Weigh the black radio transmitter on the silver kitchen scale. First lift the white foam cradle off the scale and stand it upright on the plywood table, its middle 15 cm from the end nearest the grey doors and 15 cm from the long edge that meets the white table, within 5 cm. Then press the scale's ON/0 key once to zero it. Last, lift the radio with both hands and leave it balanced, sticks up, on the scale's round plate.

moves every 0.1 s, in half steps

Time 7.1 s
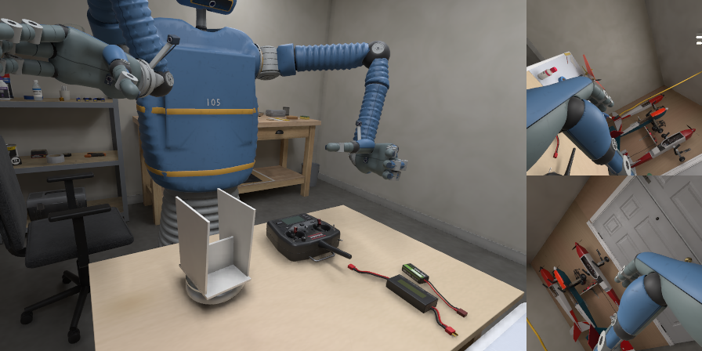C517 R423500371530521407414464464153t526483696i537667699m507668700r478668694e401406433 L571547455427486433432504573154t526517696i537333699m507332700r478331694e610469568

R496498501t500501500i500499500m500499500r500499500 L498496502
R504504502502500500500t500509502i500491501m500491500r500491500e517500506
R518514504506498499500t500511502m500488500r500488500e542494520
R535528513512496500500i500493501m500490500r500490500e570486537
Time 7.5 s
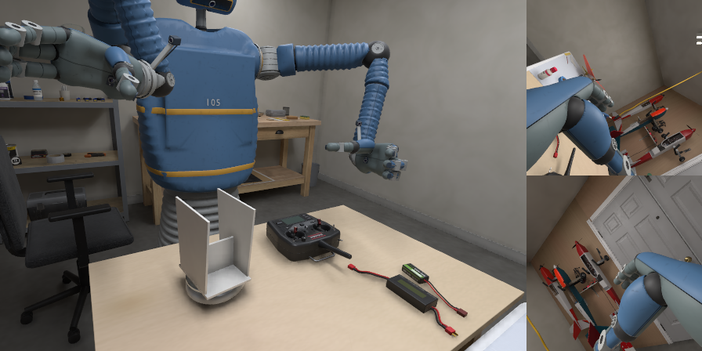C517 R424501372530522407414464464143t527490698i537659700m507660700r478660694e403405435 L571547455427486433432504573154t526517696i537333699m507332700r478331694e610469569

R548540522520496499500t500504500i500496500m500495500e579484546
R558554532526496499500t500503500m500501500e562490538
R566564539530496500500t500510501i500493501m500498500
R571572543534492500500t500503500i500498500
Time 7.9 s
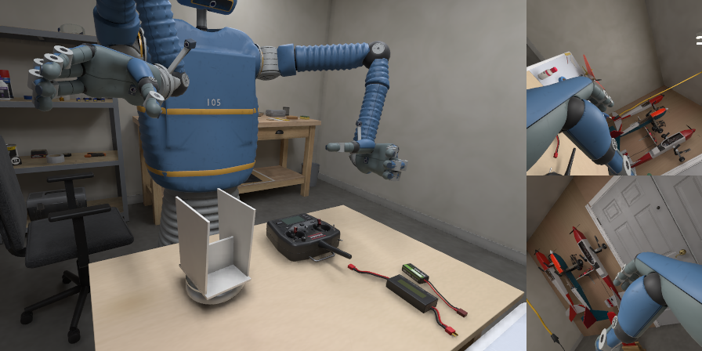C517 R435512377532535412415470457128t527500699i537652700m507655700r478656694e415404441 L572547455427486433432504573154t526517696i537333699m507332700r478331694e610469569

R575574544536490501500t500497499i500501500m500499500
R577574544536490499500t500494499
R579574544536490499500
R579576544536490499500
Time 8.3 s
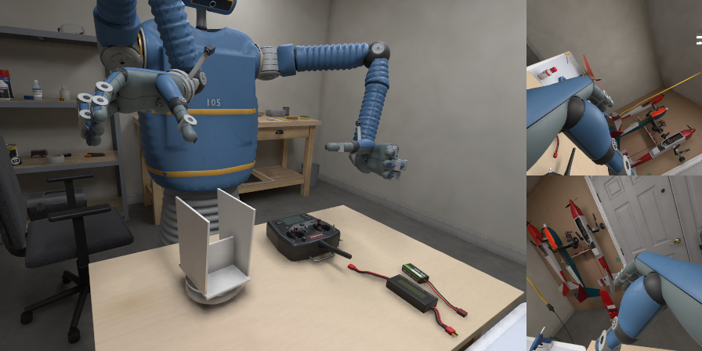C517 R447524384535549420416479450134t526495698i537655700m507655700r478656694e418406440 L571547455427486433432504573154t526517696i537333699m507332700r478331694e610469569

R579576542536488501500
R577576540536488499500 L496496499
R576574540534488498500
R568568537533490498500 L496496499
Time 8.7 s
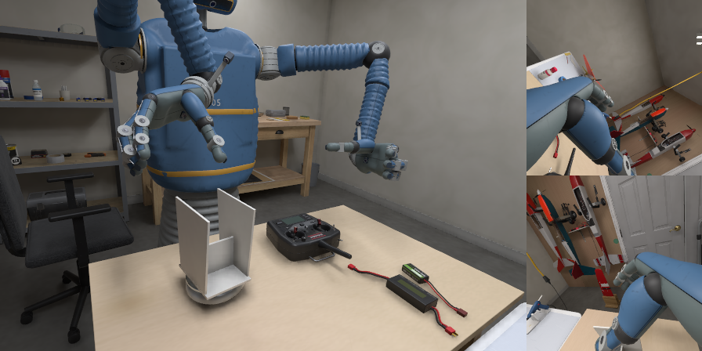C517 R463540393539565435419491442134t526495698i537655700m507655700r478656694e420409438 L571547455427486433432504573154t526517696i537333699m507332700r478331694e610469569

R560558532528490500500
R547544524522492499500
R534532518516494498500
R519518512510496497500
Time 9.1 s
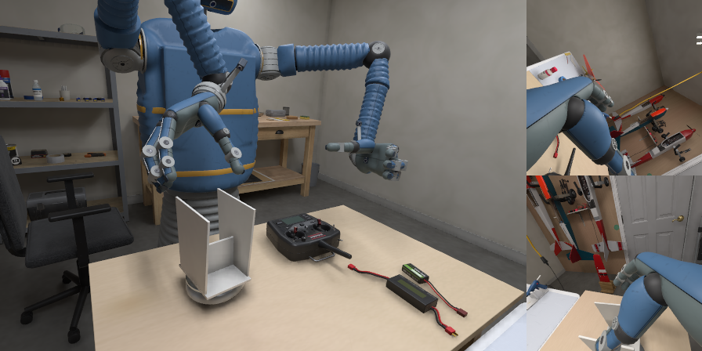C517 R471548397541572444421498439134t526495698i537655700m507655700r478656694e421413436 L571547455427486433432504573154t526517696i537333699m507332700r478331694e610469569

R507508507506496499500
hold
hold
R496498501
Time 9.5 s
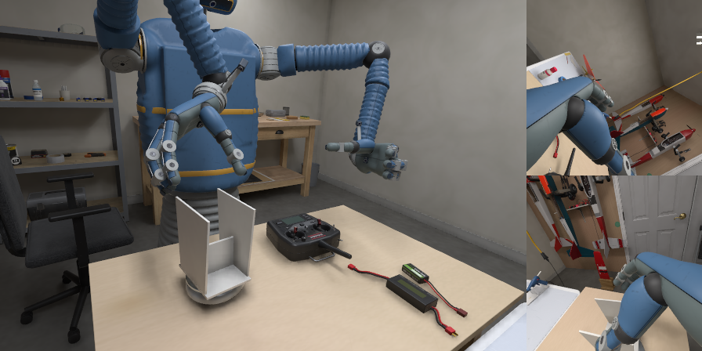C517 R472549398542573447422500438134t526495698i537655700m507655700r478656694e421413435 L571547455427486433432504573154t526517696i537333699m507332700r478331694e610469569

hold
R498502500
R501516496
R503534490
R508556487
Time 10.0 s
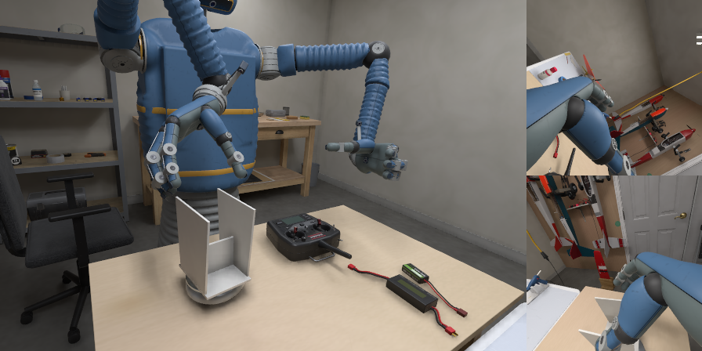C517 R473552397542573447422500438134t526495698i537655700m507655700r478656694e422415434 L571547455427486433432504573154t526517696i537333699m507332700r478331694e610469568

R510568483
R512572483
R510570485502500500500t500505500i500496500m500495500r500495500
R507562489t500512500i500489500m500488500r500488500
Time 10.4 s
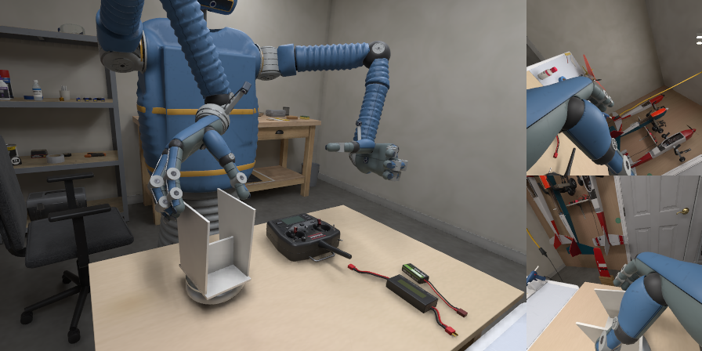C517 R475564394542573447422500438132t526496698i537654700m507654700r478655694e429426430 L571547455427486433432504573154t526517696i537333699m507332700r478331694e610469569

R505550491t500512500i500489500m500488500r500488500
R503536492t500511500i500489500m500488500r500488500
R503522494t500511500i500489500m500489500r500489500
Rt500501500i500501500m499500500r500496500
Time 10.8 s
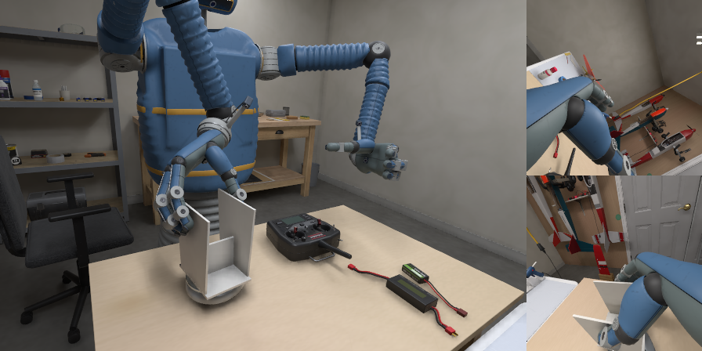C517 R476572392542574447422500438106t527508698i537640700m507640700r478639694e432432428 L571547455427486433432504573154t526517696i537333699m507332700r478331694e610469569

R498500500t499504500i500501500m500501500
R498488498t499508501i500499500
R497470496m500499500r500499500
R497450494t500508500i500495500m500496500
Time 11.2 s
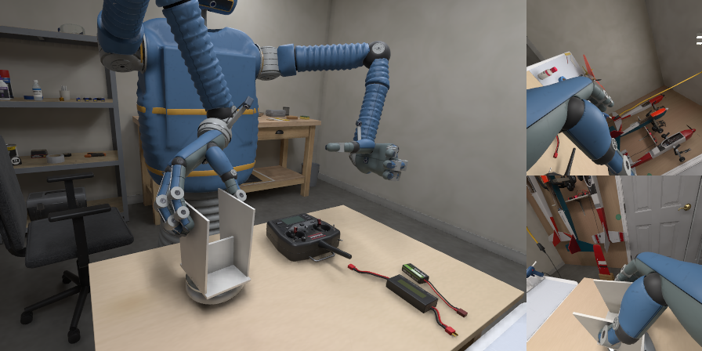C517 R477571392542574447422500438104t527511699i537641700m507641700r478639694e432431428 L572547455427486433432504573154t526517696i537333699m507332700r478331694e610469569

R499442494
R498456498r500498500
Rt500507500i500495500m500496500
Rt500508500i500495500r500498500
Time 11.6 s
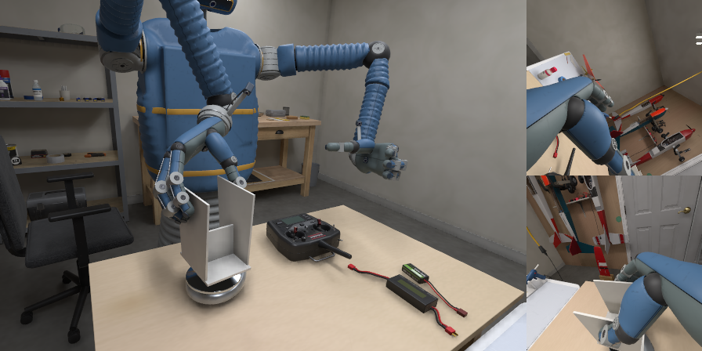C517 R477563391542574448422500438101t527512698i537639700m507639700r478638694e427425430 L571546455427486433432504573154t526517696i537333699m507332700r478331694e610469569

Ri500495500m500496499
R498498500
hold
Rt500508500i500495500m500496500r500499500
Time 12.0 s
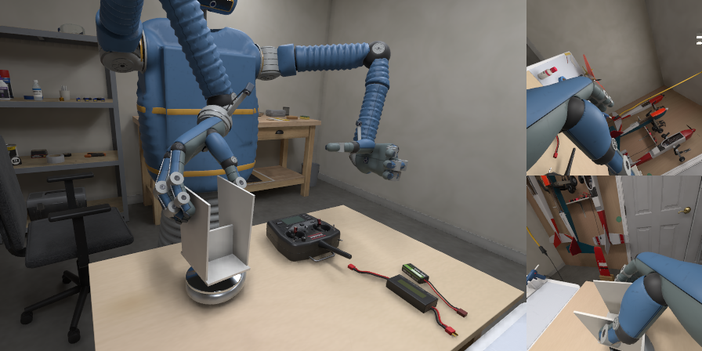C517 R477563391542574447422500438098t527513698i537637700m507637699r478637694e428425430 L571547455427486433432504573154t526517696i537333699m507332700r478331694e610469568

R496494501
R494494501
Rt500508500i500495500m500496500r500499500
hold
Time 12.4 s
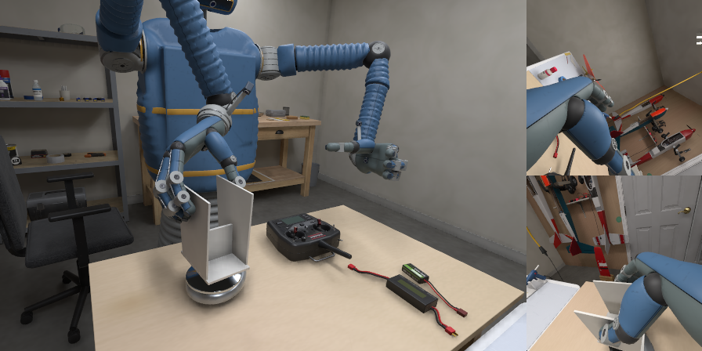C517 R476563391542574447422500438095t527515698i537636700m507636699r478636694e427424430 L571547455427486433432504573154t526517696i537333699m507332700r478331694e610469569

hold
hold
R501500478t500508500i500495500m500496500r500499500
R502502454
R506506422
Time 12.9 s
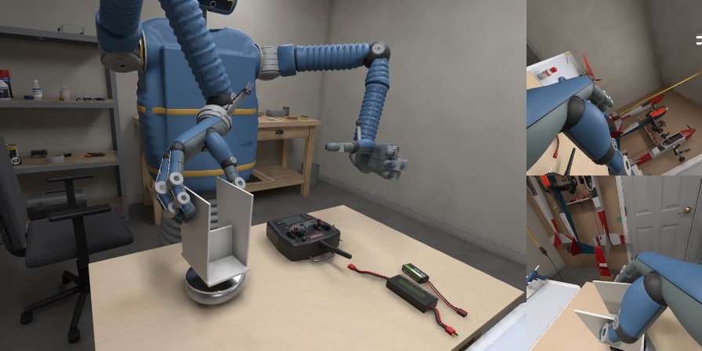C517 R477563390542574447422500438093t527516698i537635700m507634700r478636694e427425429 L571547455427486433432504573154t526517696i537333699m507332700r478331694e610469569

R508508404
R511508386r500499500
R512508375t500505500i500497500
R513510369t500504500i500498500m500498500
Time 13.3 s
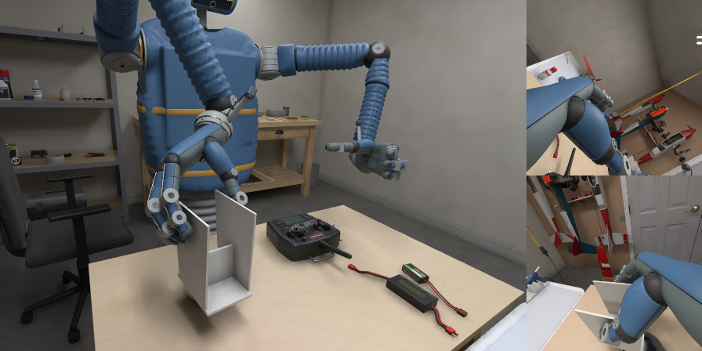C517 R479565373542574448422500438091t527517698i537634700m507634700r478635694e422428425 L571547455427486433432504573154t526517696i537333699m507332700r478331694e610469569

R513512367t500503500
R513516367t500502500i500499500m500499500
R513526371t500501500
R510540390
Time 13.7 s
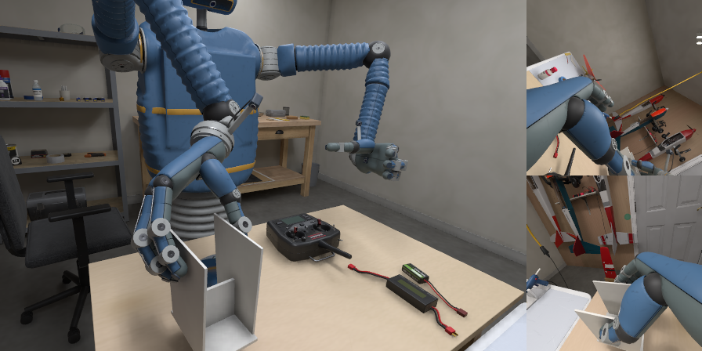C517 R482569348542575448422501438092t527516698i537634700m507634700r478635694e419434420 L571547455427486433432504573154t526517696i537333699m507332700r478331694e610469569

R505552412
R503556442t500503500
R500550466
R500538484t500504500
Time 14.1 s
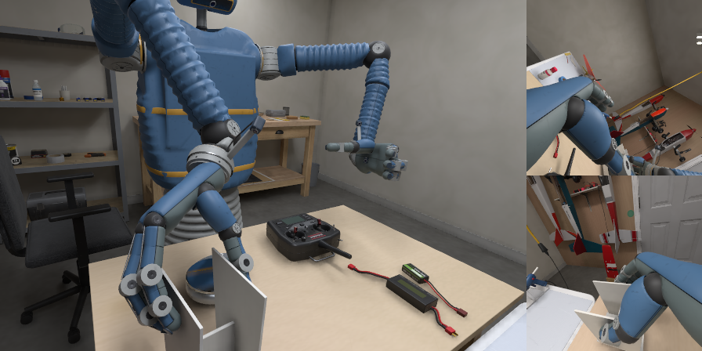C517 R484578335542575448422501438092t527516698i537634700m507634700r478635694e421445416 L571547455427486433432504573154t526517696i537333699m507332700r478331694e610469569

R499522494t500503500
R498510500t500501500i500499500
Rt500499500i500501500m500501500r500501500
Rt500498500i500502500m500502500r500503500
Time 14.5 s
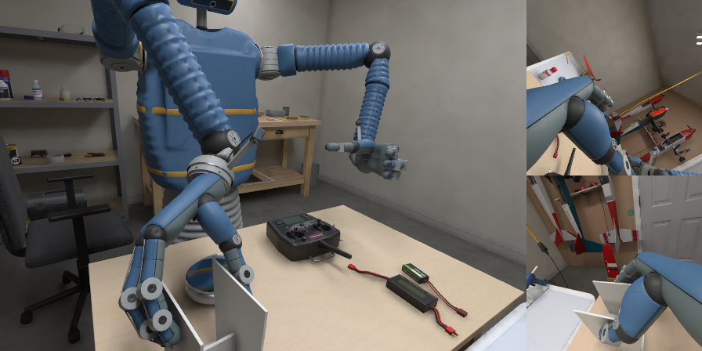C517 R484582334542574447422500438094t527515698i537635700m507634700r478635694e422448415 L571547455427486433432504573154t526517696i537333699m507332700r478331694e610469569

Rt500497500i500504500m500504500r500504500
Rt500495500i500505500m500505500r500505500
Rt500491500i500508500m500509500r500509500
Rt500493500r500507500
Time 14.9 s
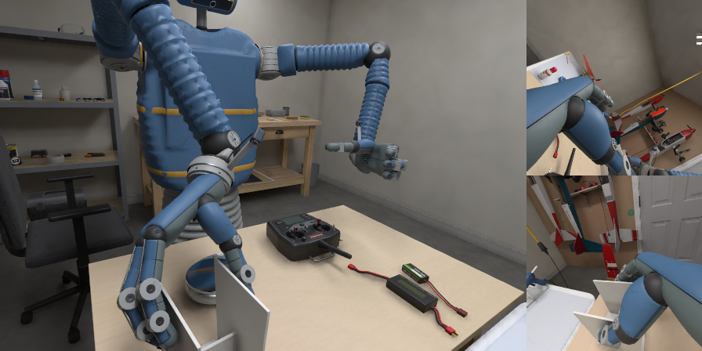C517 R484582334542574447422500438105t527509698i537641700m507640700r478641694e422448415 L571547455427486433432504573154t526517696i537333699m507332700r478331694e610469569

hold
hold
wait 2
R491484505t500491500i500509500m500509500r500509500
R486468512t500486501i500518500m500517500r500518500
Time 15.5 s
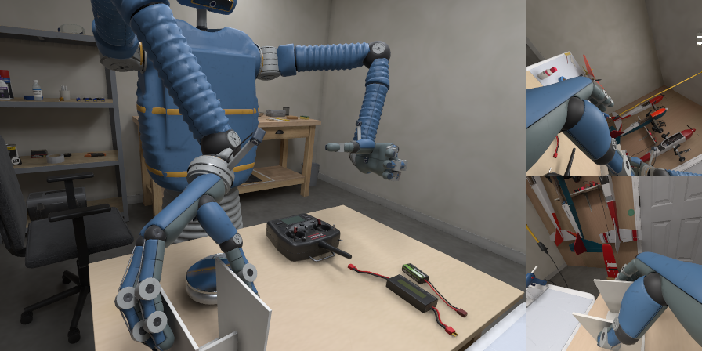C517 R484582334542574447422500438118t527503698i537647700m507647700r478647694e422448415 L571547455427486433432504573154t526517696i537333699m507332700r478331694e610469569

R479446521t500482499i500519499m500521500r500515500
R476432533500498500500t500486498r500512500
R469420552496492501500i500505499r500508500
R467420570493486507500e473430521
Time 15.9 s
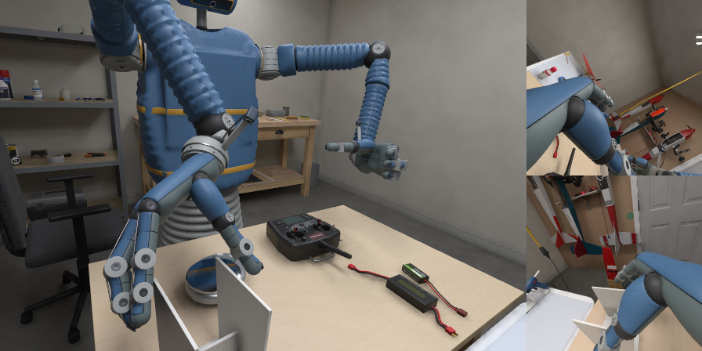C517 R480572339543574447422500437153t526484697i537666699m507667700r478666694e418438417 L571547455427486433432504573154t526517696i537333699m507332700r478331694e610469569

R471446585488476513500
R480478590486468516500t500499500
R488508589482462518500
R493520588482462518500
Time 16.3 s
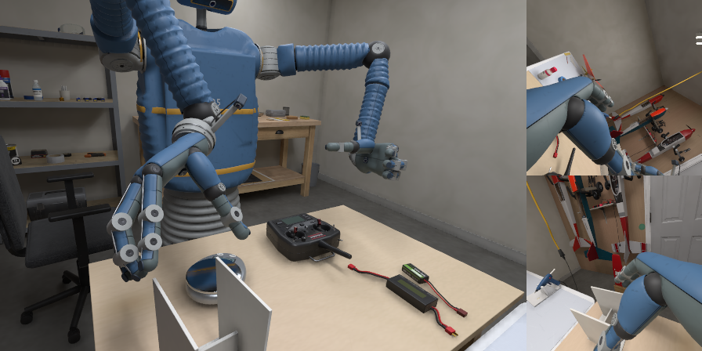C517 R477565352545573448432490427153t526482696i537666699m507668700r478669694e417430421 L571546455427486433432504573154t526517696i537333699m507332700r478331694e610469569

R495522588482462518500
R494520590482462518500
R492520590482462518500
R492522590482462518500
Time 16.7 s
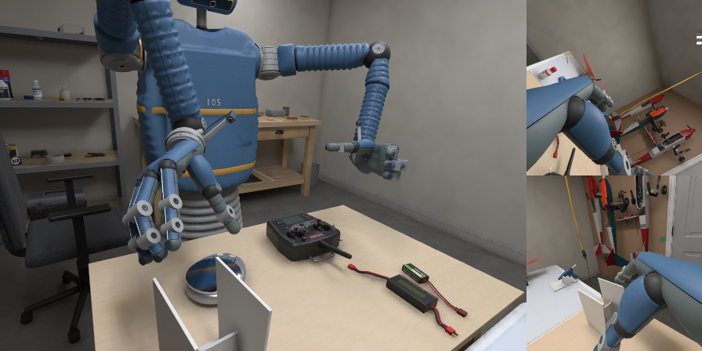C517 R476569368549572451455472415153t526482696i537666699m507668700r478669694e425433423 L571547455427486433432504573154t526517696i537333699m507332700r478331694e610469568

R493522588482462518500
R493524588482460518500
R493526588482460518500
R495528588482460518500
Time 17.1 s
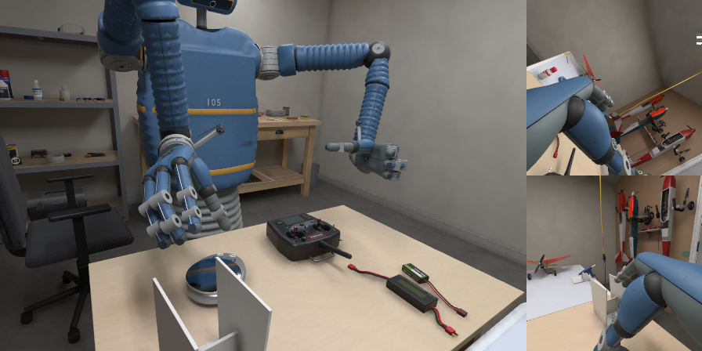C517 R475572383552572454480459411153t526482696i537666699m507668700r478669694e434439426 L571547455427486433432504573154t526517696i537333699m507332700r478331694e610469568

R495530588482462518500
R495532588481462520500
R495534588481462520500
R495536588482462518500
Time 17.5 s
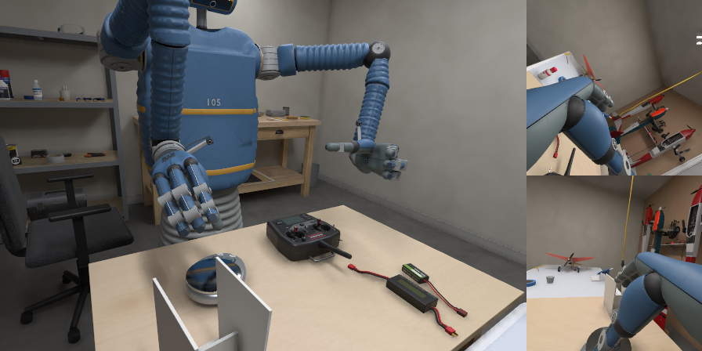C517 R475577398554573458505448415153t526482696i537666699m507668700r478669694e446449430 L571547455427486433432504573154t526517696i537333699m507332700r478331694e610469568

R495538588482462518500e541578509
R495538584482462516500e526576499
R494538576484466516500e511566491
R496534566488470513500e502554488
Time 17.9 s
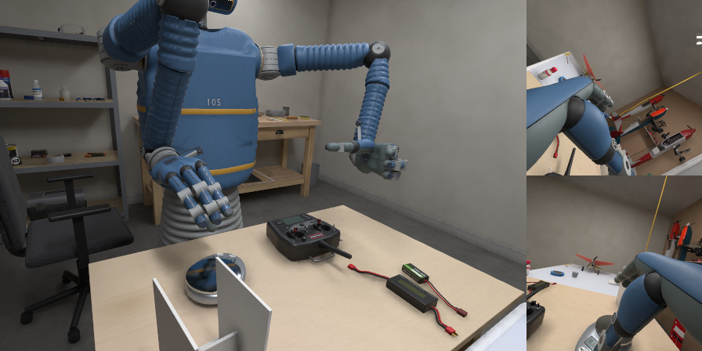C517 R475583411555574461526441424153t527482696i537666699m507668700r478669694e452462431 L571547455427486433432504573154t526517696i537333699m507332700r478331694e610469568

R495528552491476511500e496540487
R497520540493482507500e492530487
R497512524e495514491
R496504512e497504496
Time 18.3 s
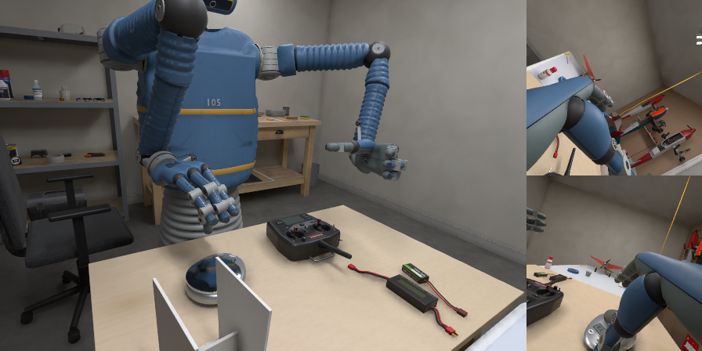C517 R474588420555575464540438432153t527482696i537666699m507668700r478669694e452468430 L571547455427486433432504573154t526517696i537333699m507332700r478331694e610469568

Re496498498
hold
hold
Ri500502499
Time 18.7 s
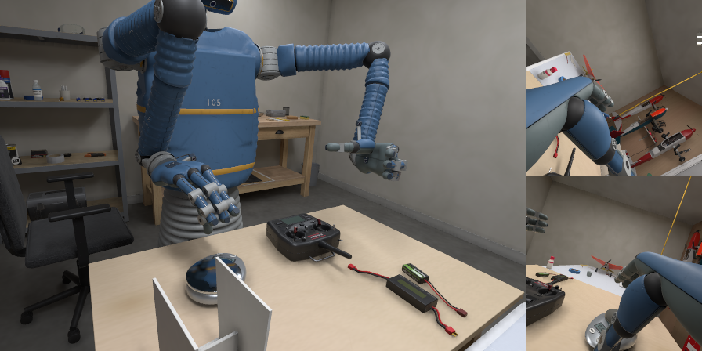C517 R474588420555576464541439432153t526482696i537666699m507668700r478669694e451469429 L571547455427486433432504573154t526517696i537333699m507332700r478331694e610469568

Rt528517504i501511496m500505499r500501499
Rt577562495i503528487m500526495r499512496
Rt594608467i507551469m501549485r497526490
Rt558636435i509552460m501562470r494542479
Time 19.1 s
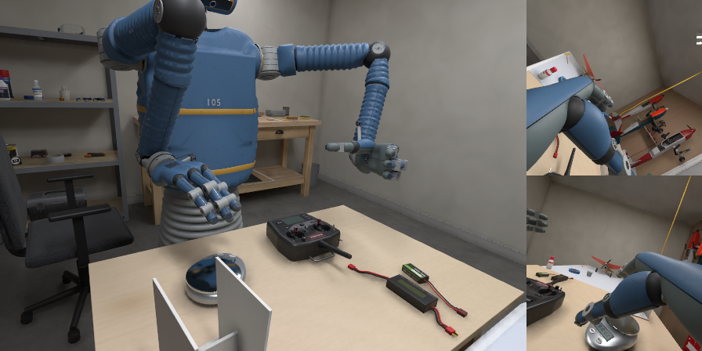C517 R474588420555575464540438432128t605540690i540692687m507696695r477682690e451469429 L571547455427486433432504573154t526517696i537333699m507332700r478331694e610469568

Rt493623428m501541475r493542473
Rt465577453m501521483
Rt477529482i501505494m500511489r498515486
Rt492501502i495488511m500496504r499507493
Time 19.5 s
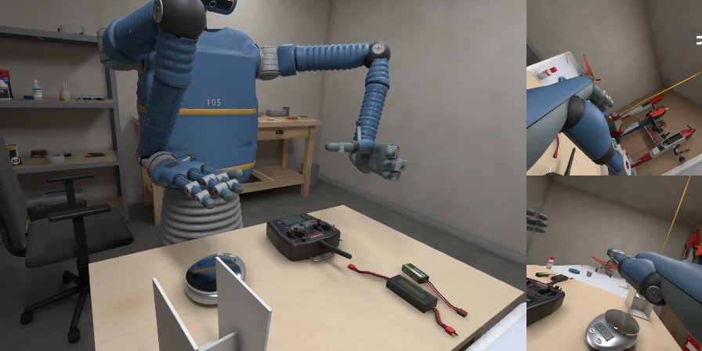C517 R474588420555575464540439432044t599662620i546723662m508740667r470724662e451469429 L571547455427486433432504573154t526517696i537333699m507332700r478331694e610469568

Rt496478516i485442537m498436533r501467521
Rt483458520i486391539m500358515r506385525
R498498502500498500500t466440513i493380519m503350454r511346471
Rt449432493i499422501m504404425r510385426
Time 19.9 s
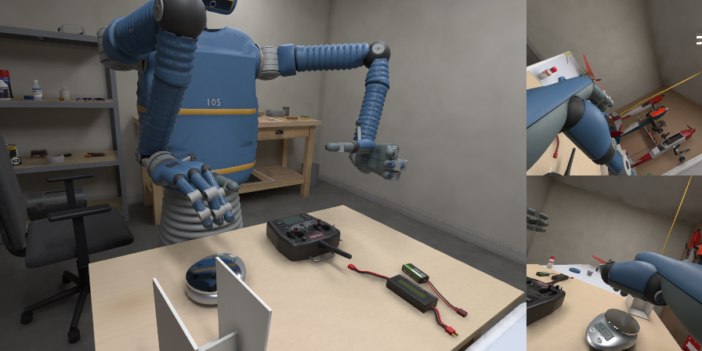C517 R474588421555576465541439432000t579621641i531617706m507600679r476609681e451468429 L571547455427486433432504573154t526517696i537333699m507332700r478331694e610469568

Rt460452488i500468495r506455427
Rt478474492i500493498
Rt491493495i500494499m500499491r500500489
R498500500t496496498i501493498
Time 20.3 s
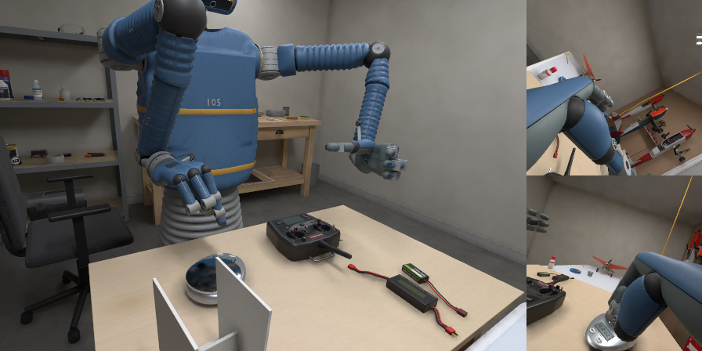C517 R474588421555576465541439433000t540574631i531584700m510570625r482564609e451468429 L571547455427486433432504573154t526517696i537333699m507332700r478331694e610469568

R496514499i501493498
R496532501i501496499
R496554501
R498564502
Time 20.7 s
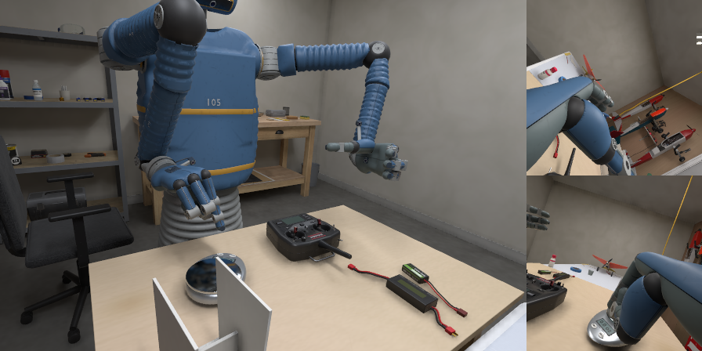C517 R474593421555576465541439433000t537570629i532578699m510570619r482564607e451473429 L571547455427486433432504573154t526517696i537333699m507332700r478331694e610469568

R498564502
R496556501
R496540501
R496526501
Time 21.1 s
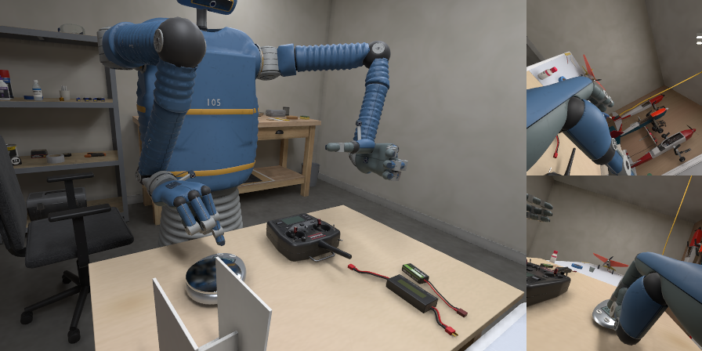C517 R474603420556575465541438433000t537570629i532578699m510570619r482564607e451484428 L571547455427486433432504573154t526517696i537333699m507332700r478331694e610469568

R498512502
hold
hold
hold
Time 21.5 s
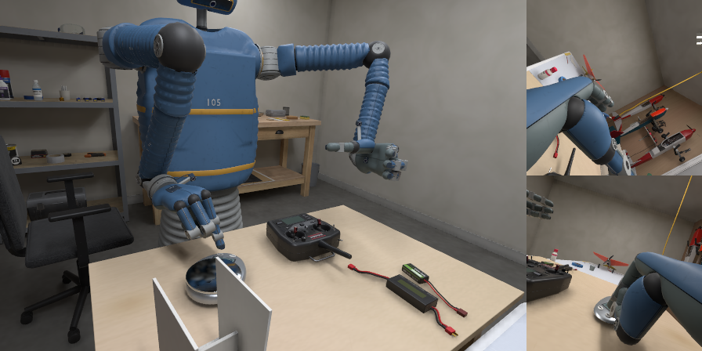C517 R474605421555576465541439433000t537570629i532578699m510570619r482564607e451486428 L571547455427486433432504573154t526517696i537333699m507332700r478331694e610469568

hold
R498502500
R498506502
R498510502
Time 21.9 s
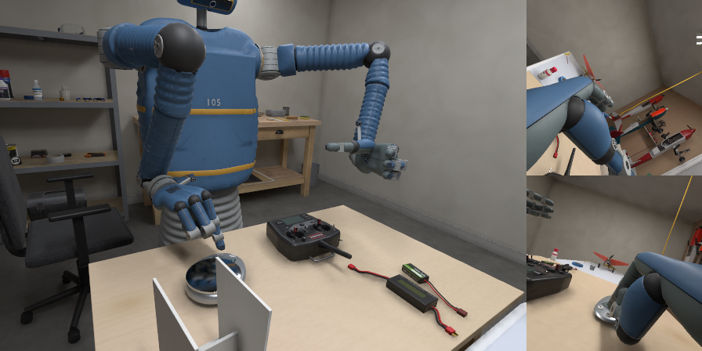C517 R474606421555576465541439433000t537570629i532578699m510570619r482564607e451486428 L571547455427486433432504573154t526517696i537333699m507332700r478331694e610469568

R498512502
R498510502
R498508500
R498504500
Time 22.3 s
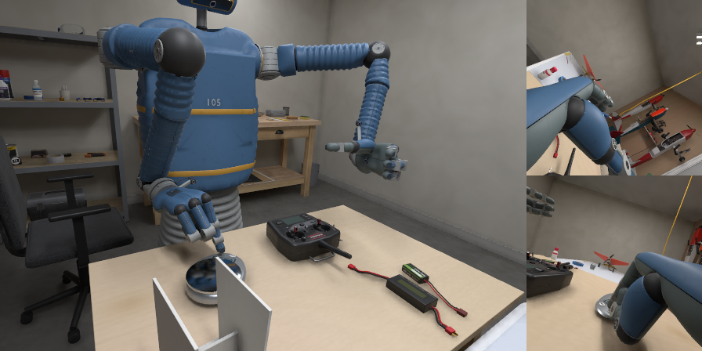C517 R474608421555576465541439433000t537570629i532578699m510570619r482564607e451489428 L571547455427486433432504573154t526517696i537333699m507332700r478331694e610469568

R498504500
R496504501
R496506501
R496506501
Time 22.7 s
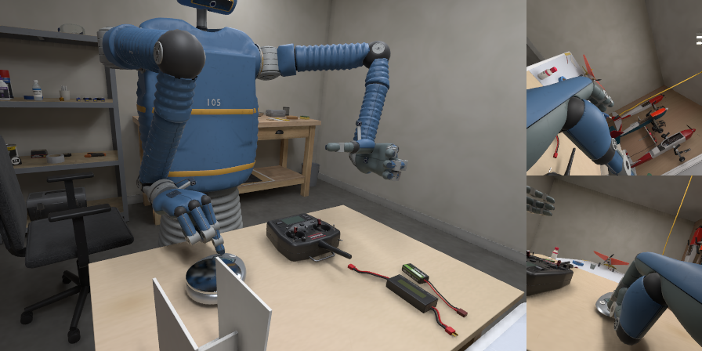C517 R474609421555576465541439433000t537570629i532578699m510570619r482564607e450490428 L571547455427486433432504573154t526517696i537333699m507332700r478331694e610469568

R498506502
R498506502
R498506502
R498506500i500498499
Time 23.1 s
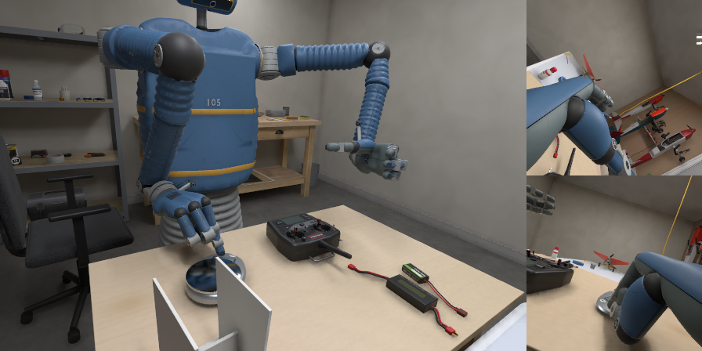C517 R474610421555575465541438433000t537570629i532579699m510570619r482564607e450491428 L571547455427486433432504573154t526517696i537333699m507332700r478331694e610469568

R498496500
Ri500497499
R498498500i500496499
Ri500496499
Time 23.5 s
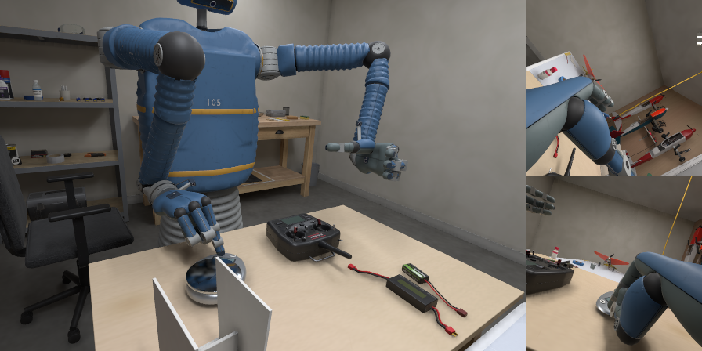C517 R474610421555576465541439433000t537570629i532578699m510570619r482564607e450490428 L571547455427486433432504573154t526517696i537333699m507332700r478331694e610469568

Ri500497499
hold
R498496502
R498486502
R498472502
R498454502
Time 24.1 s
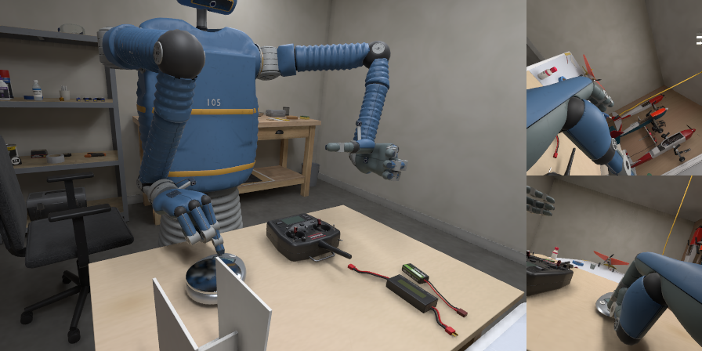C517 R474608421555576465541439433000t537570629i532577698m510570619r482564607e450489428 L571547455427486433432504573154t526517696i537333699m507332700r478331694e610469568

R498444502i500499500
R498454500i500501500
hold
hold
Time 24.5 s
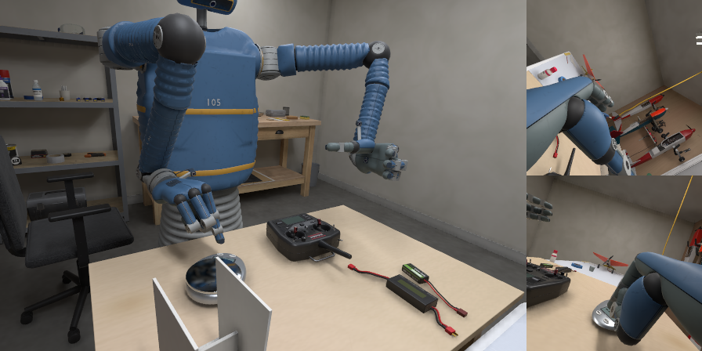C517 R474601421555576465542439432000t537570629i532576698m510570619r482564607e451481428 L571547455427486433432504573154t526517696i537333699m507332700r478331694e610469568

hold
hold
Rt501502500i499503501
Rt512513506i497531507m500500513r500500503
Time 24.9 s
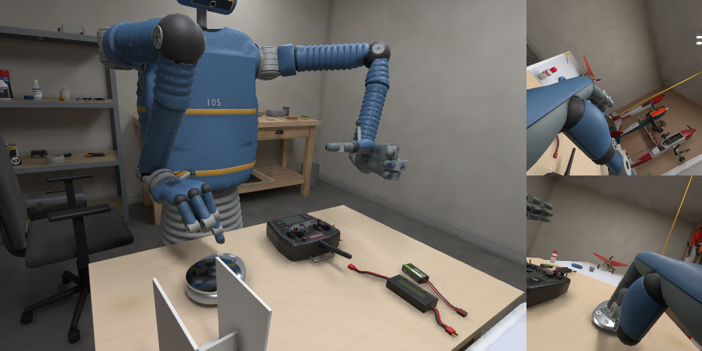C517 R474601421555576465541439433000t537569629i532576698m510570619r482564607e451482428 L571547455427486433432504573154t526517696i537333699m507332700r478331694e610469568

Rt534536512i497583502m498522555r499501530
Rt548557508i505621477m496595579r494548578
Rt544567492i511617449m498662533r489631568
Rt519564473i514566459m500640489r489658514
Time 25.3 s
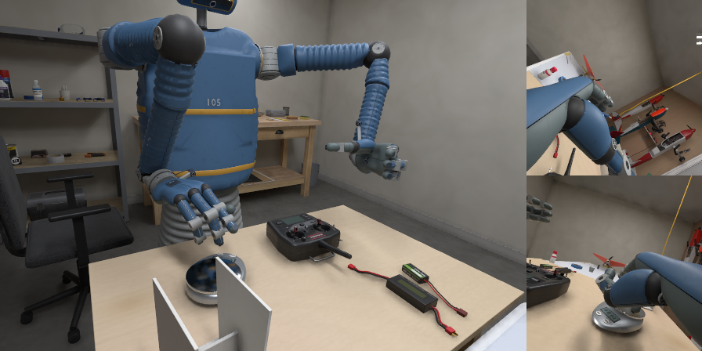C517 R474601421555575465541438433031t588626642i534701681m506665703r476615688e451482428 L571547455427486433432504573154t526517696i537333699m507332700r478331694e610469568

Rt505539476i512525478r494615468
Rt496517487i508504495m501519484
R498498502t497504498i504504494m500510491r500512488
Rm500507493 Lt501500500i500499500
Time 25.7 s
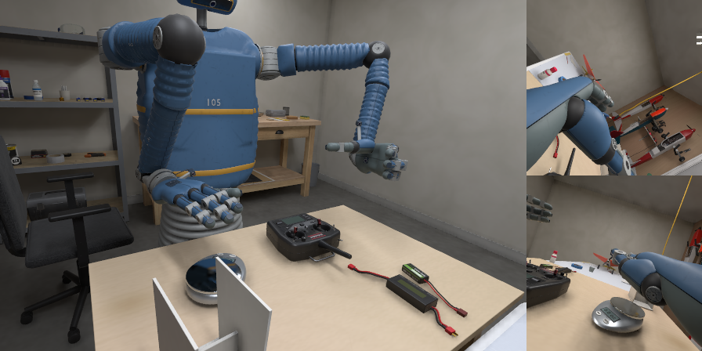C517 R474601421555576465541439433042t593665618i547726658m508740667r469730657e451482428 L571547455427486433432504573154t526517696i537333699m507332700r478331694e610469568

Rt498500502m500505495 Lt532481504i501489496m500493499r500499500
Rt501499501 Lt580435493i504465482m500477496r499486496
Rt501500500 Lt593388464i507453471m500454488r497474490
Lt553363433i509447457m501442474r493451473
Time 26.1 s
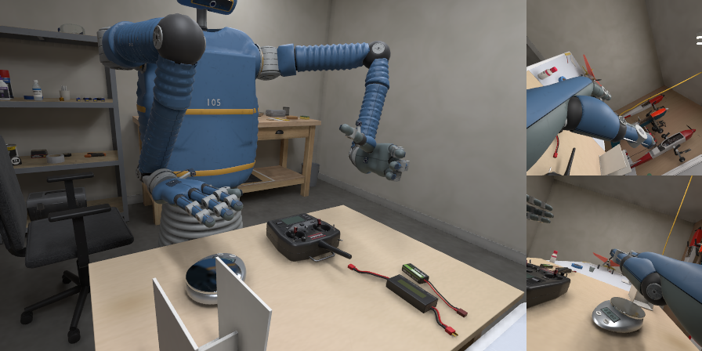C517 R474601421555576465541439433046t594664619i547729654m508745662r469731655e451482428 L571547455427486433432504573127t608457689i541302683m507306695r477317689e610469568

Lt493383431i506470472m501451469r493456471
Rt496502500 Lt468430457i503485484r496476482
Rt494502500 Lt471469481i501498496m500488488r498488488
Rt495502500 Lt487489494r499493492
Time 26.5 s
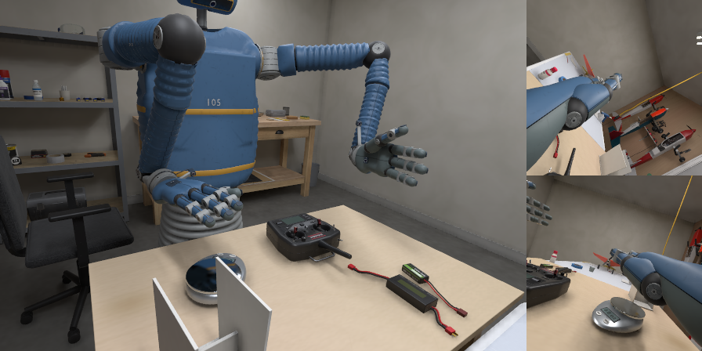C517 R474601421555576465541439433046t594665619i547729654m508745662r469731655e451482428 L572547455427486433432504573051t603342622i547272656m508258666r470276663e610469568

R500496502t501500500 L496496501t493495498
R505494511506502497500t502500500 L491496505504500501500t496499501
R513492522513504494500t501500500 L485496508508498503500t499500500
R523486537521508491500t502499500 L478496511511498506500t500500499
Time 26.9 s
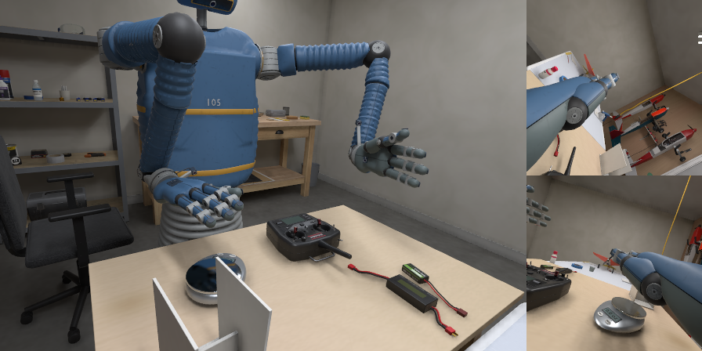C517 R475601422556576466540440431045t593665619i547729654m508745662r469731655e450481428 L571547455427487433432503573047t595336619i547271654m508255663r470269655e610468569

R532482549526508487500t501500500 L472496517515498508500t498498499
R539476555532510484500t497501500 L465496518519498510500
R545472560537510483500t498501500 L463496519521496513500
R547468560541510481500 L461496519523496513500t499500500
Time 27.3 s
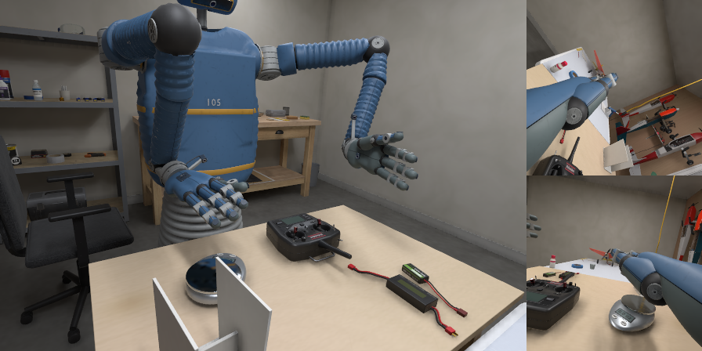C517 R482598431560576476530451418045t592665619i547729654m508745662r469731655e448477426 L566547458430490430430490571045t593335618i547271654m508255663r469269655e610463572

R549464559541510481500 L461496517523498511500
R545464556541510479500t501500500 L461498517523498511500
R546462552541510479500t499501500 L462498513523498511500
R542460548541510479500 L464500514523498513500
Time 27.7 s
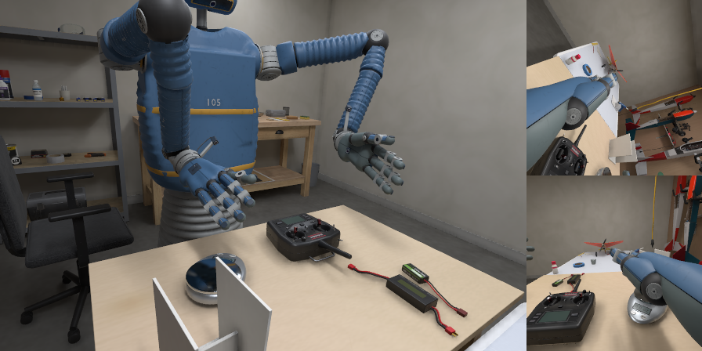C517 R490593441566574488521467408046t595664619i547729654m508745662r469731655e443471423 L561547460432494427430477567045t592335618i547271654m508255663r469269655e609456575

R543458544541508479500t496501500e462460479 L464498512523498513500
R541456540541508479500t499500500 L466500512523498511500
R540454537541508479500 L466500510521498511500
R538454533541510479500 L467500508523498511500
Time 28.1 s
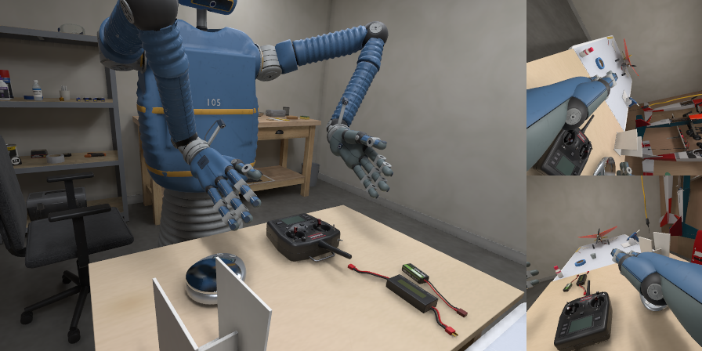C517 R499585450574567502510491401045t592665619i547729654m508745662r469731655e437465419 L555548462435500424431461560046t592335618i547271654m508255663r469269655e607449575

R537452529541510479500 L467502508523498513500
R535454525541510479500 L467502506523498513500
R532456520541510479500 L469504506523498511500
R530456516539510479500 L471506506523498511500
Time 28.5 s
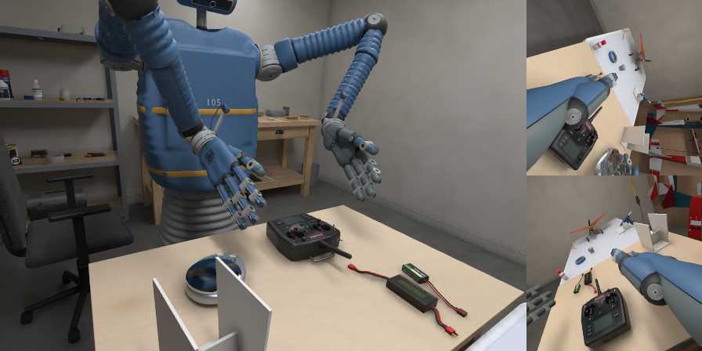C517 R506577455582556511503515401045t592665619i547729654m508745662r469731655e428462415 L550549463436505423433447552046t592335618i547271654m508255663r469269655e605442573

R527456512539510479500 L471506504523498511500
R525456509539510479500 L471508502523498513500
R524458505541512481500 L469508502523498513500
R522460503541512481500 L471510502523498511500
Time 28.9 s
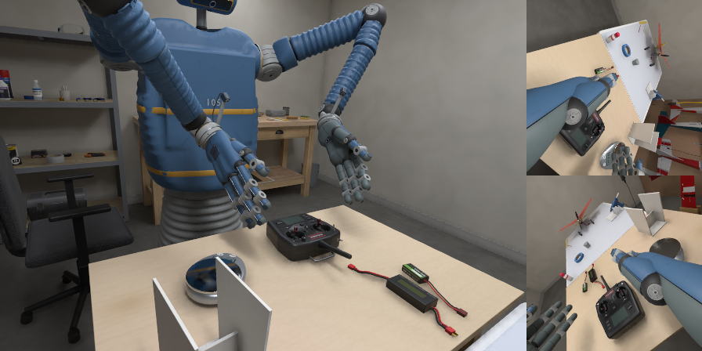C517 R511569457589543517499538407045t592665619i547729654m508745662r469731655e417461410 L546552464437510423437435543046t592335618i547271654m508255663r469269655e601435570

R520462499541512481500 L473512503523496511500
R517466496539510479500 L476512501523496511500
R515470492537510481500 L476512499521496511500
R509474491533508482500 L478512499519498510500
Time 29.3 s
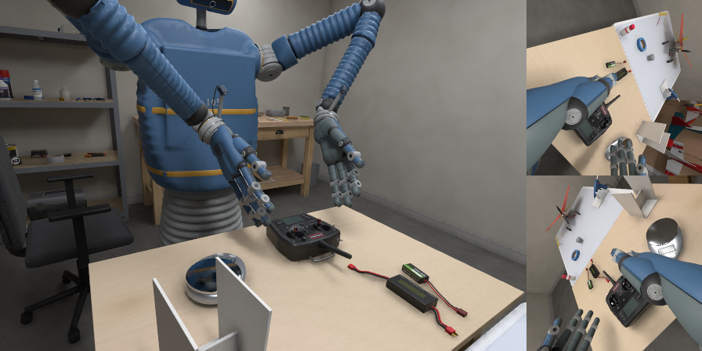C517 R515563456594529519498559419045t592665619i547729654m508745662r469731655e406464406 L542554464438516423441426532046t592335618i547271654m508255663r469269655e597429565

R507478491526508485500 L480510499515498508500
R503486492520506488500 L486508500511498506500
R502490496513504492500 L490504501508500503500
R498494498
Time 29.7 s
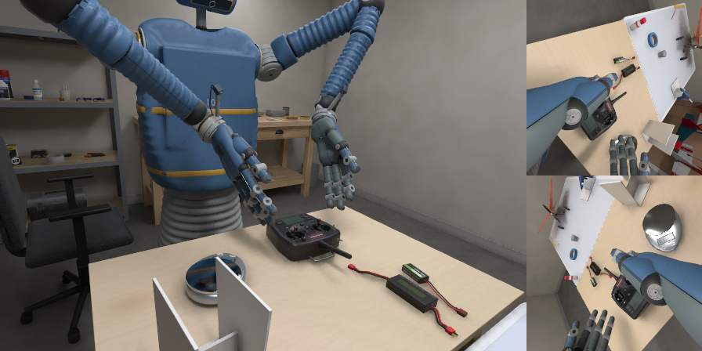C517 R517560455596519519500570429045t592665619i547729654m508745662r469731655e398467404 L540557463438519424444421525046t592335618i547271654m508255663r469269655e595427562

hold
hold
R498498500500500500500
R498498500
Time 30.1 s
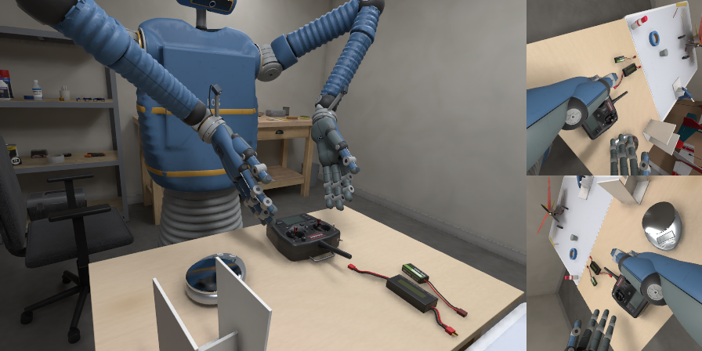C517 R517559455597518519500571429045t592665619i547729654m508745662r469731655e397467403 L540557464438520424445421525046t592335618i547271654m508255663r469269655e595426562

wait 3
L496496501
L494494501
hold
hold
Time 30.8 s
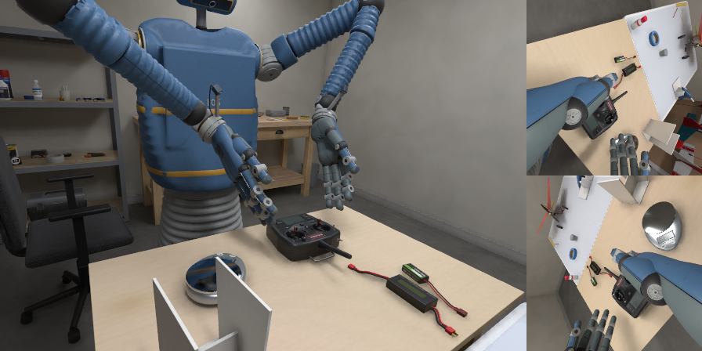C517 R517559455597518519500571429045t592665619i547729654m508745662r469731655e397467403 L539557464438520424445421525046t592335618i547271654m508255663r469269655e595426562

hold
R499516504 L496516499
R501534504 L494536499e509536463
R503556506 L490558497e513556445
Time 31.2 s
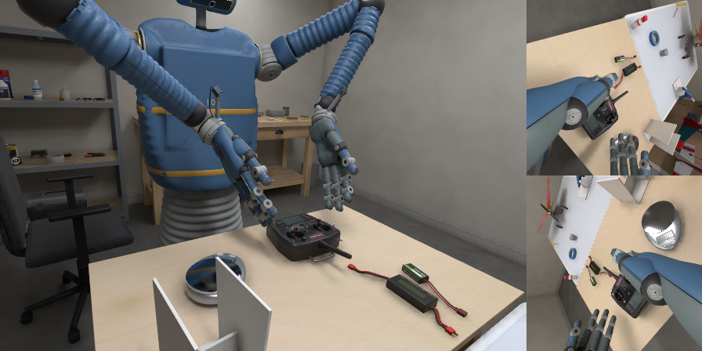C517 R517561455597518519500571429045t592665619i547729654m508745662r469731655e398469403 L539558463438520424444421525046t592335618i547271654m508255663r469269655e595428560

R505564505 L489566494e514566441
R507572509 L487570492502498500500
R512568514 L483568492
R524550519502502500500 L472552486
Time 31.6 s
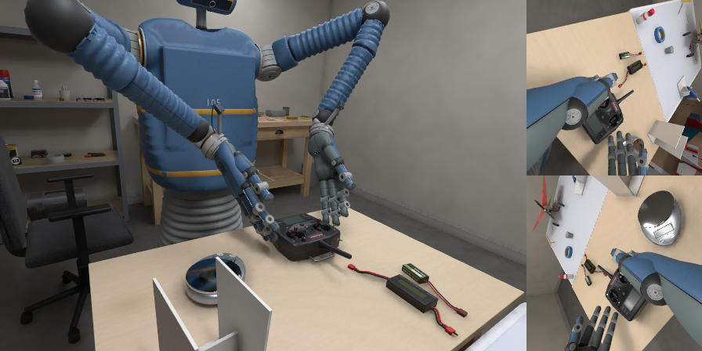C517 R519572456597518519501571429045t592665619i547729654m508745662r470731655e402481403 L538569462438519424445421525046t592335618i547271654m508255663r469269655e598440550

R533528524 L460530481
R537508527 L456510478
R535500525 L458500479
R531496524r499498502 L460496481
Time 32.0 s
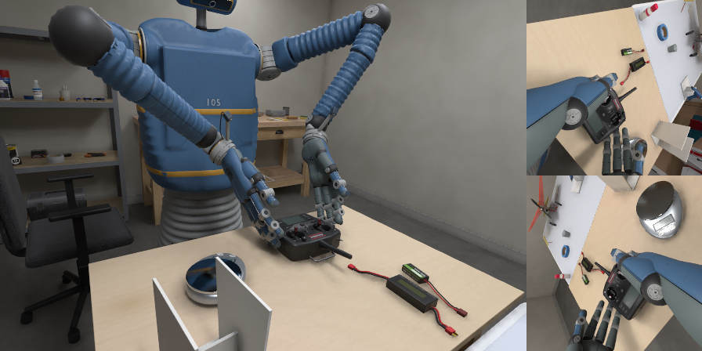C517 R524578459597520516498570429047t592665619i547729654m509749658r470734652e411485406 L533575459439522424443421523047t592335618i547271654m509252659r470266652e594443540

R527494522m498495506r499496504 L464496483
R522488517m497493508r498495507 L472490486m498505506r498505506
R516480514m497492509r498495507 L477482491m497506507
R513468512m497491510r498493509 L481468493m497507509r498507508
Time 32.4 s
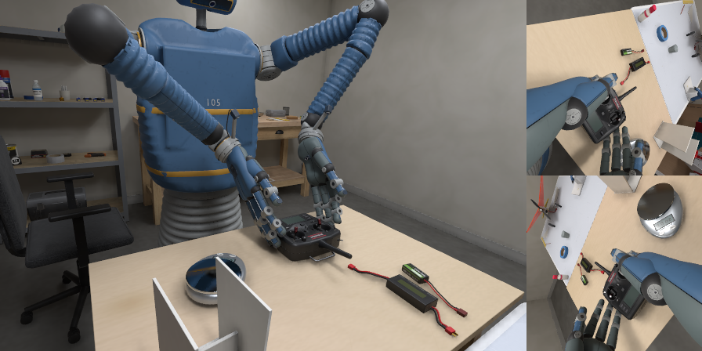C517 R527578460596523515494569428048t592665619i547729654m508750655r469736649e416483407 L531576457441526424440423520049t592335618i547271654m508249655r469264649e589440534

R510456513r499491510 L481456493m498509511r499508510e519494539
R511440511506492487500r501490511 L481442493m499510512r500509511e516482544
R513430512m500492510 L479434491m500510512r501510512e514476546
R513432510m500492510r502490511 L477436489m500512513r501511512e520480551
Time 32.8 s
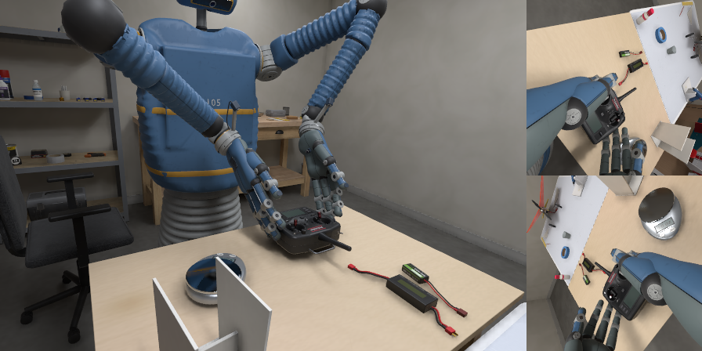C517 R526571461596524515494569428048t592665619i547729654m506749656r467735651e415477407 L531569458441526423440423519048t592335618i547271654m507250657r468265650e587432537

R515442510m500491511r502490511 L477446489m500513514r501511513e524492549
R515460512m501490513r502489512 L479462489m500514515r501512513e529512542
Rm501489514r502489512 Lm500513514r501511512
Rm501487515r502489513 Lm500513514r501511512
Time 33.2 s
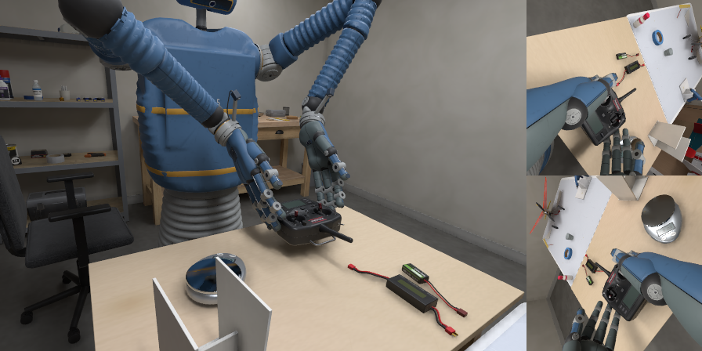C517 R526566460596525514493569428047t592665619i547729654m507749658r469734652e415471407 L531563458442528423439423518046t592335618i547271654m508254660r469268654e584425539

Rm501486515r502489513
Rm501486515r502488513 Lr501510511
Rm500488513r502488512 Lm499513514
R516486514m500487514r502489512
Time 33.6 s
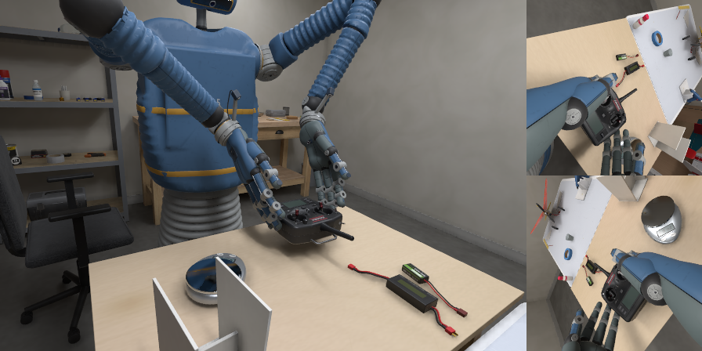C517 R526566460596525514492568427046t592665619i547729654m508746661r469731655e415471408 L532563458442528423438423518046t592335618i547271654m508254661r469268655e584424539

Rm500487514 Lr501511511
R515486512m500486514 L471492488m499513514
R504486502m499486514 L461490477
R491484489m499486514 L444490465
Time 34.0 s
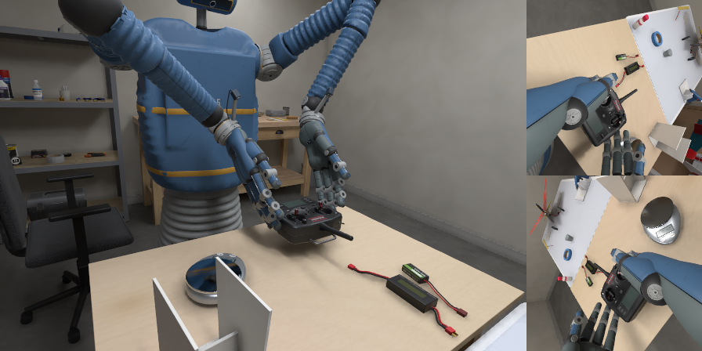C517 R525566459596526514492568428045t592665619i547729654m508745662r470730656e414471407 L531563457442528423438424518046t592335618i547271654m508255662r470269655e583424538

R473484472 L426488446
R459484460r501490509 L412488434
R446484447r501491509 L399488422e489548442
R437484439m499487514 L390488413m498513513e476546432
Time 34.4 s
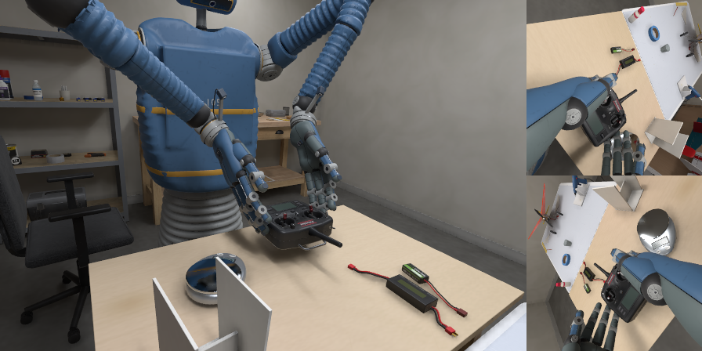C517 R515565450596525514492569428045t592665619i547729654m508745662r469730656e401468404 L521563448443529423438424518046t592335618i547271654m508255662r470269655e575424528

R430482434 L383486408r500509510e469546429
R426484432r502491509 L381486404r500509510e467546431
R426482434r502491509 L379486406
R428484434 L381484404488508517500
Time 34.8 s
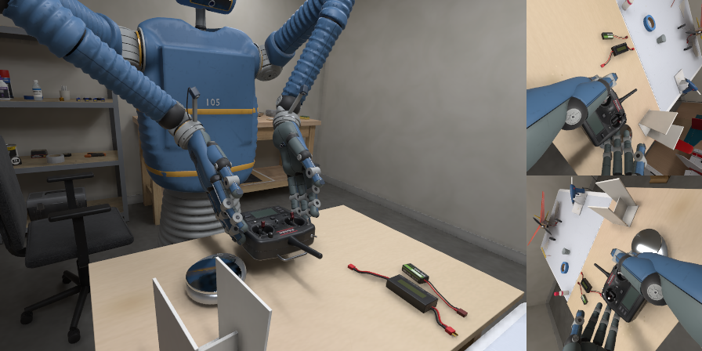C517 R500565436596525514493569428046t592665619i547729654m508745662r469731655e377464402 L506562434443529423438424518046t592335618i547271654m508255662r469269656e560423513

R428482434m499486514 L383484404
R430484434 L383484404e466548447
R430484434508488485500 L383484406488506517500e462548449
R432484435 L383484406e462548451
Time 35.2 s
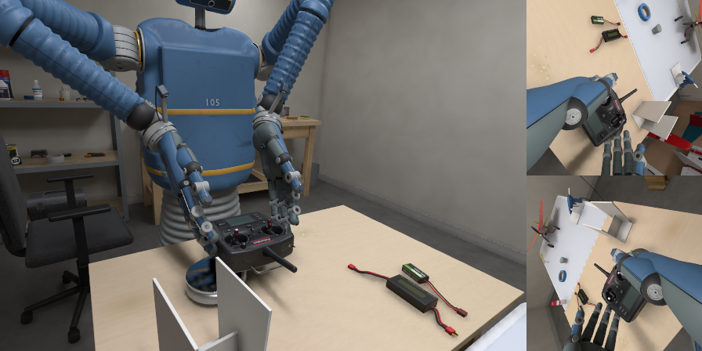C517 R484564421596525514493569428046t592665619i547729654m508745662r469731655e351460406 L490562420443529423438424517046t592335618i547271654m508255662r469269655e544423503

R434482437m499486515 L387484409e468550453
R437482441 L390486411m498513514e473554456
R446490451506490483500m499485515 L401494421e485560458
R460502463 L414502432e499570460
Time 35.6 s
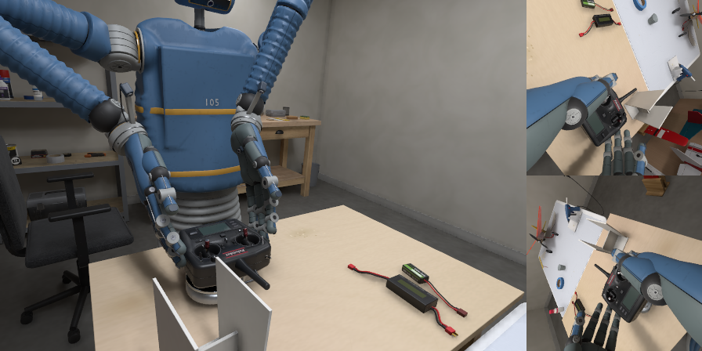C517 R470564408596525515493569428045t592665619i547729654m508745662r470731655e330457414 L476562407444529423438424517046t592335618i547271654m507254661r469269655e528424496

R480514483r501491510 L436514449e521578462
R500520500 L454520466m499514515r501509510e539582467
R514516514 L468520482e554578475
R523506521r501492509 L475510489m499514514e559568481
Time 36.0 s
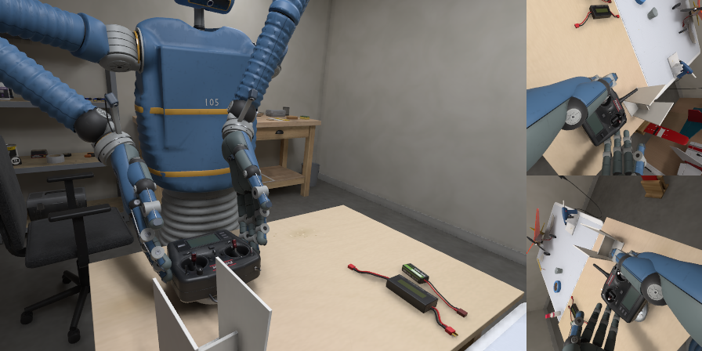C517 R466570404596525514493568427045t592665619i547729654m509744663r470730657e323462417 L472567403444528422438424518046t592335618i547271654m508255662r469269656e523429492

Rm498486514
Rr500494507 Lr501508509
Rm496488512 Lr500508507
R525488521r499495506 Lm497513512r500507507
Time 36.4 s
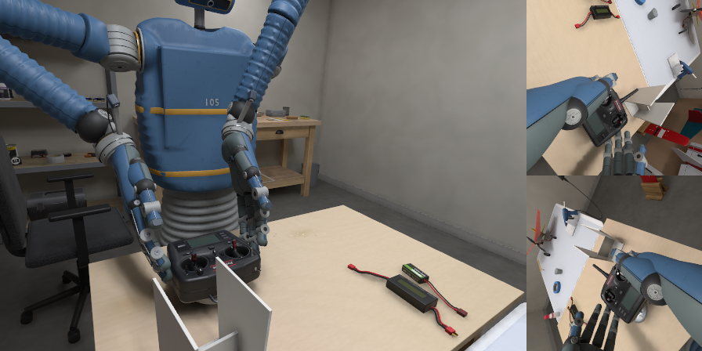C517 R465570404596526514492567427045t592665619i547729654m510743664r471729658e323463416 L472567403444529422437424517045t592335618i547271654m509256663r470270657e522430491

hold
Rm495489511 Lm496512512
R525488521r499493507 L479492491m496513513r499506507
R518488516r499492508 L486492496r499506506
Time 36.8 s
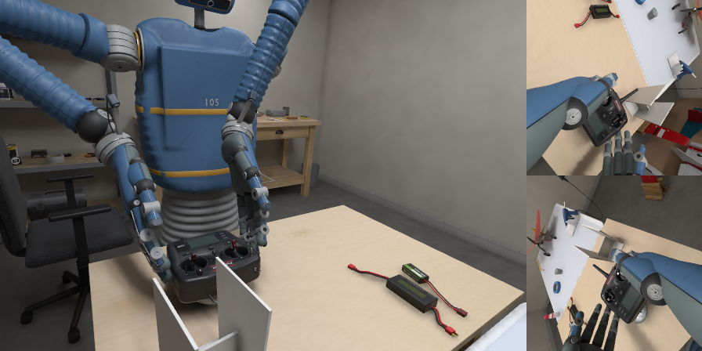C517 R465570404596526514492567426045t592665619i547729654m509743664r470729658e323463416 L472567403444528422437424518045t592335618i547271654m509256663r470270657e522430491

R509488511m495490510r499493507 L498492502m496513513
R496488501r499495504 L513492510
R483486494m495492509 L528490518m496512512r500504504
R470478486r500498502 L539480527
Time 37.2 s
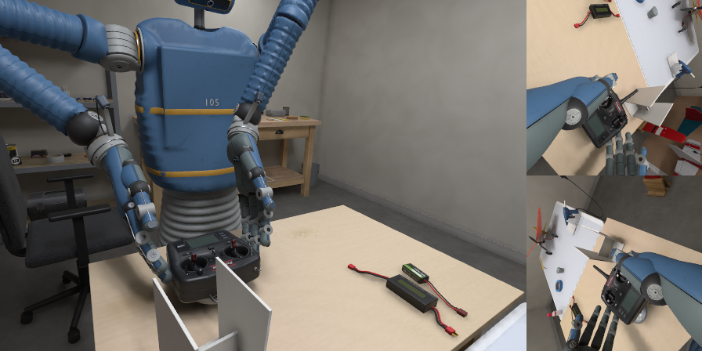C517 R463569402596522517497569428043t592665619i547729654m506739669r469725661e318465419 L475567405442525423440423520042t592335618i547271654m505262669r469275661e529431492

R462466481m497495505r501499501 L546466534e597506531
R462450481m498494505r501504496 L542450536m501505505r500496496e574482538
R468438486m501502498r500505494 L536440535m502495496r500494494e551462543
R475434491m503509491r500505495 L526436532m503489489e533454543
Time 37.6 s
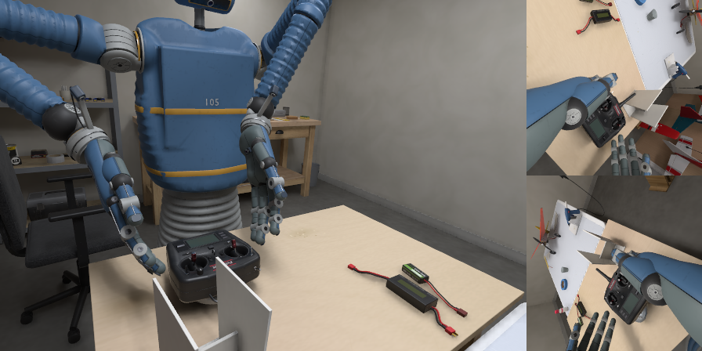C517 R456562399596518519501571430041t592665619i547729654m504736672r469729657e307465427 L481559410440521423443421523041t592335618i547271654m506265672r469270657e541428498

R481432493m504510490r500503497 L524434531m502489489e525450544
R481430491m503506493 L522434529m502493492e520448545
R481430491 L522434531e520450547
R481430491 L520436529e518452549
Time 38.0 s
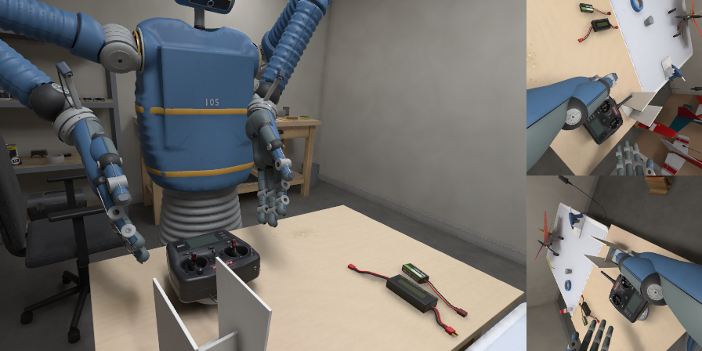C517 R453551397597518519501572430045t592665619i547729654m508744663r469731655e303456433 L485548415440521423444420523045t592335618i547271654m508256662r469269656e545418506

R483436494 L521440527e516456546
R484444496 L517448524e513464540
R488458496 L514462518e511476528
L507476511
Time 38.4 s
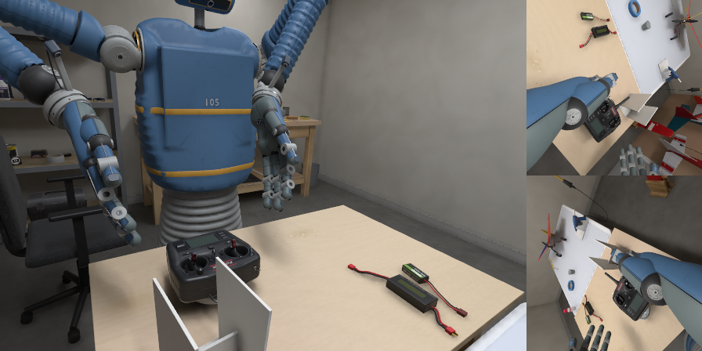C517 R450543396596518519501572430045t592665619i547729654m508744663r469731655e301448437 L488541419439521423444421523045t592335618i547271654m508255662r469269656e547410514

hold
hold
hold
hold
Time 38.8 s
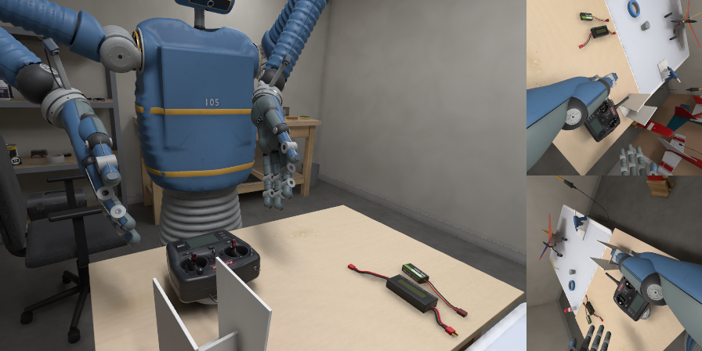C517 R450543395596517520501571430045t592665619i547729654m508744663r469731655e301448438 L488540419439521423444421523045t592335618i547271654m508255662r469269656e547410515

hold
hold
R501494506 L503498506
L505498507
R501494506
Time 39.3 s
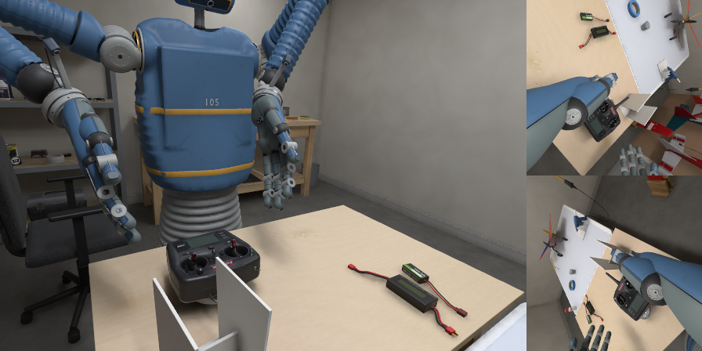C517 R450542396597517520501571430045t592665619i547729654m508744663r469731655e301448438 L488540419439520423444421523045t592335618i547271654m508255662r469269656e547410516

hold
R501496504
hold
hold
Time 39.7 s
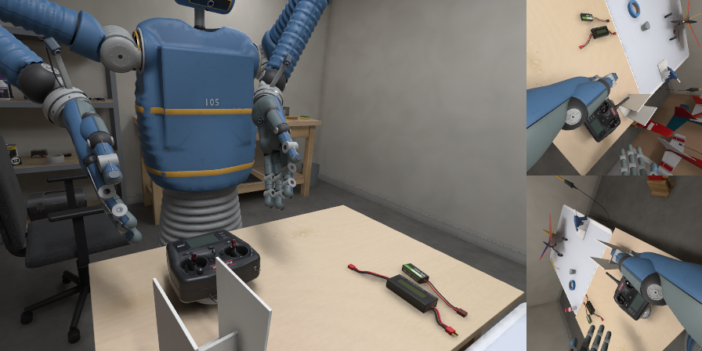C517 R451542396597517520501571430045t592665619i547729654m508744663r469731655e301448438 L489540419439520423444421523045t592335618i547271654m508255662r469269656e548410516

hold
hold
hold
hold
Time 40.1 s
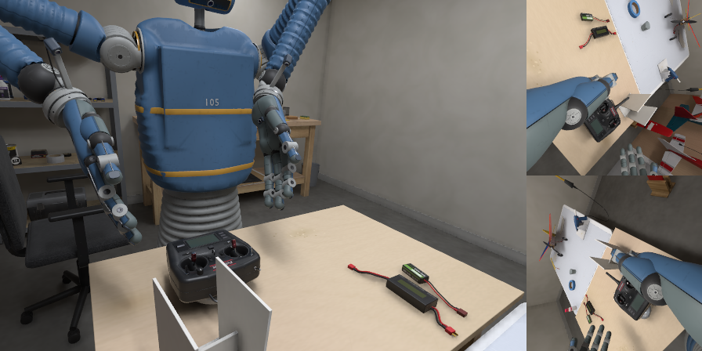C517 R451542396597517520501571430045t592665619i547729654m508744663r469731655e301448438 L489540419439520423444421523045t592335618i547271654m508255662r469269656e548410516

hold
hold
hold
hold
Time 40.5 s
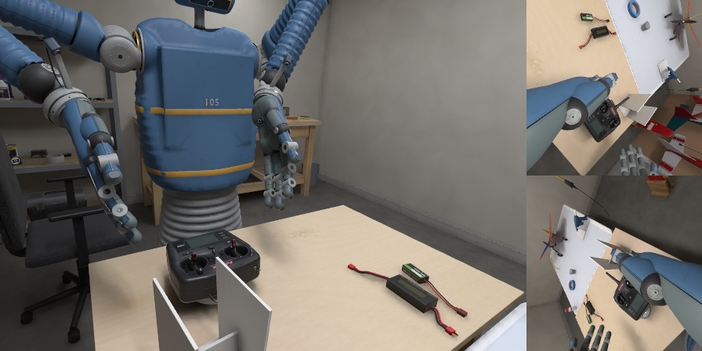C517 R451542396597517520501571430045t592665619i547729654m508744663r469731655e301448438 L489540419439520423444421523045t592335618i547271654m508255662r469269656e548410516

done
